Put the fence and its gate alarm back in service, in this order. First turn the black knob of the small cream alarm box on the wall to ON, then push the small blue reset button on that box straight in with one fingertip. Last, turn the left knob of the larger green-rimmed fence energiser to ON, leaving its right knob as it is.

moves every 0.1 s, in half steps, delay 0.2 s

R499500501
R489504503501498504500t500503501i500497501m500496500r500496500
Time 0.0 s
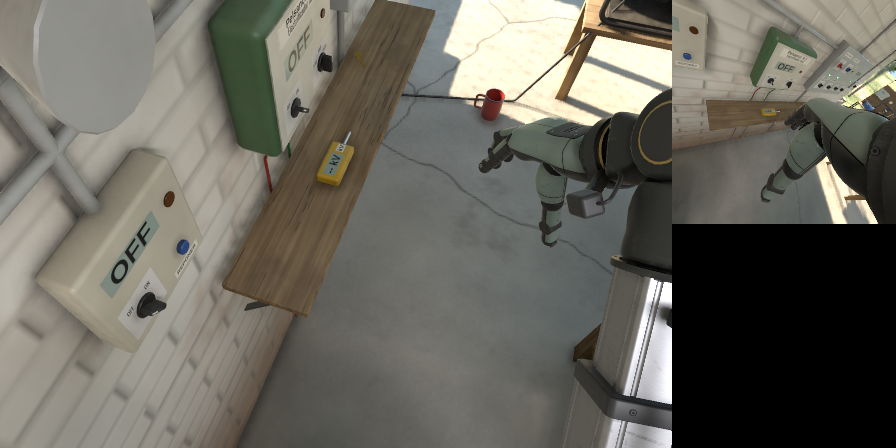C557 R553623337500600500458500591096t515488623i521606624m504606625r487607622e564588295

R474510502503492509500t500507501i500493501m500493500r500493500
R452520504505486517500t500510501i500490501m500490500r500490500
R433528505506480524500t500511500i500490500m500490500r500490500
R413538507506476533500t500510500i500491500m500489500r500490500
R401544506507474537500t500510500i500490500m500489500r500490500
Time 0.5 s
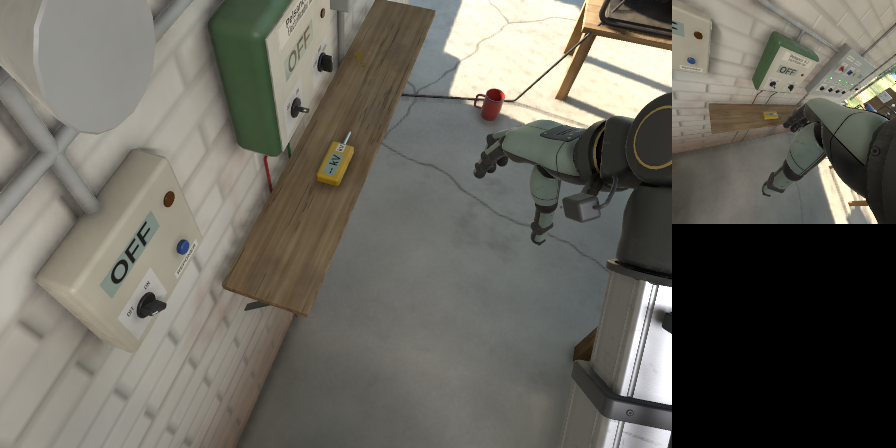C557 R549625337495600501454496589085t515497624i521596626m504597625r488597622e563592295

R391550504507474543500t500510500i500490500m500489500r500490500
R383552501507474545500t500511500i500489500m500490500r500489500
R378554499506476547500t500511500i500489500m500490500r500489500
R376556496504478548500t500510500i500489500m500489500r500489500
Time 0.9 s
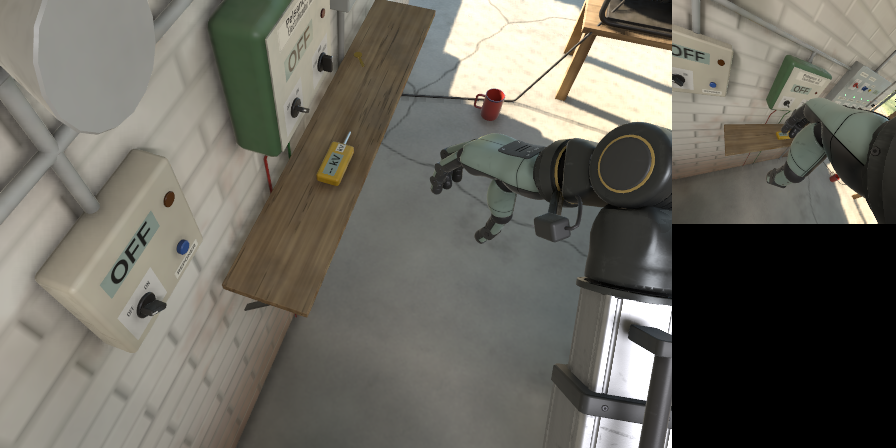C557 R533631338476597503444484581059t515510624i521583626m504583625r488584622e560603296

R373558494503480550500t500510500i500494500m500489500r500490500
R372562489501482551500t500508500i500495500m500495500r500495500
R369562486501484551500t500503500i500496500m500497500r500497500
R369564484500488550500t500499500i500498500
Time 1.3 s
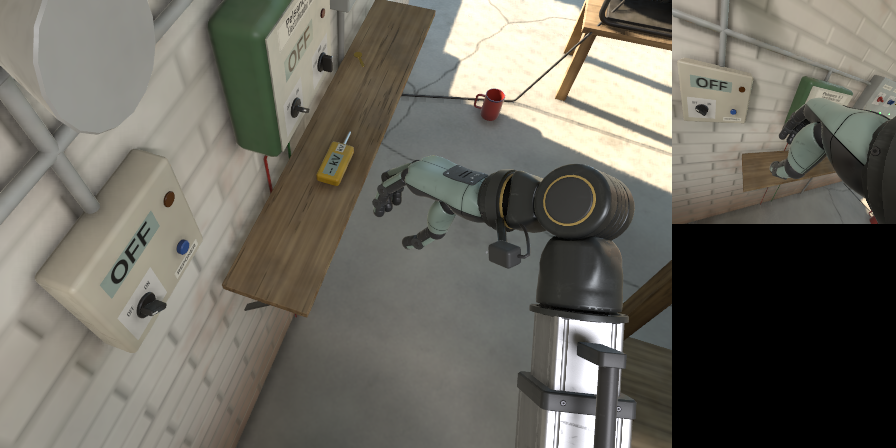C557 R511641337450587500441466573032t515524624i521571626m504569625r488570622e553618297

R369564478500492550500t500504499i500496499m500497499
R369564475499496551500t500501500i500499500m500499500r500499500
R369564469497498549500t500503500i500498500m500499500
R371566465497502549500t500499500i500501500m500501500
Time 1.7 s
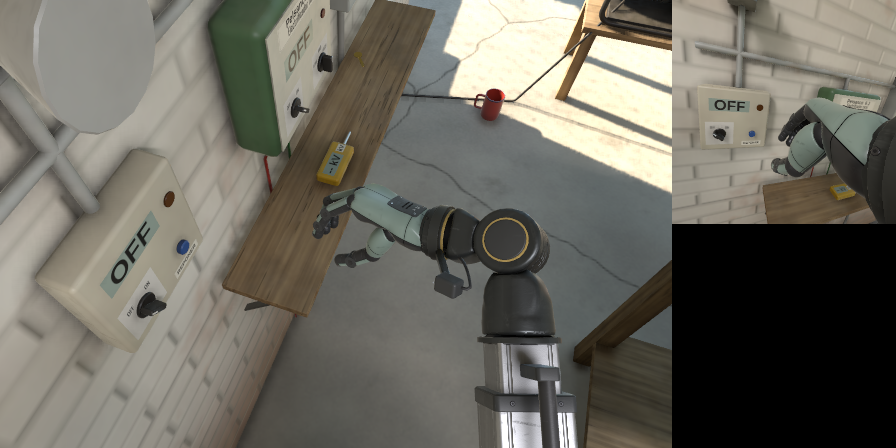C557 R493648335432573497446453570027t515526624i521567625m504567625r488569622e543636295

R371566462499506548500
R372566458499510548500t500499500
R373566453500516547500
R374566448499520545500
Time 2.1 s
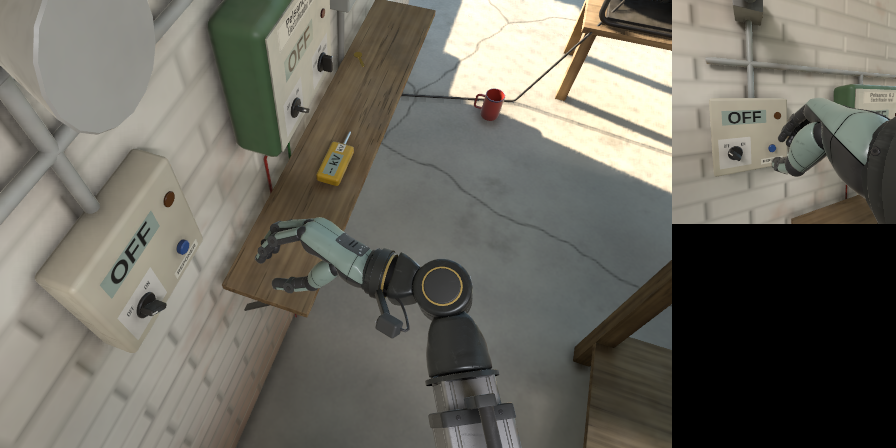C557 R472657329416554497460441570027t515526624i521568625m504568625r488568622e530654289

R384564447500522541500
R399558455499522534500
R425546464499518525500
R450532476500512517500
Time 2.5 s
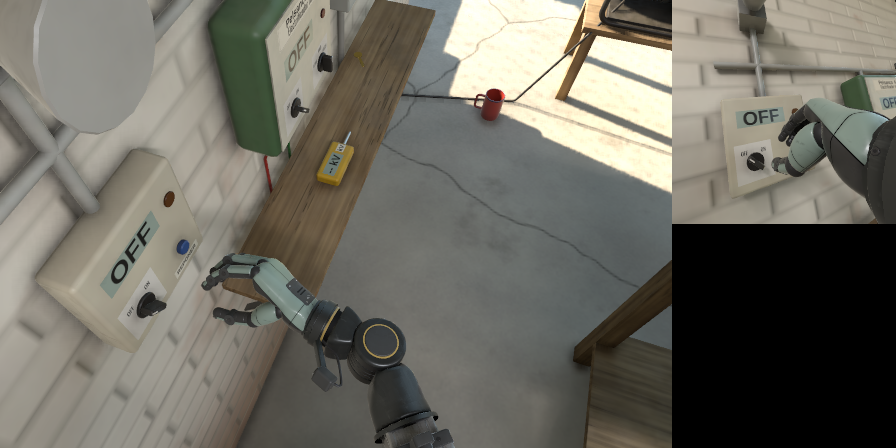C557 R453666322405532505482434573028t515526624i521568625m504568625r488568622e515670278

R471518486500508511500
hold
hold
hold
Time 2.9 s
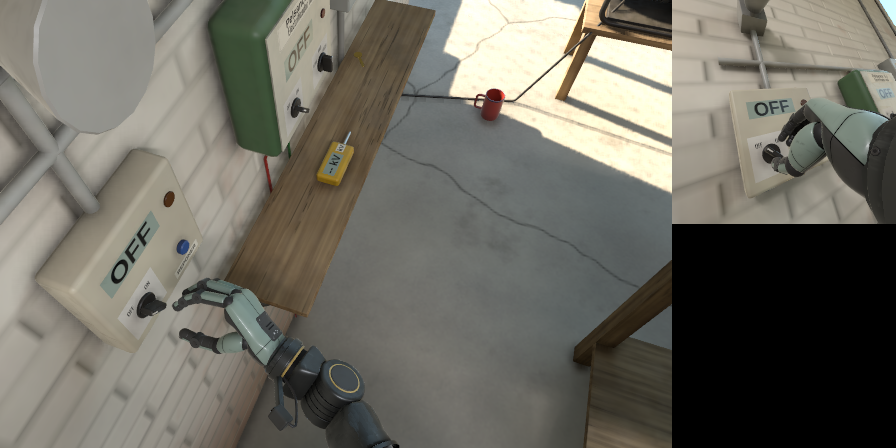C557 R445670318403522512493433574028t515525624i521568625m504568625r488568622e509676273

hold
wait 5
R491498505
R480498511499500499500
R466498516
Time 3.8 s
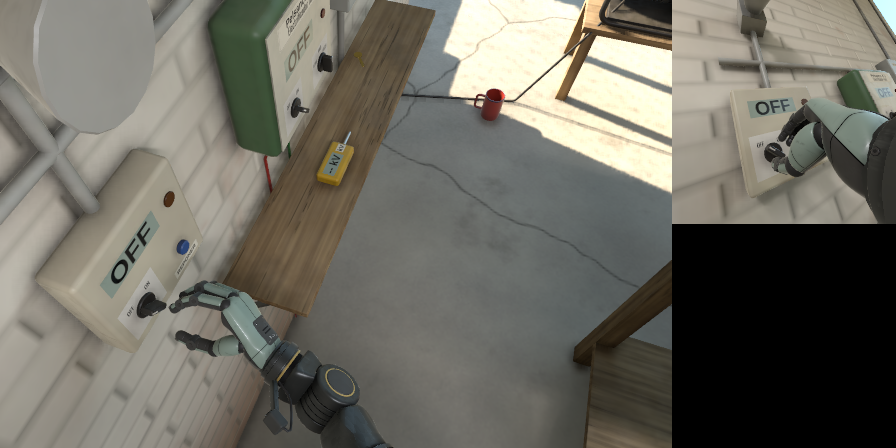C557 R444670318403522512494433574028t515525624i521568625m504568625r488568622e508677273

R457498519t500501500i500499500m500499500r500498500
R457498519t500505500i500496500m500496500r500495500
R464498515r500495500
R474498511500498500500t500504500i500496500m500496500r500495500
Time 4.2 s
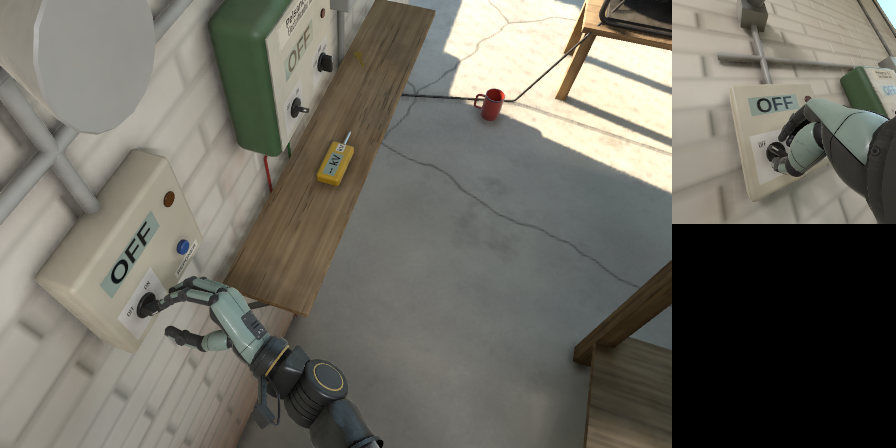C557 R439670320403522512494433574025t515527624i521567625m504567625r488566622e503676276

Rt500504500i500496500m500496500r500495500
R494500505i500496500m500496500r500495500
R497500503t500504500i500496500m500496500r500495500
Rt500504500i500495500m500496500r500495500
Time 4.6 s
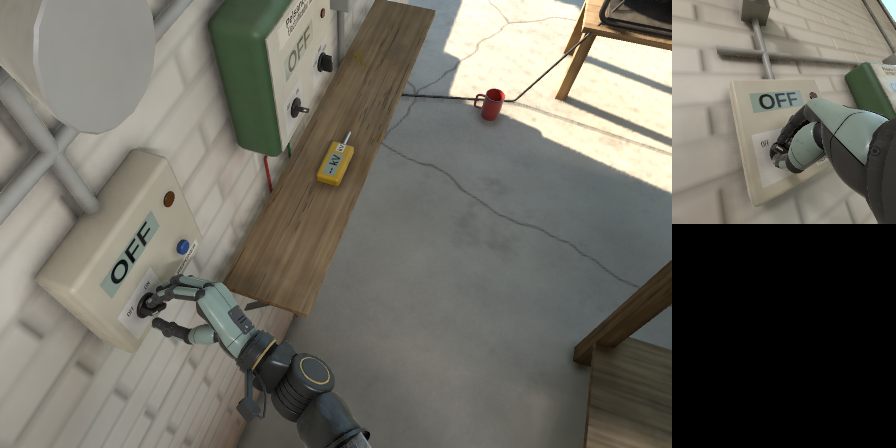C557 R435670322403522512493433574014t515532624i521561625m504561625r488559622e501676277

R499500501499500501500t500504500i500495500m500495500r500499500
R500500503491500503500t500502500i500501500m500501500
R500500503481500507500t501511496i500494497m500498498r500497499
R500500503469500510500t502522491i499487495m500494497r500495498
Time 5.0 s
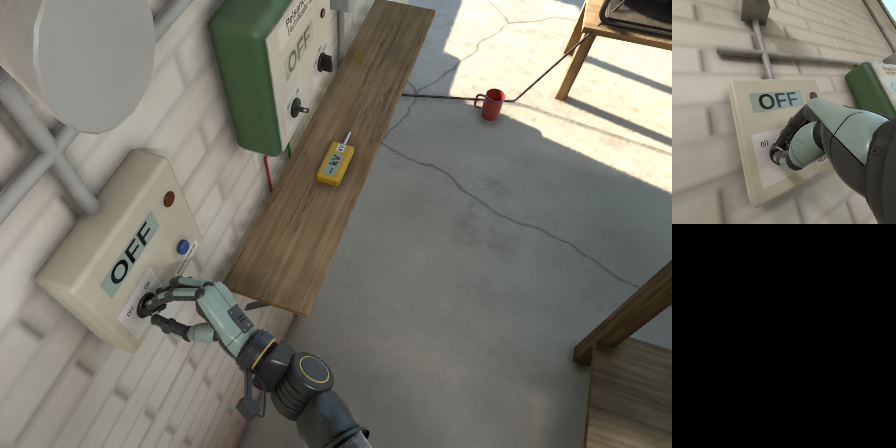C557 R435670322403522511494434574009t515535625i521559626m504559626r487558622e500676277

R501500504459500514500t504530486i499482493m500490496r501494497
R501500504453500517500r501493497
R501500504451502518500t504530486r501494498
R501500504450502517500m501491496r501495498
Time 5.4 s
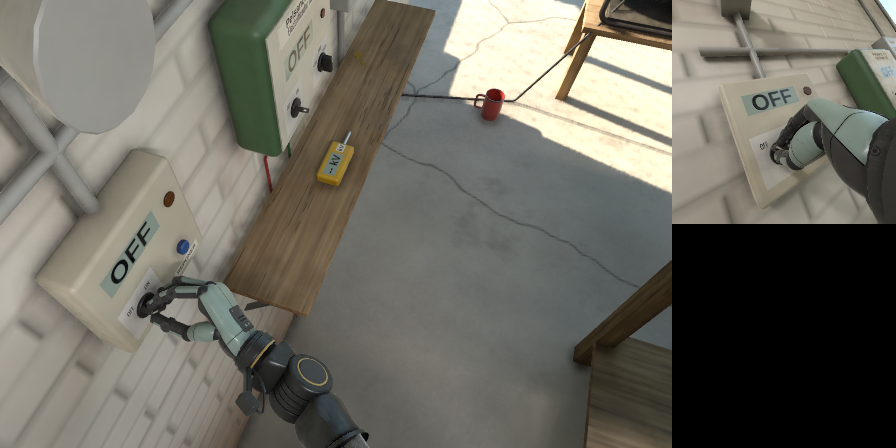C557 R435670322402517508497448585006t515537624i522557625m503558625r487557622e500675276

R501500504450500517500
R501500504449500518500
R501500504449500518500
R500502503449500518500
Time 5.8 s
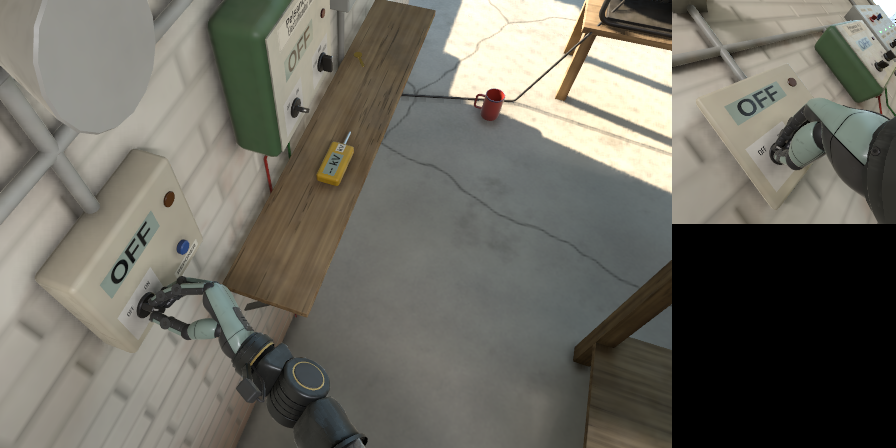C557 R436670323400509504502475597006t516537624i522557625m504558625r488557622e500674275

R500502503449500518500
R500502503449500518500
R500502503449500518500
R500502503449500518500
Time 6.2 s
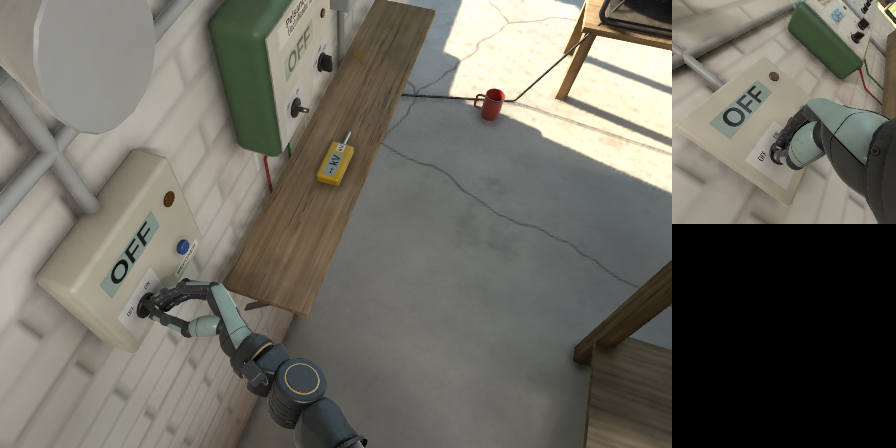C557 R436670323400500503503501600006t516537624i522557625m504558625r488557622e500671274

R500502503450500517500
R500502503450500517500
R499502501449500518500
R500502500449500518500
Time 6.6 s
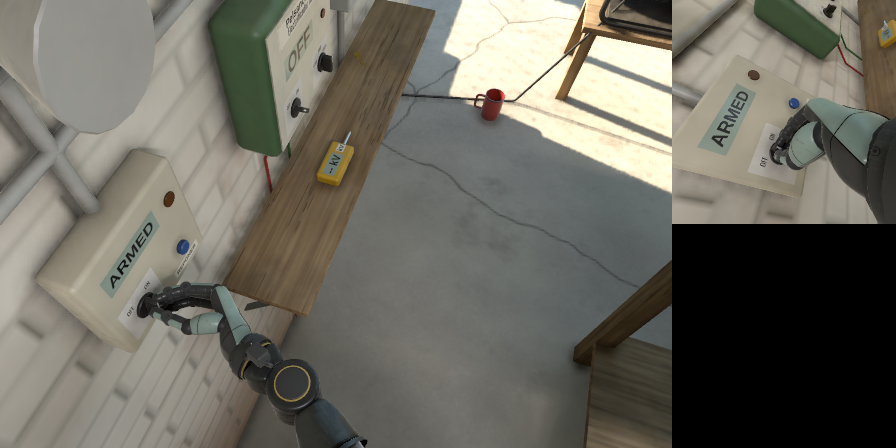C557 R436670324400492505502527596006t516537624i522557625m504558625r488557622e500669273

R500502500449500518500
R500502500449500518500
R500502500449500518500t503529486i498482492
R500502500449500518500
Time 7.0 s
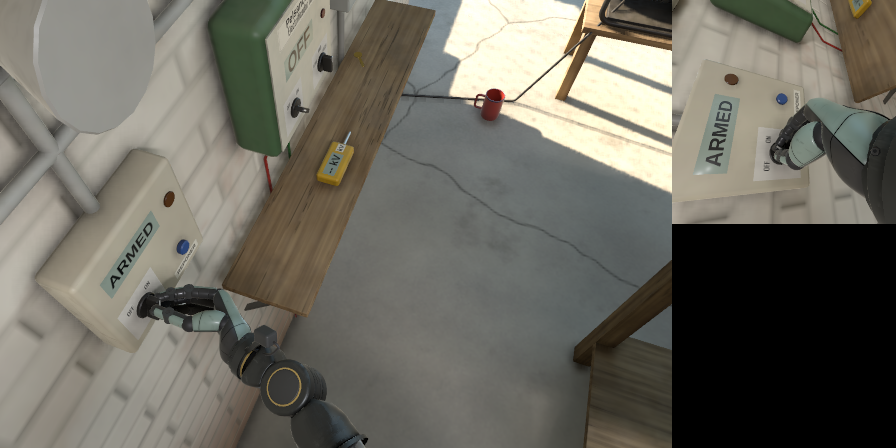C557 R436671324401485508499548588006t516537624i522557625m504558625r488557622e500667274

R500502500449498518500
R499502499453498517500
R499500499461498514500t502522491i499486495m501493497r500496498
R499500499t501508498i500495499m500497499r500498499
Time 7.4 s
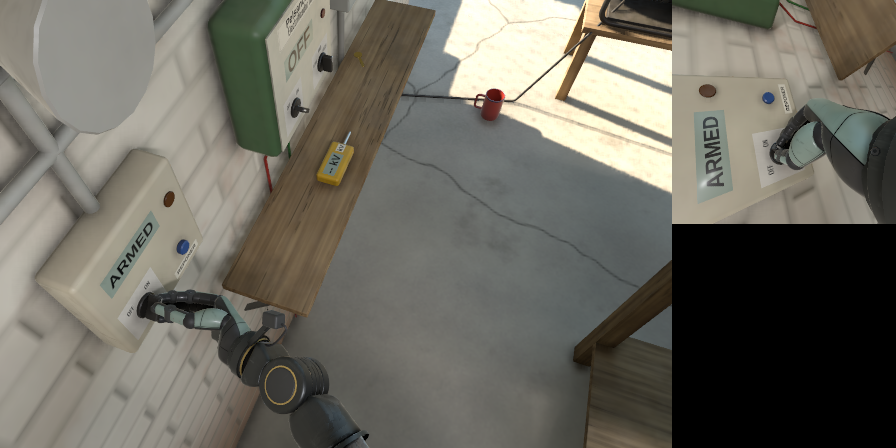C557 R436671324403478513494569572006t515537624i521557625m504558625r488557622e500665275

R499498499490500504500t501500500i500501500m500499500r500499500
Ri500502500m499500500r501499500
Rt501500499
R497498500i500501500m500501499r500499499
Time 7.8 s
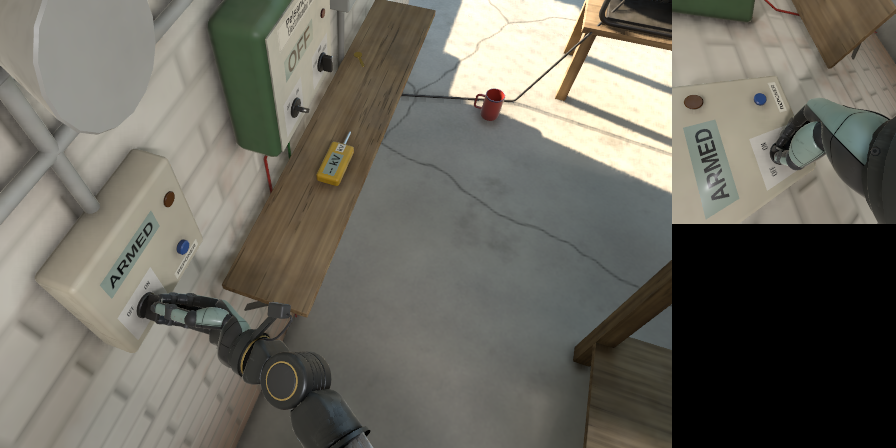C557 R436671324404476515491575565009t515535624i521558625m504560626r488560622e500664275

Rt501498499i500503499m500502499r500501499
Rt501493500i500506500m501506499r500505499
Rt500491500i500508500m501510500r500509499
Rt500493501m500506501r500508499
Rm500501500r500503500
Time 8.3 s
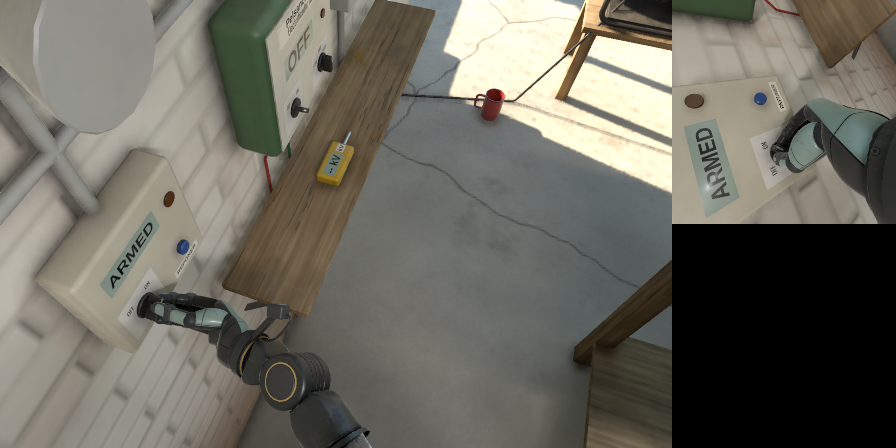C557 R436671324404476515491575565019t516531624i520563625m504565625r488564621e500664275

Rm500499500
R500500503m500499500
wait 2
R503500500504500499500
R509500497507498496500
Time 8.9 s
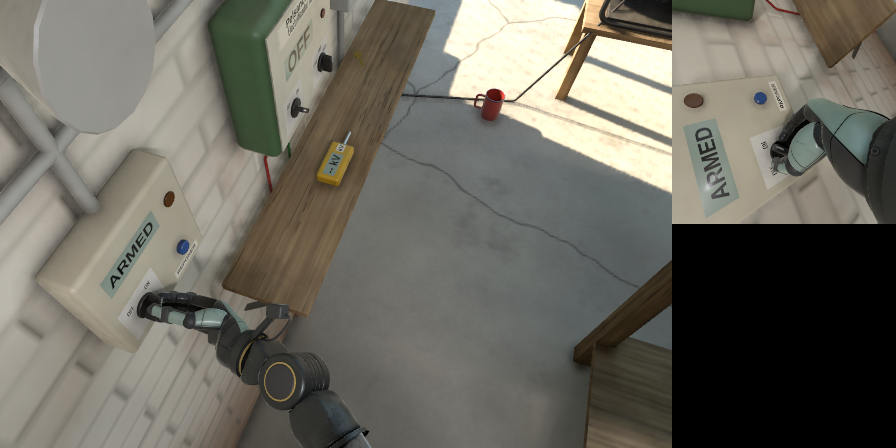C557 R436671324404476515491575565028t515525624i520568625m504568625r488569621e500664275

R520500492510498496500
R533498491511500495500
R540490501516506491500
R541482517520512484500
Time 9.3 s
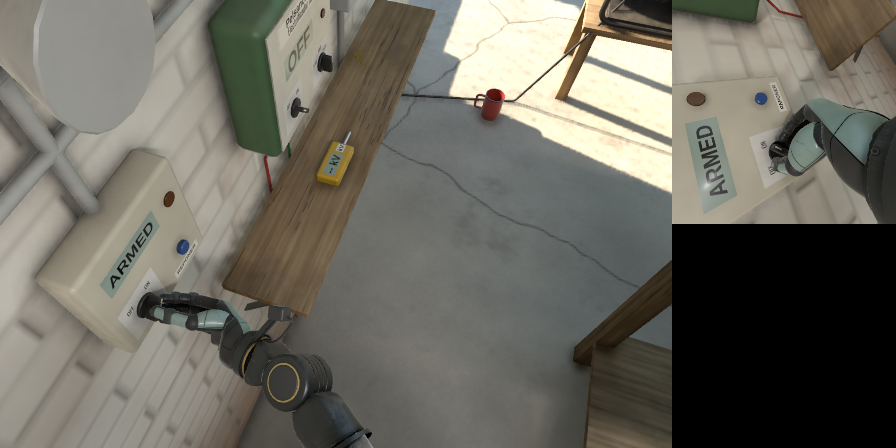C557 R438671323404477513492572568028t515525624i520568625m504568625r488569621e502665274

R536474532525516477500
R529472542525518474500
R519472540522516477500
R512476536518514481500
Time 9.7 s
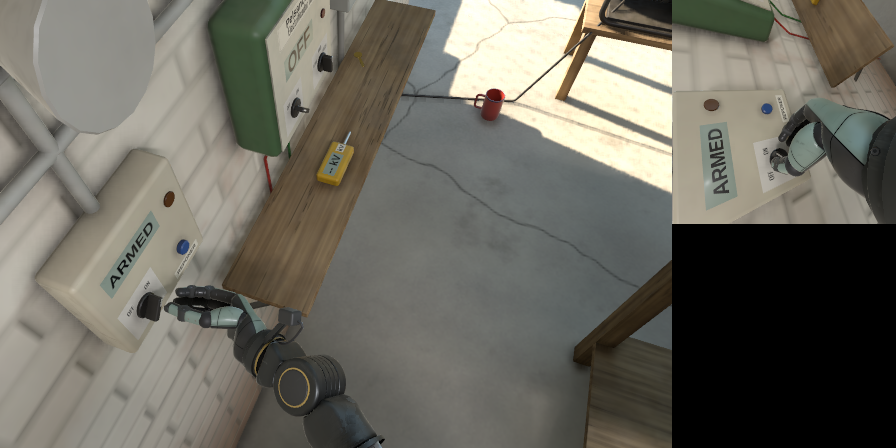C557 R444669326403485517504564576028t515525624i520568625m504568625r488569621e504662273

R505484526512510486500
hold
hold
hold
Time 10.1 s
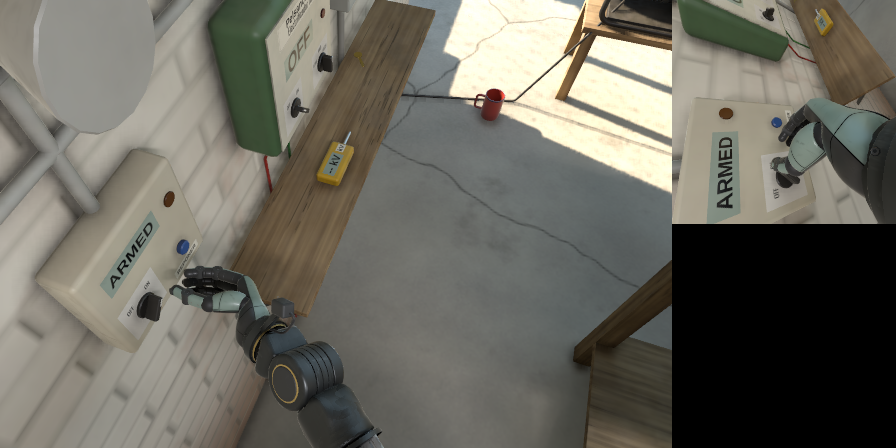C557 R445666331403493523514557581028t515525624i520568625m504568625r488569621e503659275

hold
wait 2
Rt515506500i501511501m500505502r500501501
Rt538524492i503536498m500524504r499513503
Rt548543477i504556486m500557496r497539499
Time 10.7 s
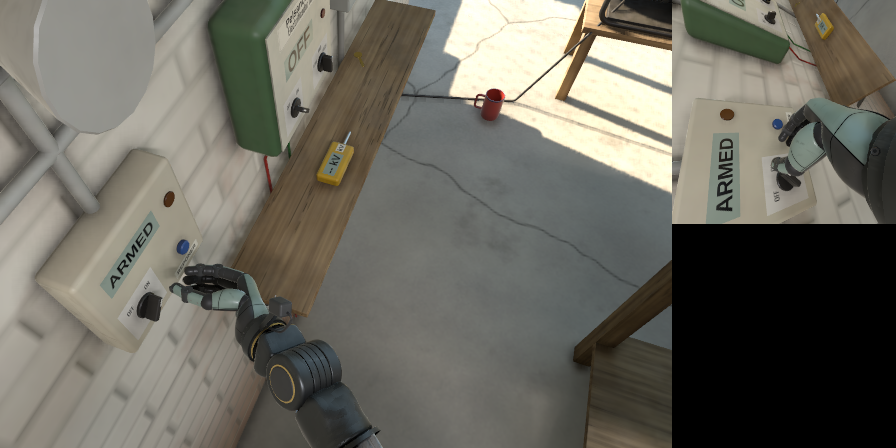C557 R445666331403493523515557581029t519527625i521570626m504569626r488569622e503658275

Rt534556462i505558473m500569482r496555489
Rt502557456i503533480m500556473r496558474
Rt492536470i501514489
Rt489515488i501507493m500506494r499510492
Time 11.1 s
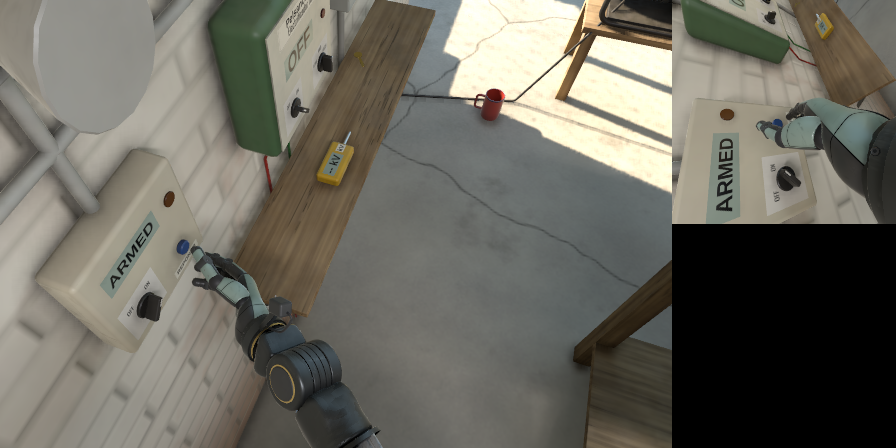C557 R445666331403493523515557581043t571577595i526632608m504636618r484618617e503658275

Rt494502501i501501499m500492507
Rt494493510i502489510m501448523r501476515
Rt489486516i502481516m501403501r505425512
Rt481481516i502478516m501405452r507403473
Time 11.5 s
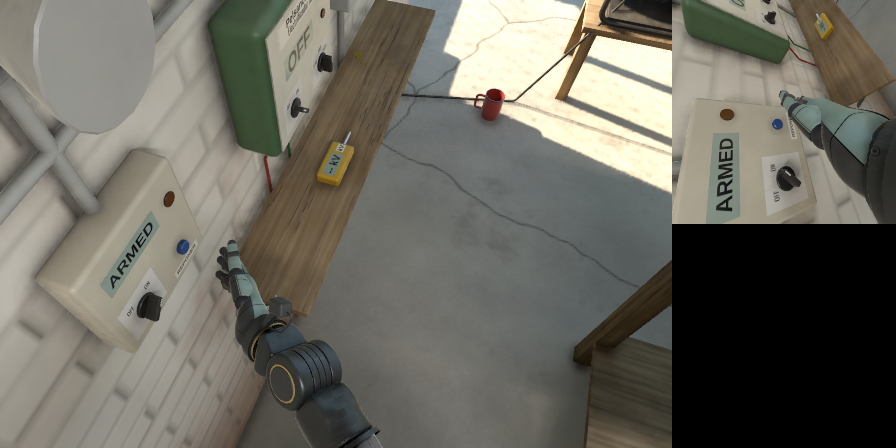C557 R445666331403493523515557581026t558601576i527640601m504644611r483637604e503658275

Rt480485510i501485509m501446442r506431440
Rt487491503i500489505
Rt493497499i500493503
Rt497497501m500501494
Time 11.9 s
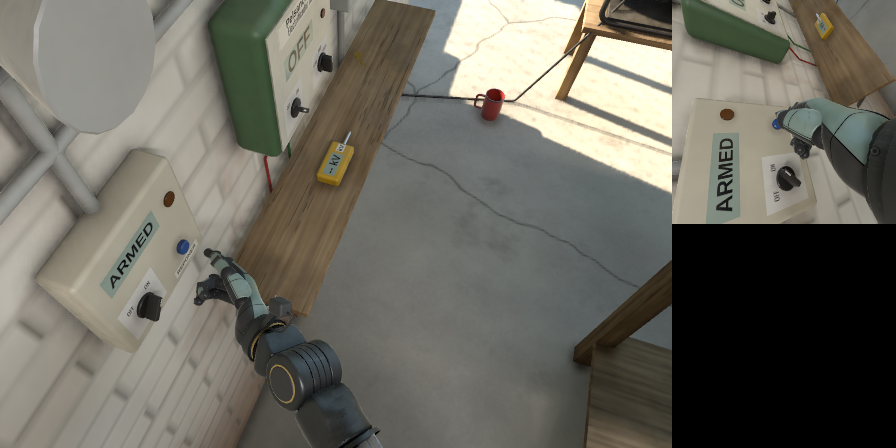C557 R445666331403493523515557581000t536582594i529616619m505539573r490536570e503658275

R499500501t500498502i500498501
R489498505501500501500t501498501
R477498508t500499500m500501499
R470498512
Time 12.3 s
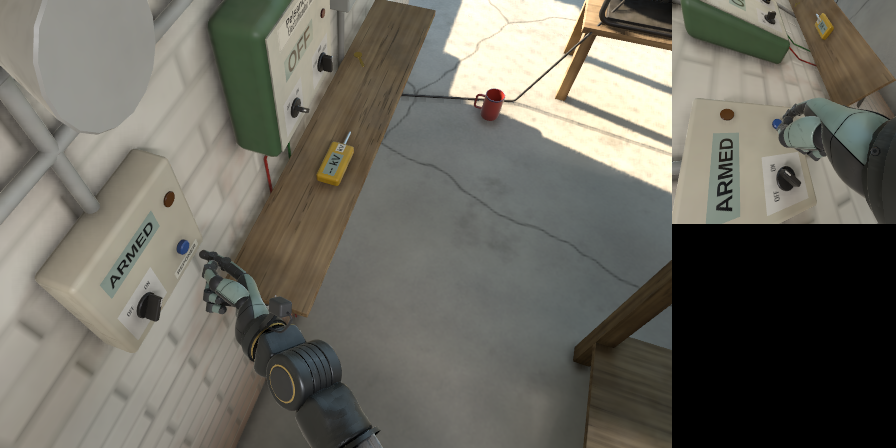C557 R445666331403493523515557581000t533579595i529610621m505540565r491538559e503659275

R468498513
R470500512
R473500509
R476500509
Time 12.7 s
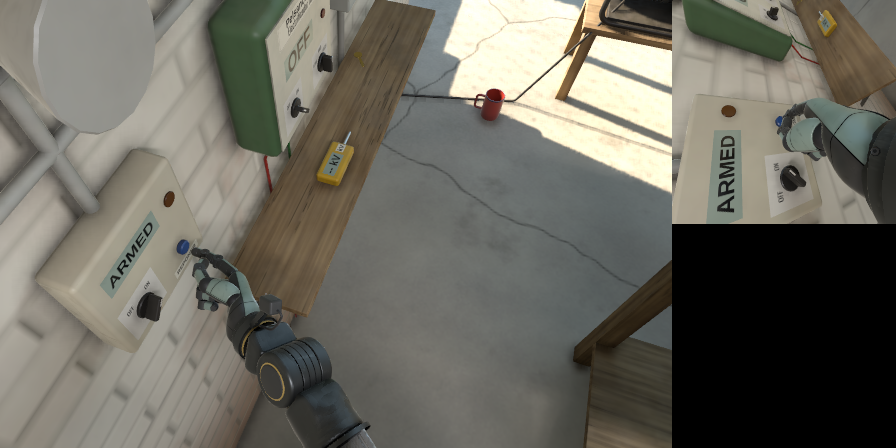C557 R441666333403492523514557581000t532578595i529610621m505540564r491538559e499659277

R480498508
hold
hold
R489500505
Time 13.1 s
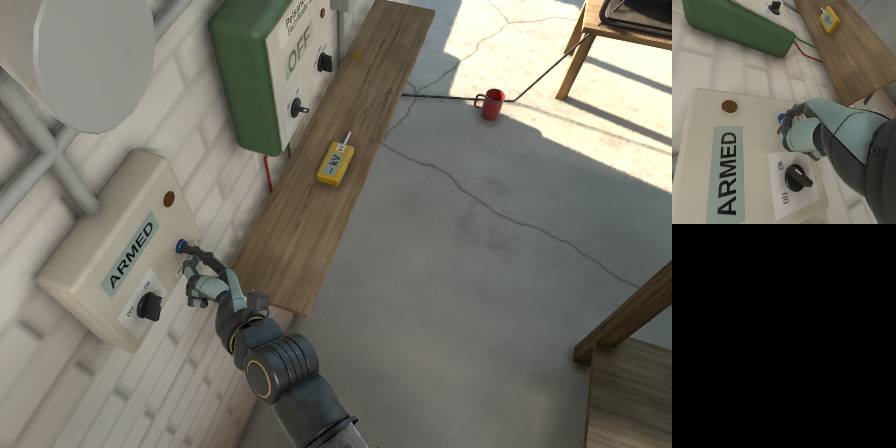C557 R438666334403492524515557581000t532578595i529610621m505540564r491538559e496659277

hold
hold
R506500500i500499500
R524500494
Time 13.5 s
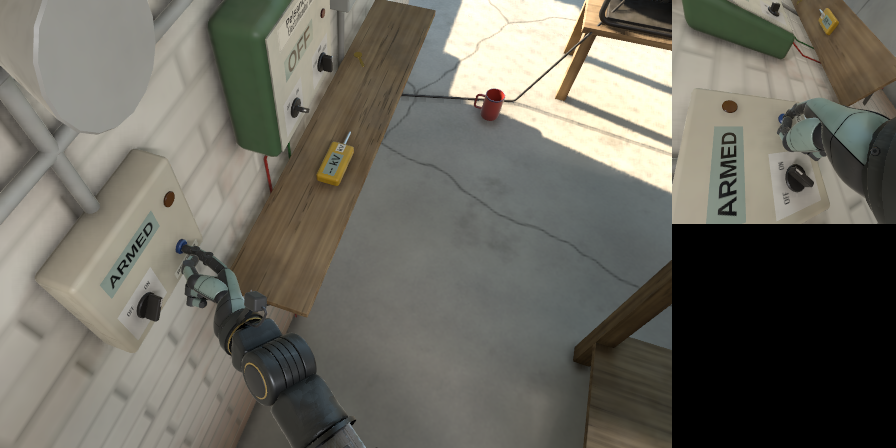C557 R438666334403493524516557581000t532578595i529610621m505540564r491538559e496658277

R543500487i500499501
R554498482i500499501
R546498484i500500501
Ri500501500
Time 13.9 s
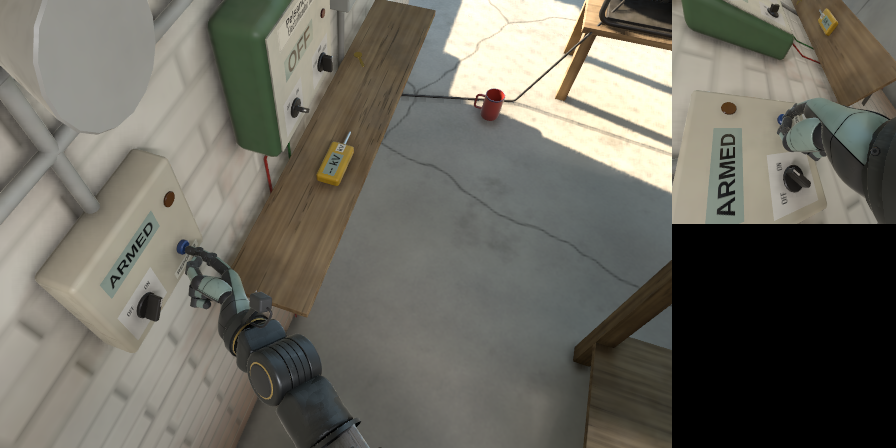C557 R442666332403492523515557581000t532578595i529609622m505540564r491538559e500659276

hold
Ri500500499
hold
hold
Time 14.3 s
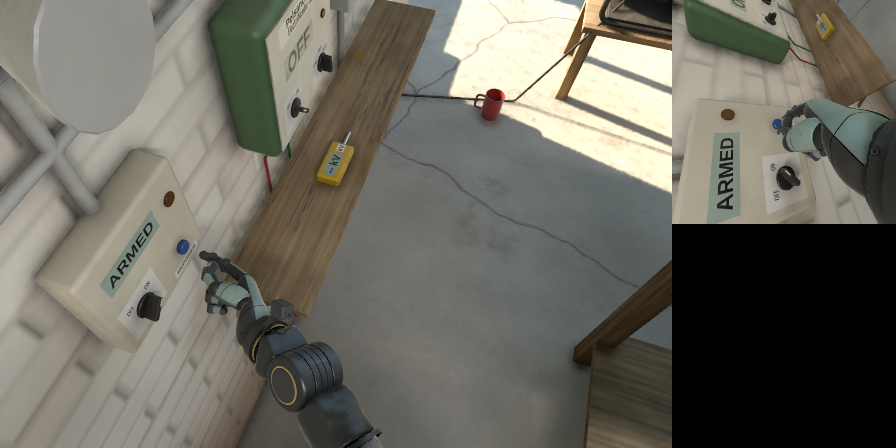C557 R445666331403492523514557581000t532578595i529610622m505540564r491538559e503659274

Rt500498502
Rt499484515i498499501m500498511r500498504
Rt494453531i495497503m500510541r499499527
Rt488427527i493494503m499541556r498521555
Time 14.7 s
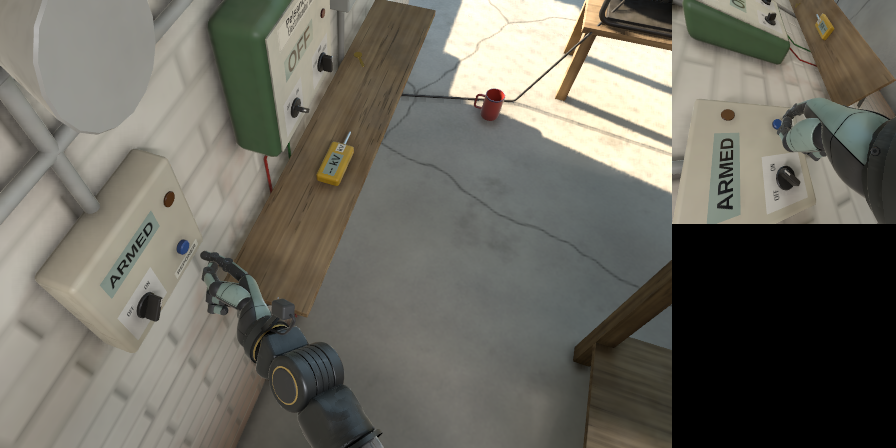C557 R446666331403492523514557581000t532574599i528610621m505539567r491537560e504659274

Rt486431512i495496502m499564544r497557555
Rt488455499m499554519r498568531
Rt493478496m499527503
Rm500510499r500519498
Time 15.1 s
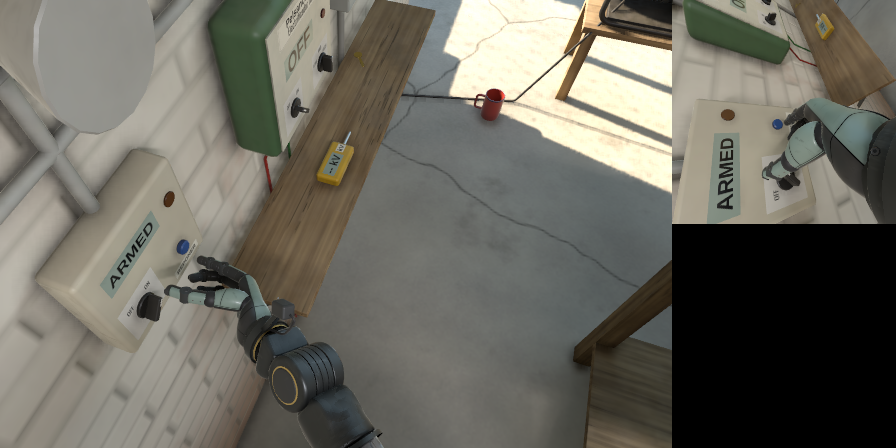C557 R446666331403492523514557581090t518496625i522606624m504596626r488586624e504659274

Rr500507499
R505500506503500500500t500505501i499494501m500498500r500498500
R515502522509500497500t500510501i499491501m500493500r500493500
R527502540517502495500t500512501i500490500m500490500r500490500
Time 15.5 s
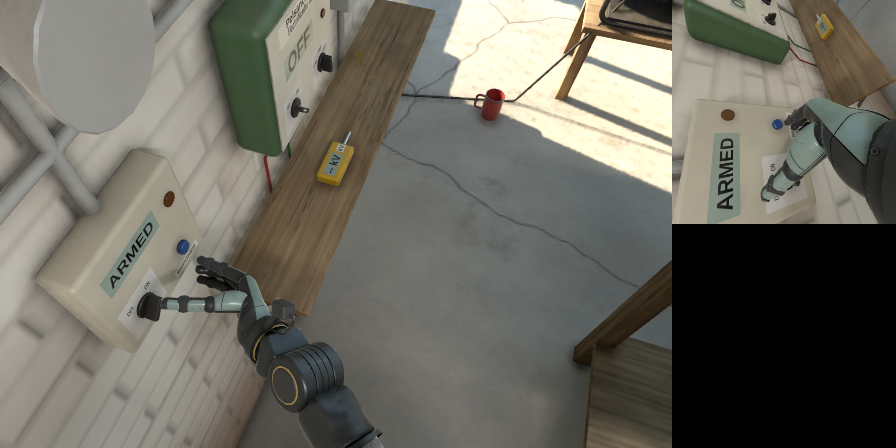C557 R446666331403492523514556582096t515491624i521601625m504604625r488603622e504659274

R542504565527504491500t500511500i500490500m500490500r500490500
R553506582533504488500t500510500i500490500m500490500r500490500
R564508597541506486500t500510500i500490500m500489500r500490500
R568510607543506484500t500511500i500490500m500489500r500489500
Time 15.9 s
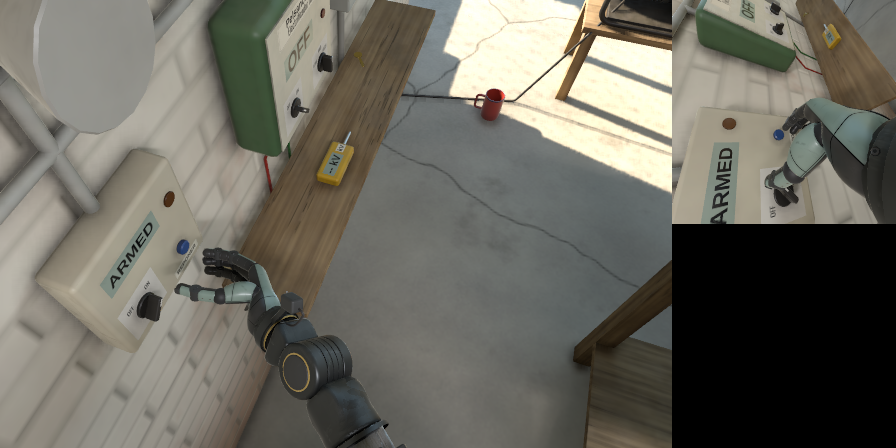C557 R451666338403493523517546587072t515504624i521589625m504592625r488592622e507661280

R570510612547506483500t500511500i500490500m500489500r500489500
R570510615547506483500t500511500i500489500m500489500r500489500
R570510615549506482500t500509500i500489500m500489500r500489500
R570508618549506482500t500508500i500495500m500490500r500495500
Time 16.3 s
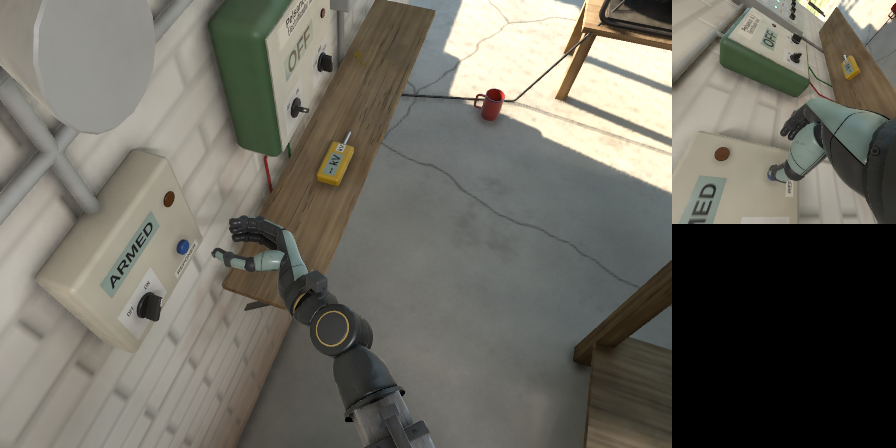C557 R460668354403495523522524595045t515518624i521576625m504578625r488578622e513667293

R569508619550506480500t500502500i500495500m500495500r500495500
R566508619551506482500t500503500m500497500r500497500
R564510621551504482500t500503499
R563510622550504483500t500499500
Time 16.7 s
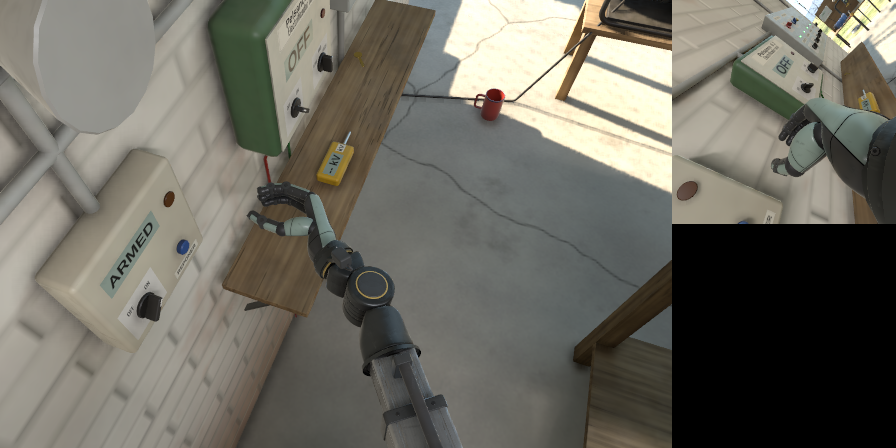C557 R471670372403499525525497597030t515524624i521568625m504569625r488570622e519673309

R560512622549504482500t499500500i500501500
R559512623549504482500t500500501i500501500
R557512622549504482500t500501500
R556512623550502483500
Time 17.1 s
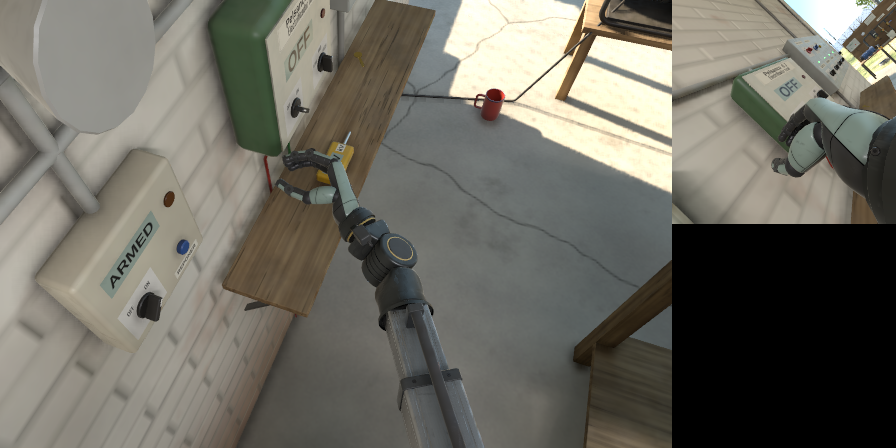C557 R480671390404501526525470592029t515525624i521568625m504568625r488569622e526679328

R554512625550502483500i500499500
R552510622549500482500
R545510612543502484500
R537510592537500487500
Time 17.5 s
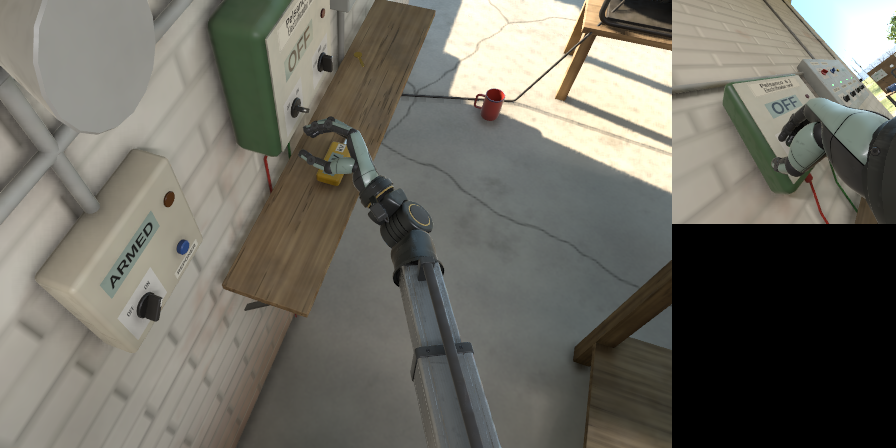C557 R488673409404503528521445581028t515526624i521568625m504568625r488569622e534686350

R528508567527500491500
R517504544519500493500
hold
hold
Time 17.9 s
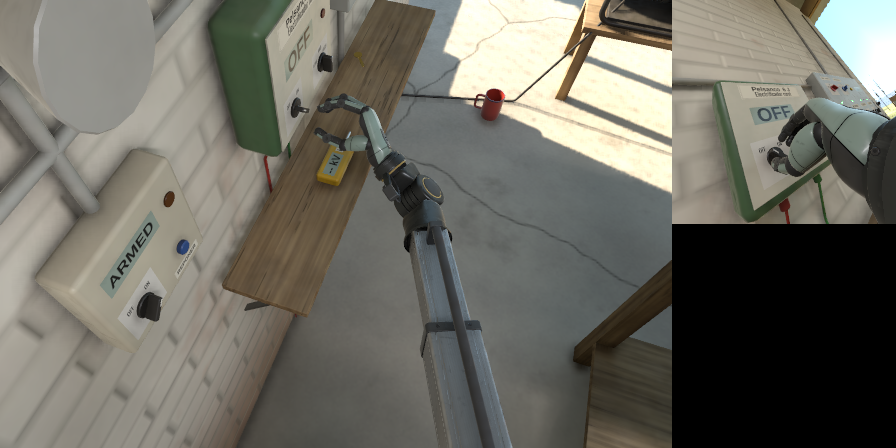C557 R493675421404504528517431570027t515525624i521567625m504568625r488569622e539690365

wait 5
R499498499
hold
hold
hold
R487498504
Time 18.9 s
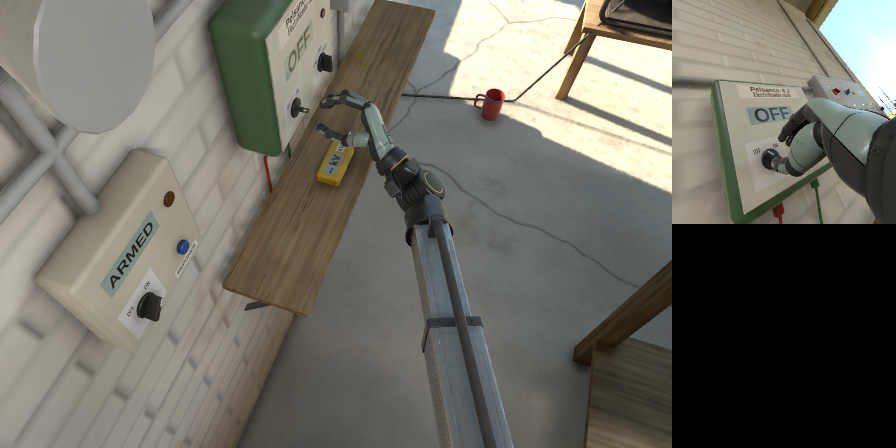C557 R493675422404505529517429569027t515525624i521567625m504568625r488569622e539690367

R477498508
R463498513
R454498516499502499500t500501500i500498500m500498500r500498500
R457498516t500505500i500495500m500495500r500494500
R463498513
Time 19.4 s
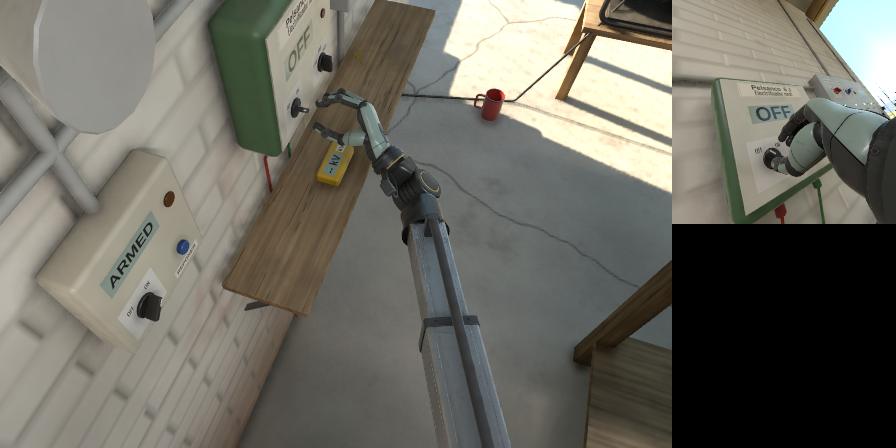C557 R490674423404505529517429569027t515526624i521567625m504568625r488569622e535690368

R476500509500500500500t500504500i500495500m500495500r500494500
R483500505t500504500i500495500m500495500r500494500
Rt500504500i500495500m500495500r500494500
R496498501t500504500i500494500m500495500r500494500
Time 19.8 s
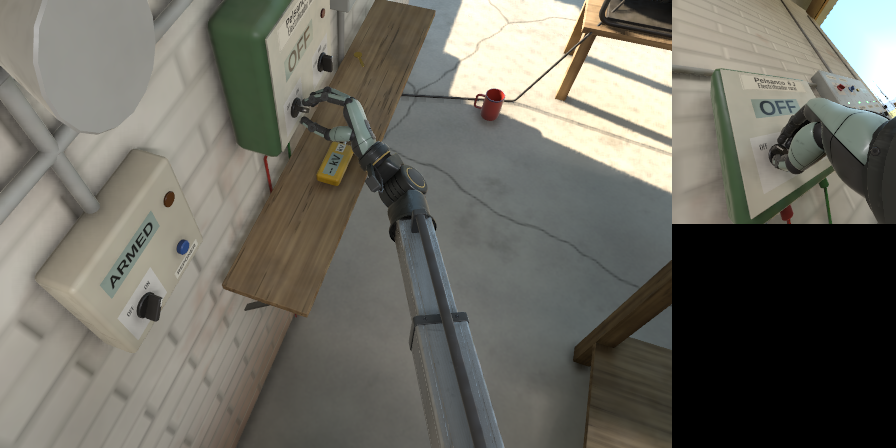C557 R484674425404505529517430569016t515531624i521561625m504562625r488562622e531690370

Rt500504500i500500499m499500500r500500499
R497500500499500501500t500504500i500501499m500501499
R497500500491500503500t500504500r500501499
R499500501481500507500
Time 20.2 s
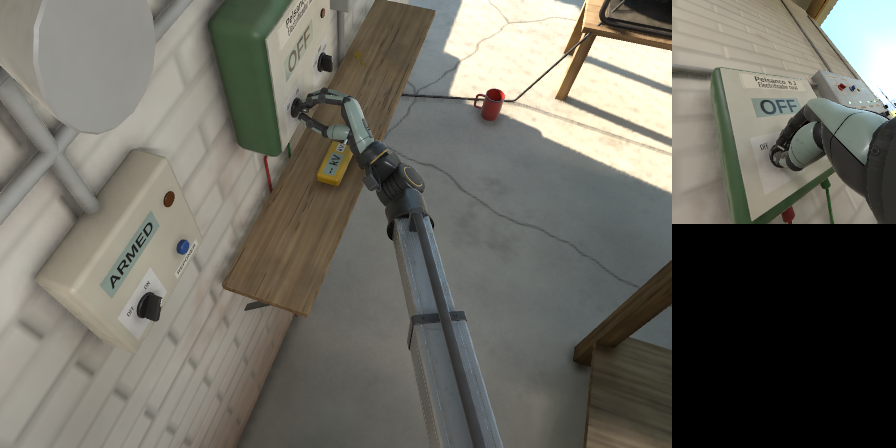C557 R484674426404505529517429569009t515535624i521559625m504559626r488559622e531690370

R500498503469500510500t501510496i500493498m500496499r500498500
R500498503459500514500t502522491i499487496m500492498r500497499
R500498503454500516500t504530485i499484493m500489496r501494498
R500498503451500518500i499486494r501493497
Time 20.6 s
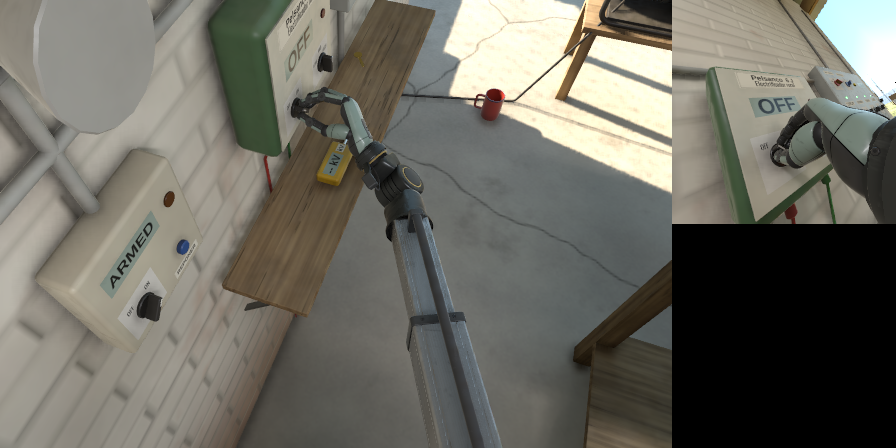C557 R484674426404504528519437575007t515537624i521558625m504560625r487561622e530688368

R501500504451500518500t505530485i500486494
R501500504449500518500i500485494
R500500503449500518500t504529486r500495498
R501500501449500518500
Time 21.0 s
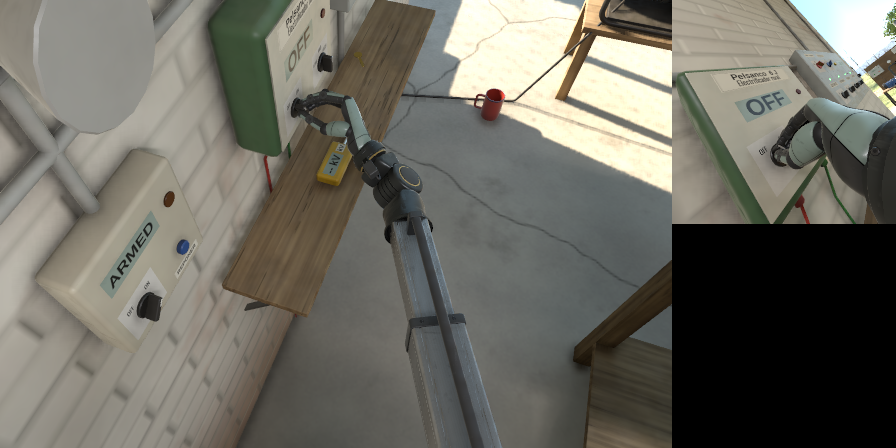C557 R484674426404503527524460588005t515539624i521557625m504559625r488560621e529683365

R501500501449502518500
R500500503449500518500
R500500503449500518500
R500500503450500517500
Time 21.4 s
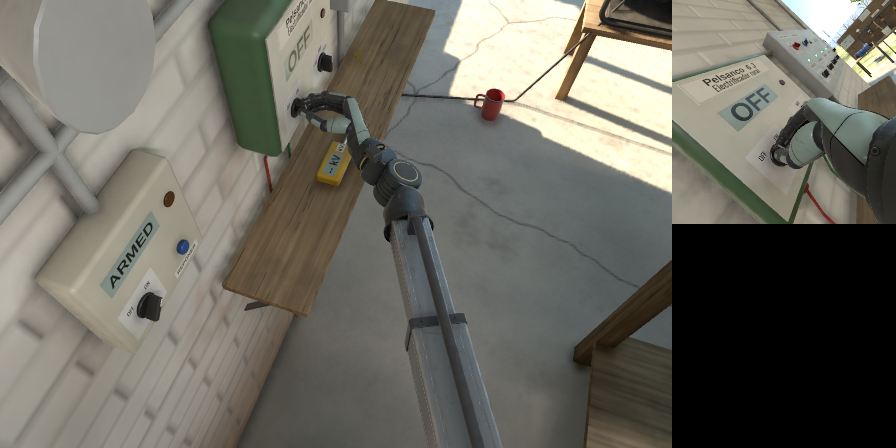C557 R484674427404500527527487595005t516539624i522558625m504559625r487560621e528678362

R501500501450500517500
R501502501449500516500
R501502501447500517500
R501502501447500517500
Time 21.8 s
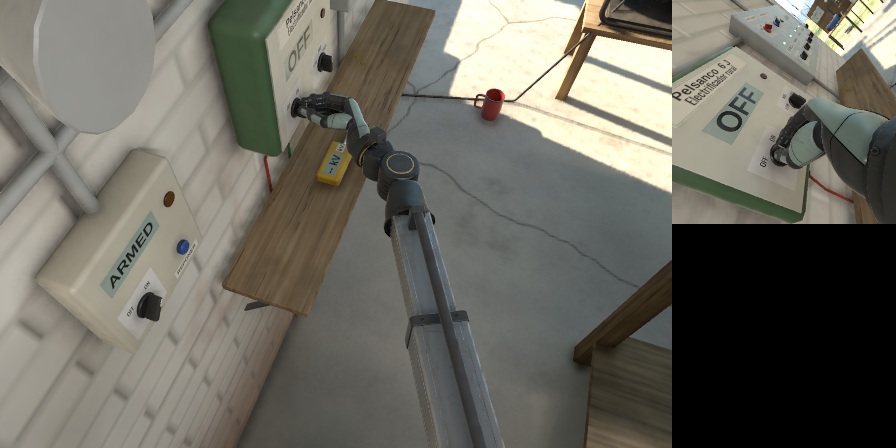C557 R484674427404498527527514595005t516539624i522558625m504559625r487559621e528672362

R501502501449500518500
R500504500449500518500
R500504500449498518500
R500504500449498518500
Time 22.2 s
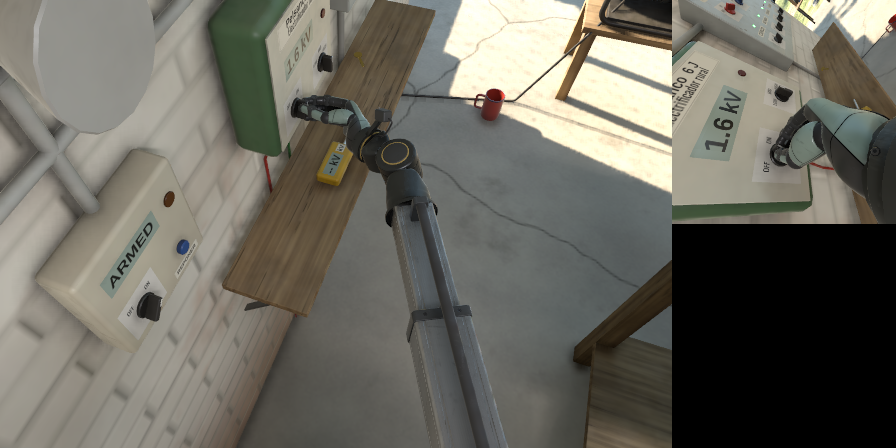C557 R484674428404497528525541588005t516539624i522558625m504559625r487559621e529666363

R500504500449498518500
R500504500449498518500
R500504500451498516500
R499502499459498514500t500522491i499487495m501493497r501498499
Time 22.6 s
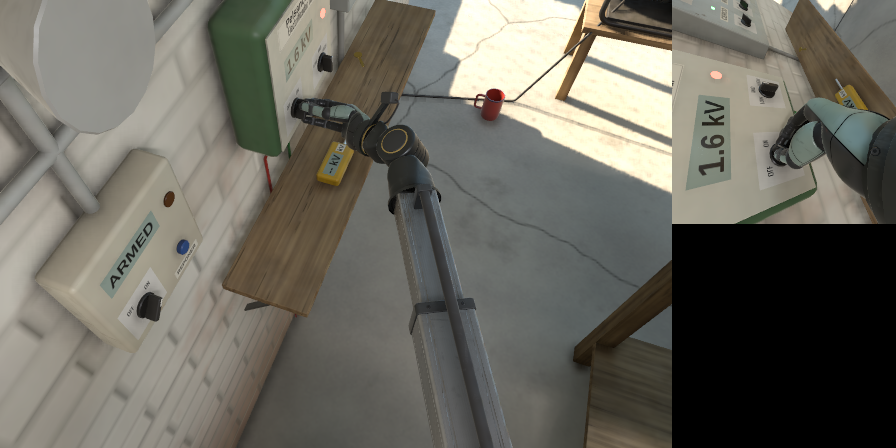C557 R485674428404495529519565574005t517539624i522558625m504558625r487558621e530662367

R499502499474500508500t500508498i499496499m500497499r500499500
R500502497489500503500t501500500i500501500m499500500r500499500
Ri500502500m499500500r500499500
R497500497501498499500t501501499i500502500m500501500r500500499
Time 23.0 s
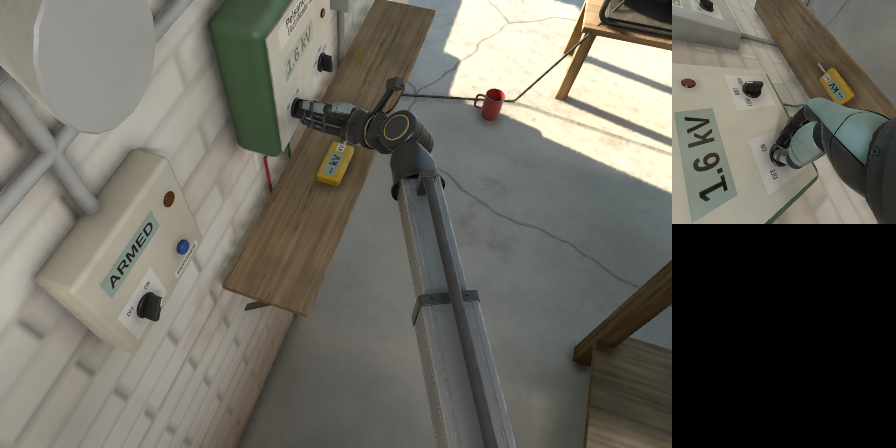C557 R485675429405494530514579560007t516536625i522557625m504559625r487560621e530659369

Rt500501499i500502500r500501499
Rt500499499i500504500m500503499r500503499
Rt499493499i500507500m500507499r500507500
Rt498489500i500508501m500509500r500508501
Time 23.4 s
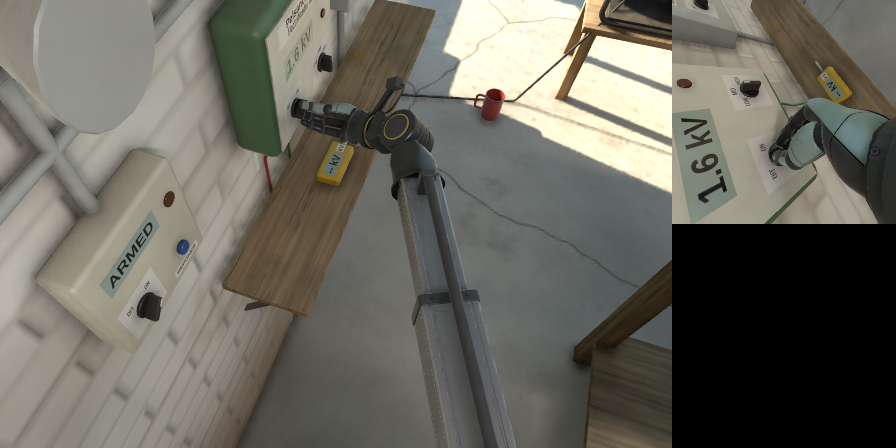C557 R485675428405495530514579560010t517535624i522560625m504561626r487561621e530659369

Rt498492500m501505500r500505501
R503498500i499502500r500501501
R504498499504500499500m500499500
R513498496509500497500t500496501i500503500m500502500r500503500
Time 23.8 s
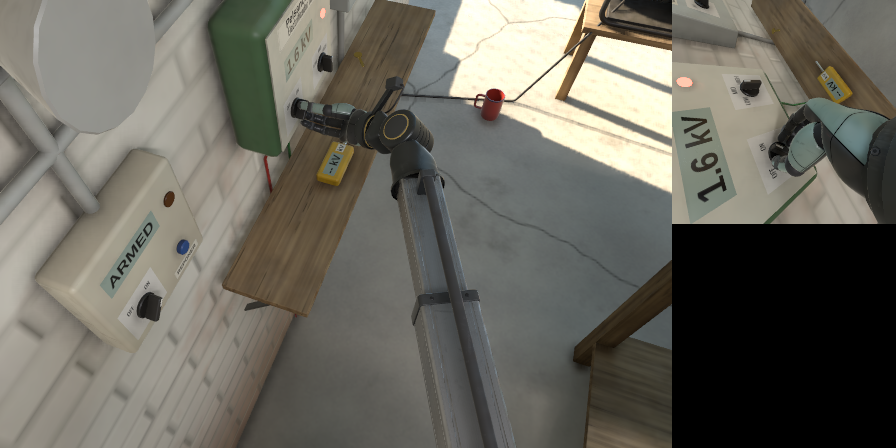C557 R484675428405495530514579560027t515526624i522568626m504569625r487569621e530659369

R527498491513500496500t500493500i500507500m500506500r500507500
R544498480514500495500t500490500i500510500m500509500r500510500
R558500465517500495500t500489500i500511500m500511500r500511500
R571500450520500492500t500489500i500511500m500511500r500511500
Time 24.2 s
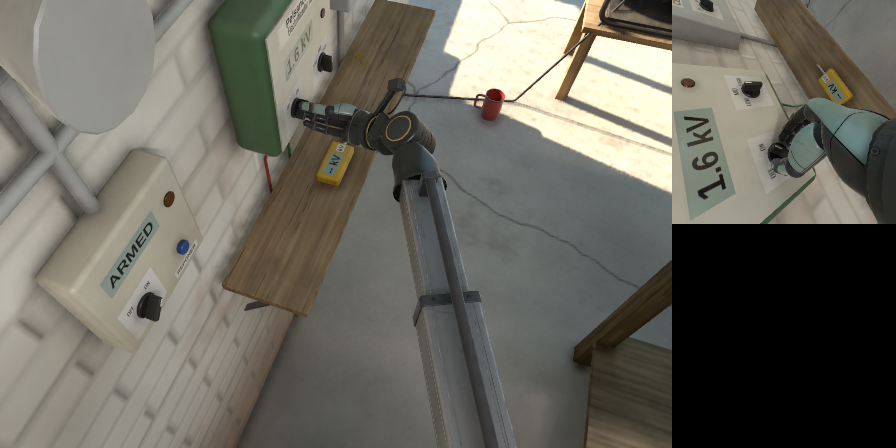C557 R487675427405495529515576563037t515521624i521573625m504573625r487573622e533660367

R582500436524500491500t500489500i500511500m500511500r500511500
R591498428529500489500t500489500i500510500m500511500r500511500
R597498422531500490500t500489500i500510500m500511500r500510500
R591498428529500489500t500489500i500510500m500511500r500510500
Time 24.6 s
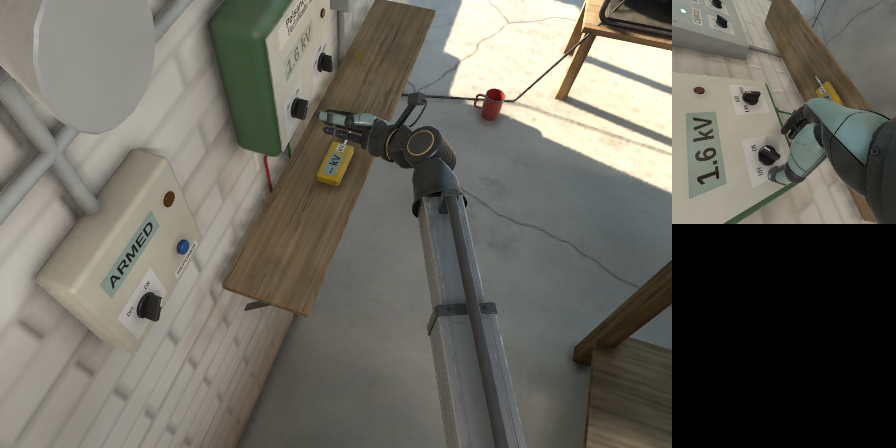C557 R497675420404495529518568571065t515507624i521587625m504587625r487588622e542662357

R578498437524500491500t500489500i500511500m500510500r500510500
R554498455517500495500t500490499m500510500r501508500
R532500473i500506499m500507500r501507500
R514500489504500499500
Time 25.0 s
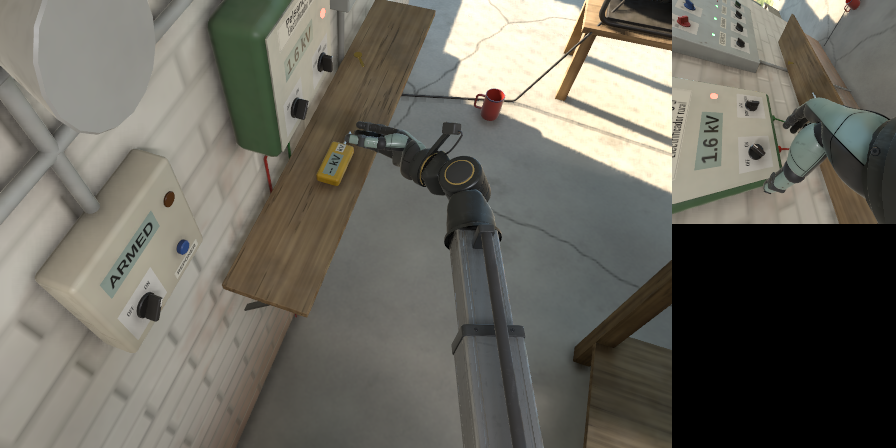C557 R512675408404496528522555581096t515491624i521603625m504602625r487602622e553664345

hold
hold
hold
hold
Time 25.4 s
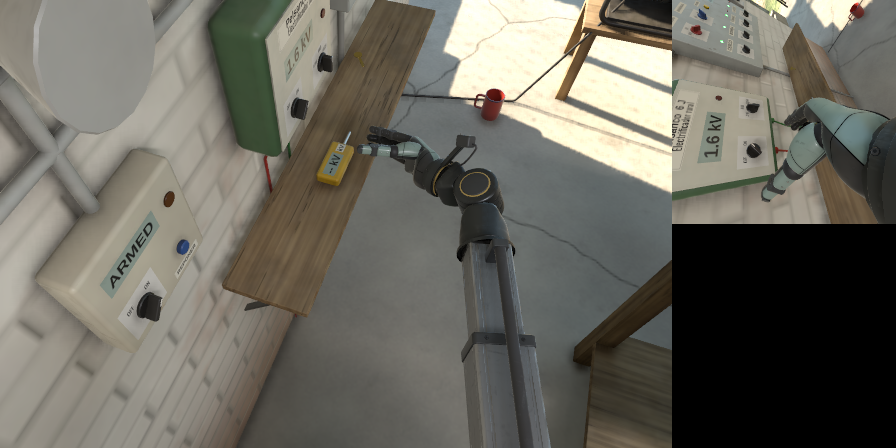C557 R514675407404496528522553582096t515488623i521606624m504606625r488607622e554665343

hold
hold
hold
hold
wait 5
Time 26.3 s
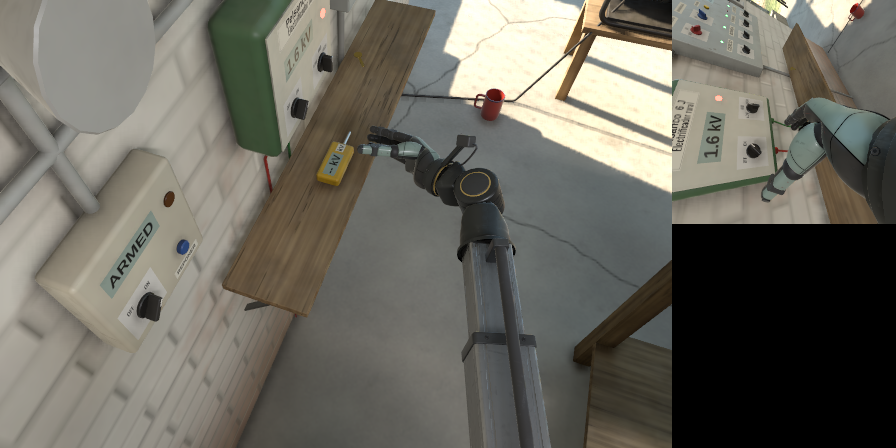C557 R514675407404496528522553582096t515488623i521606624m504606625r488607622e554665343

hold
hold
hold
hold
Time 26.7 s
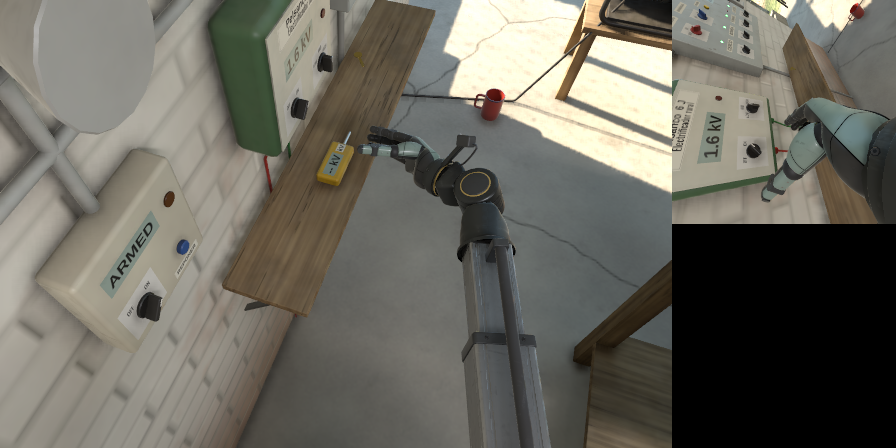C557 R514675407404496528522553582096t515488623i521606624m504606625r488607622e554665343

done
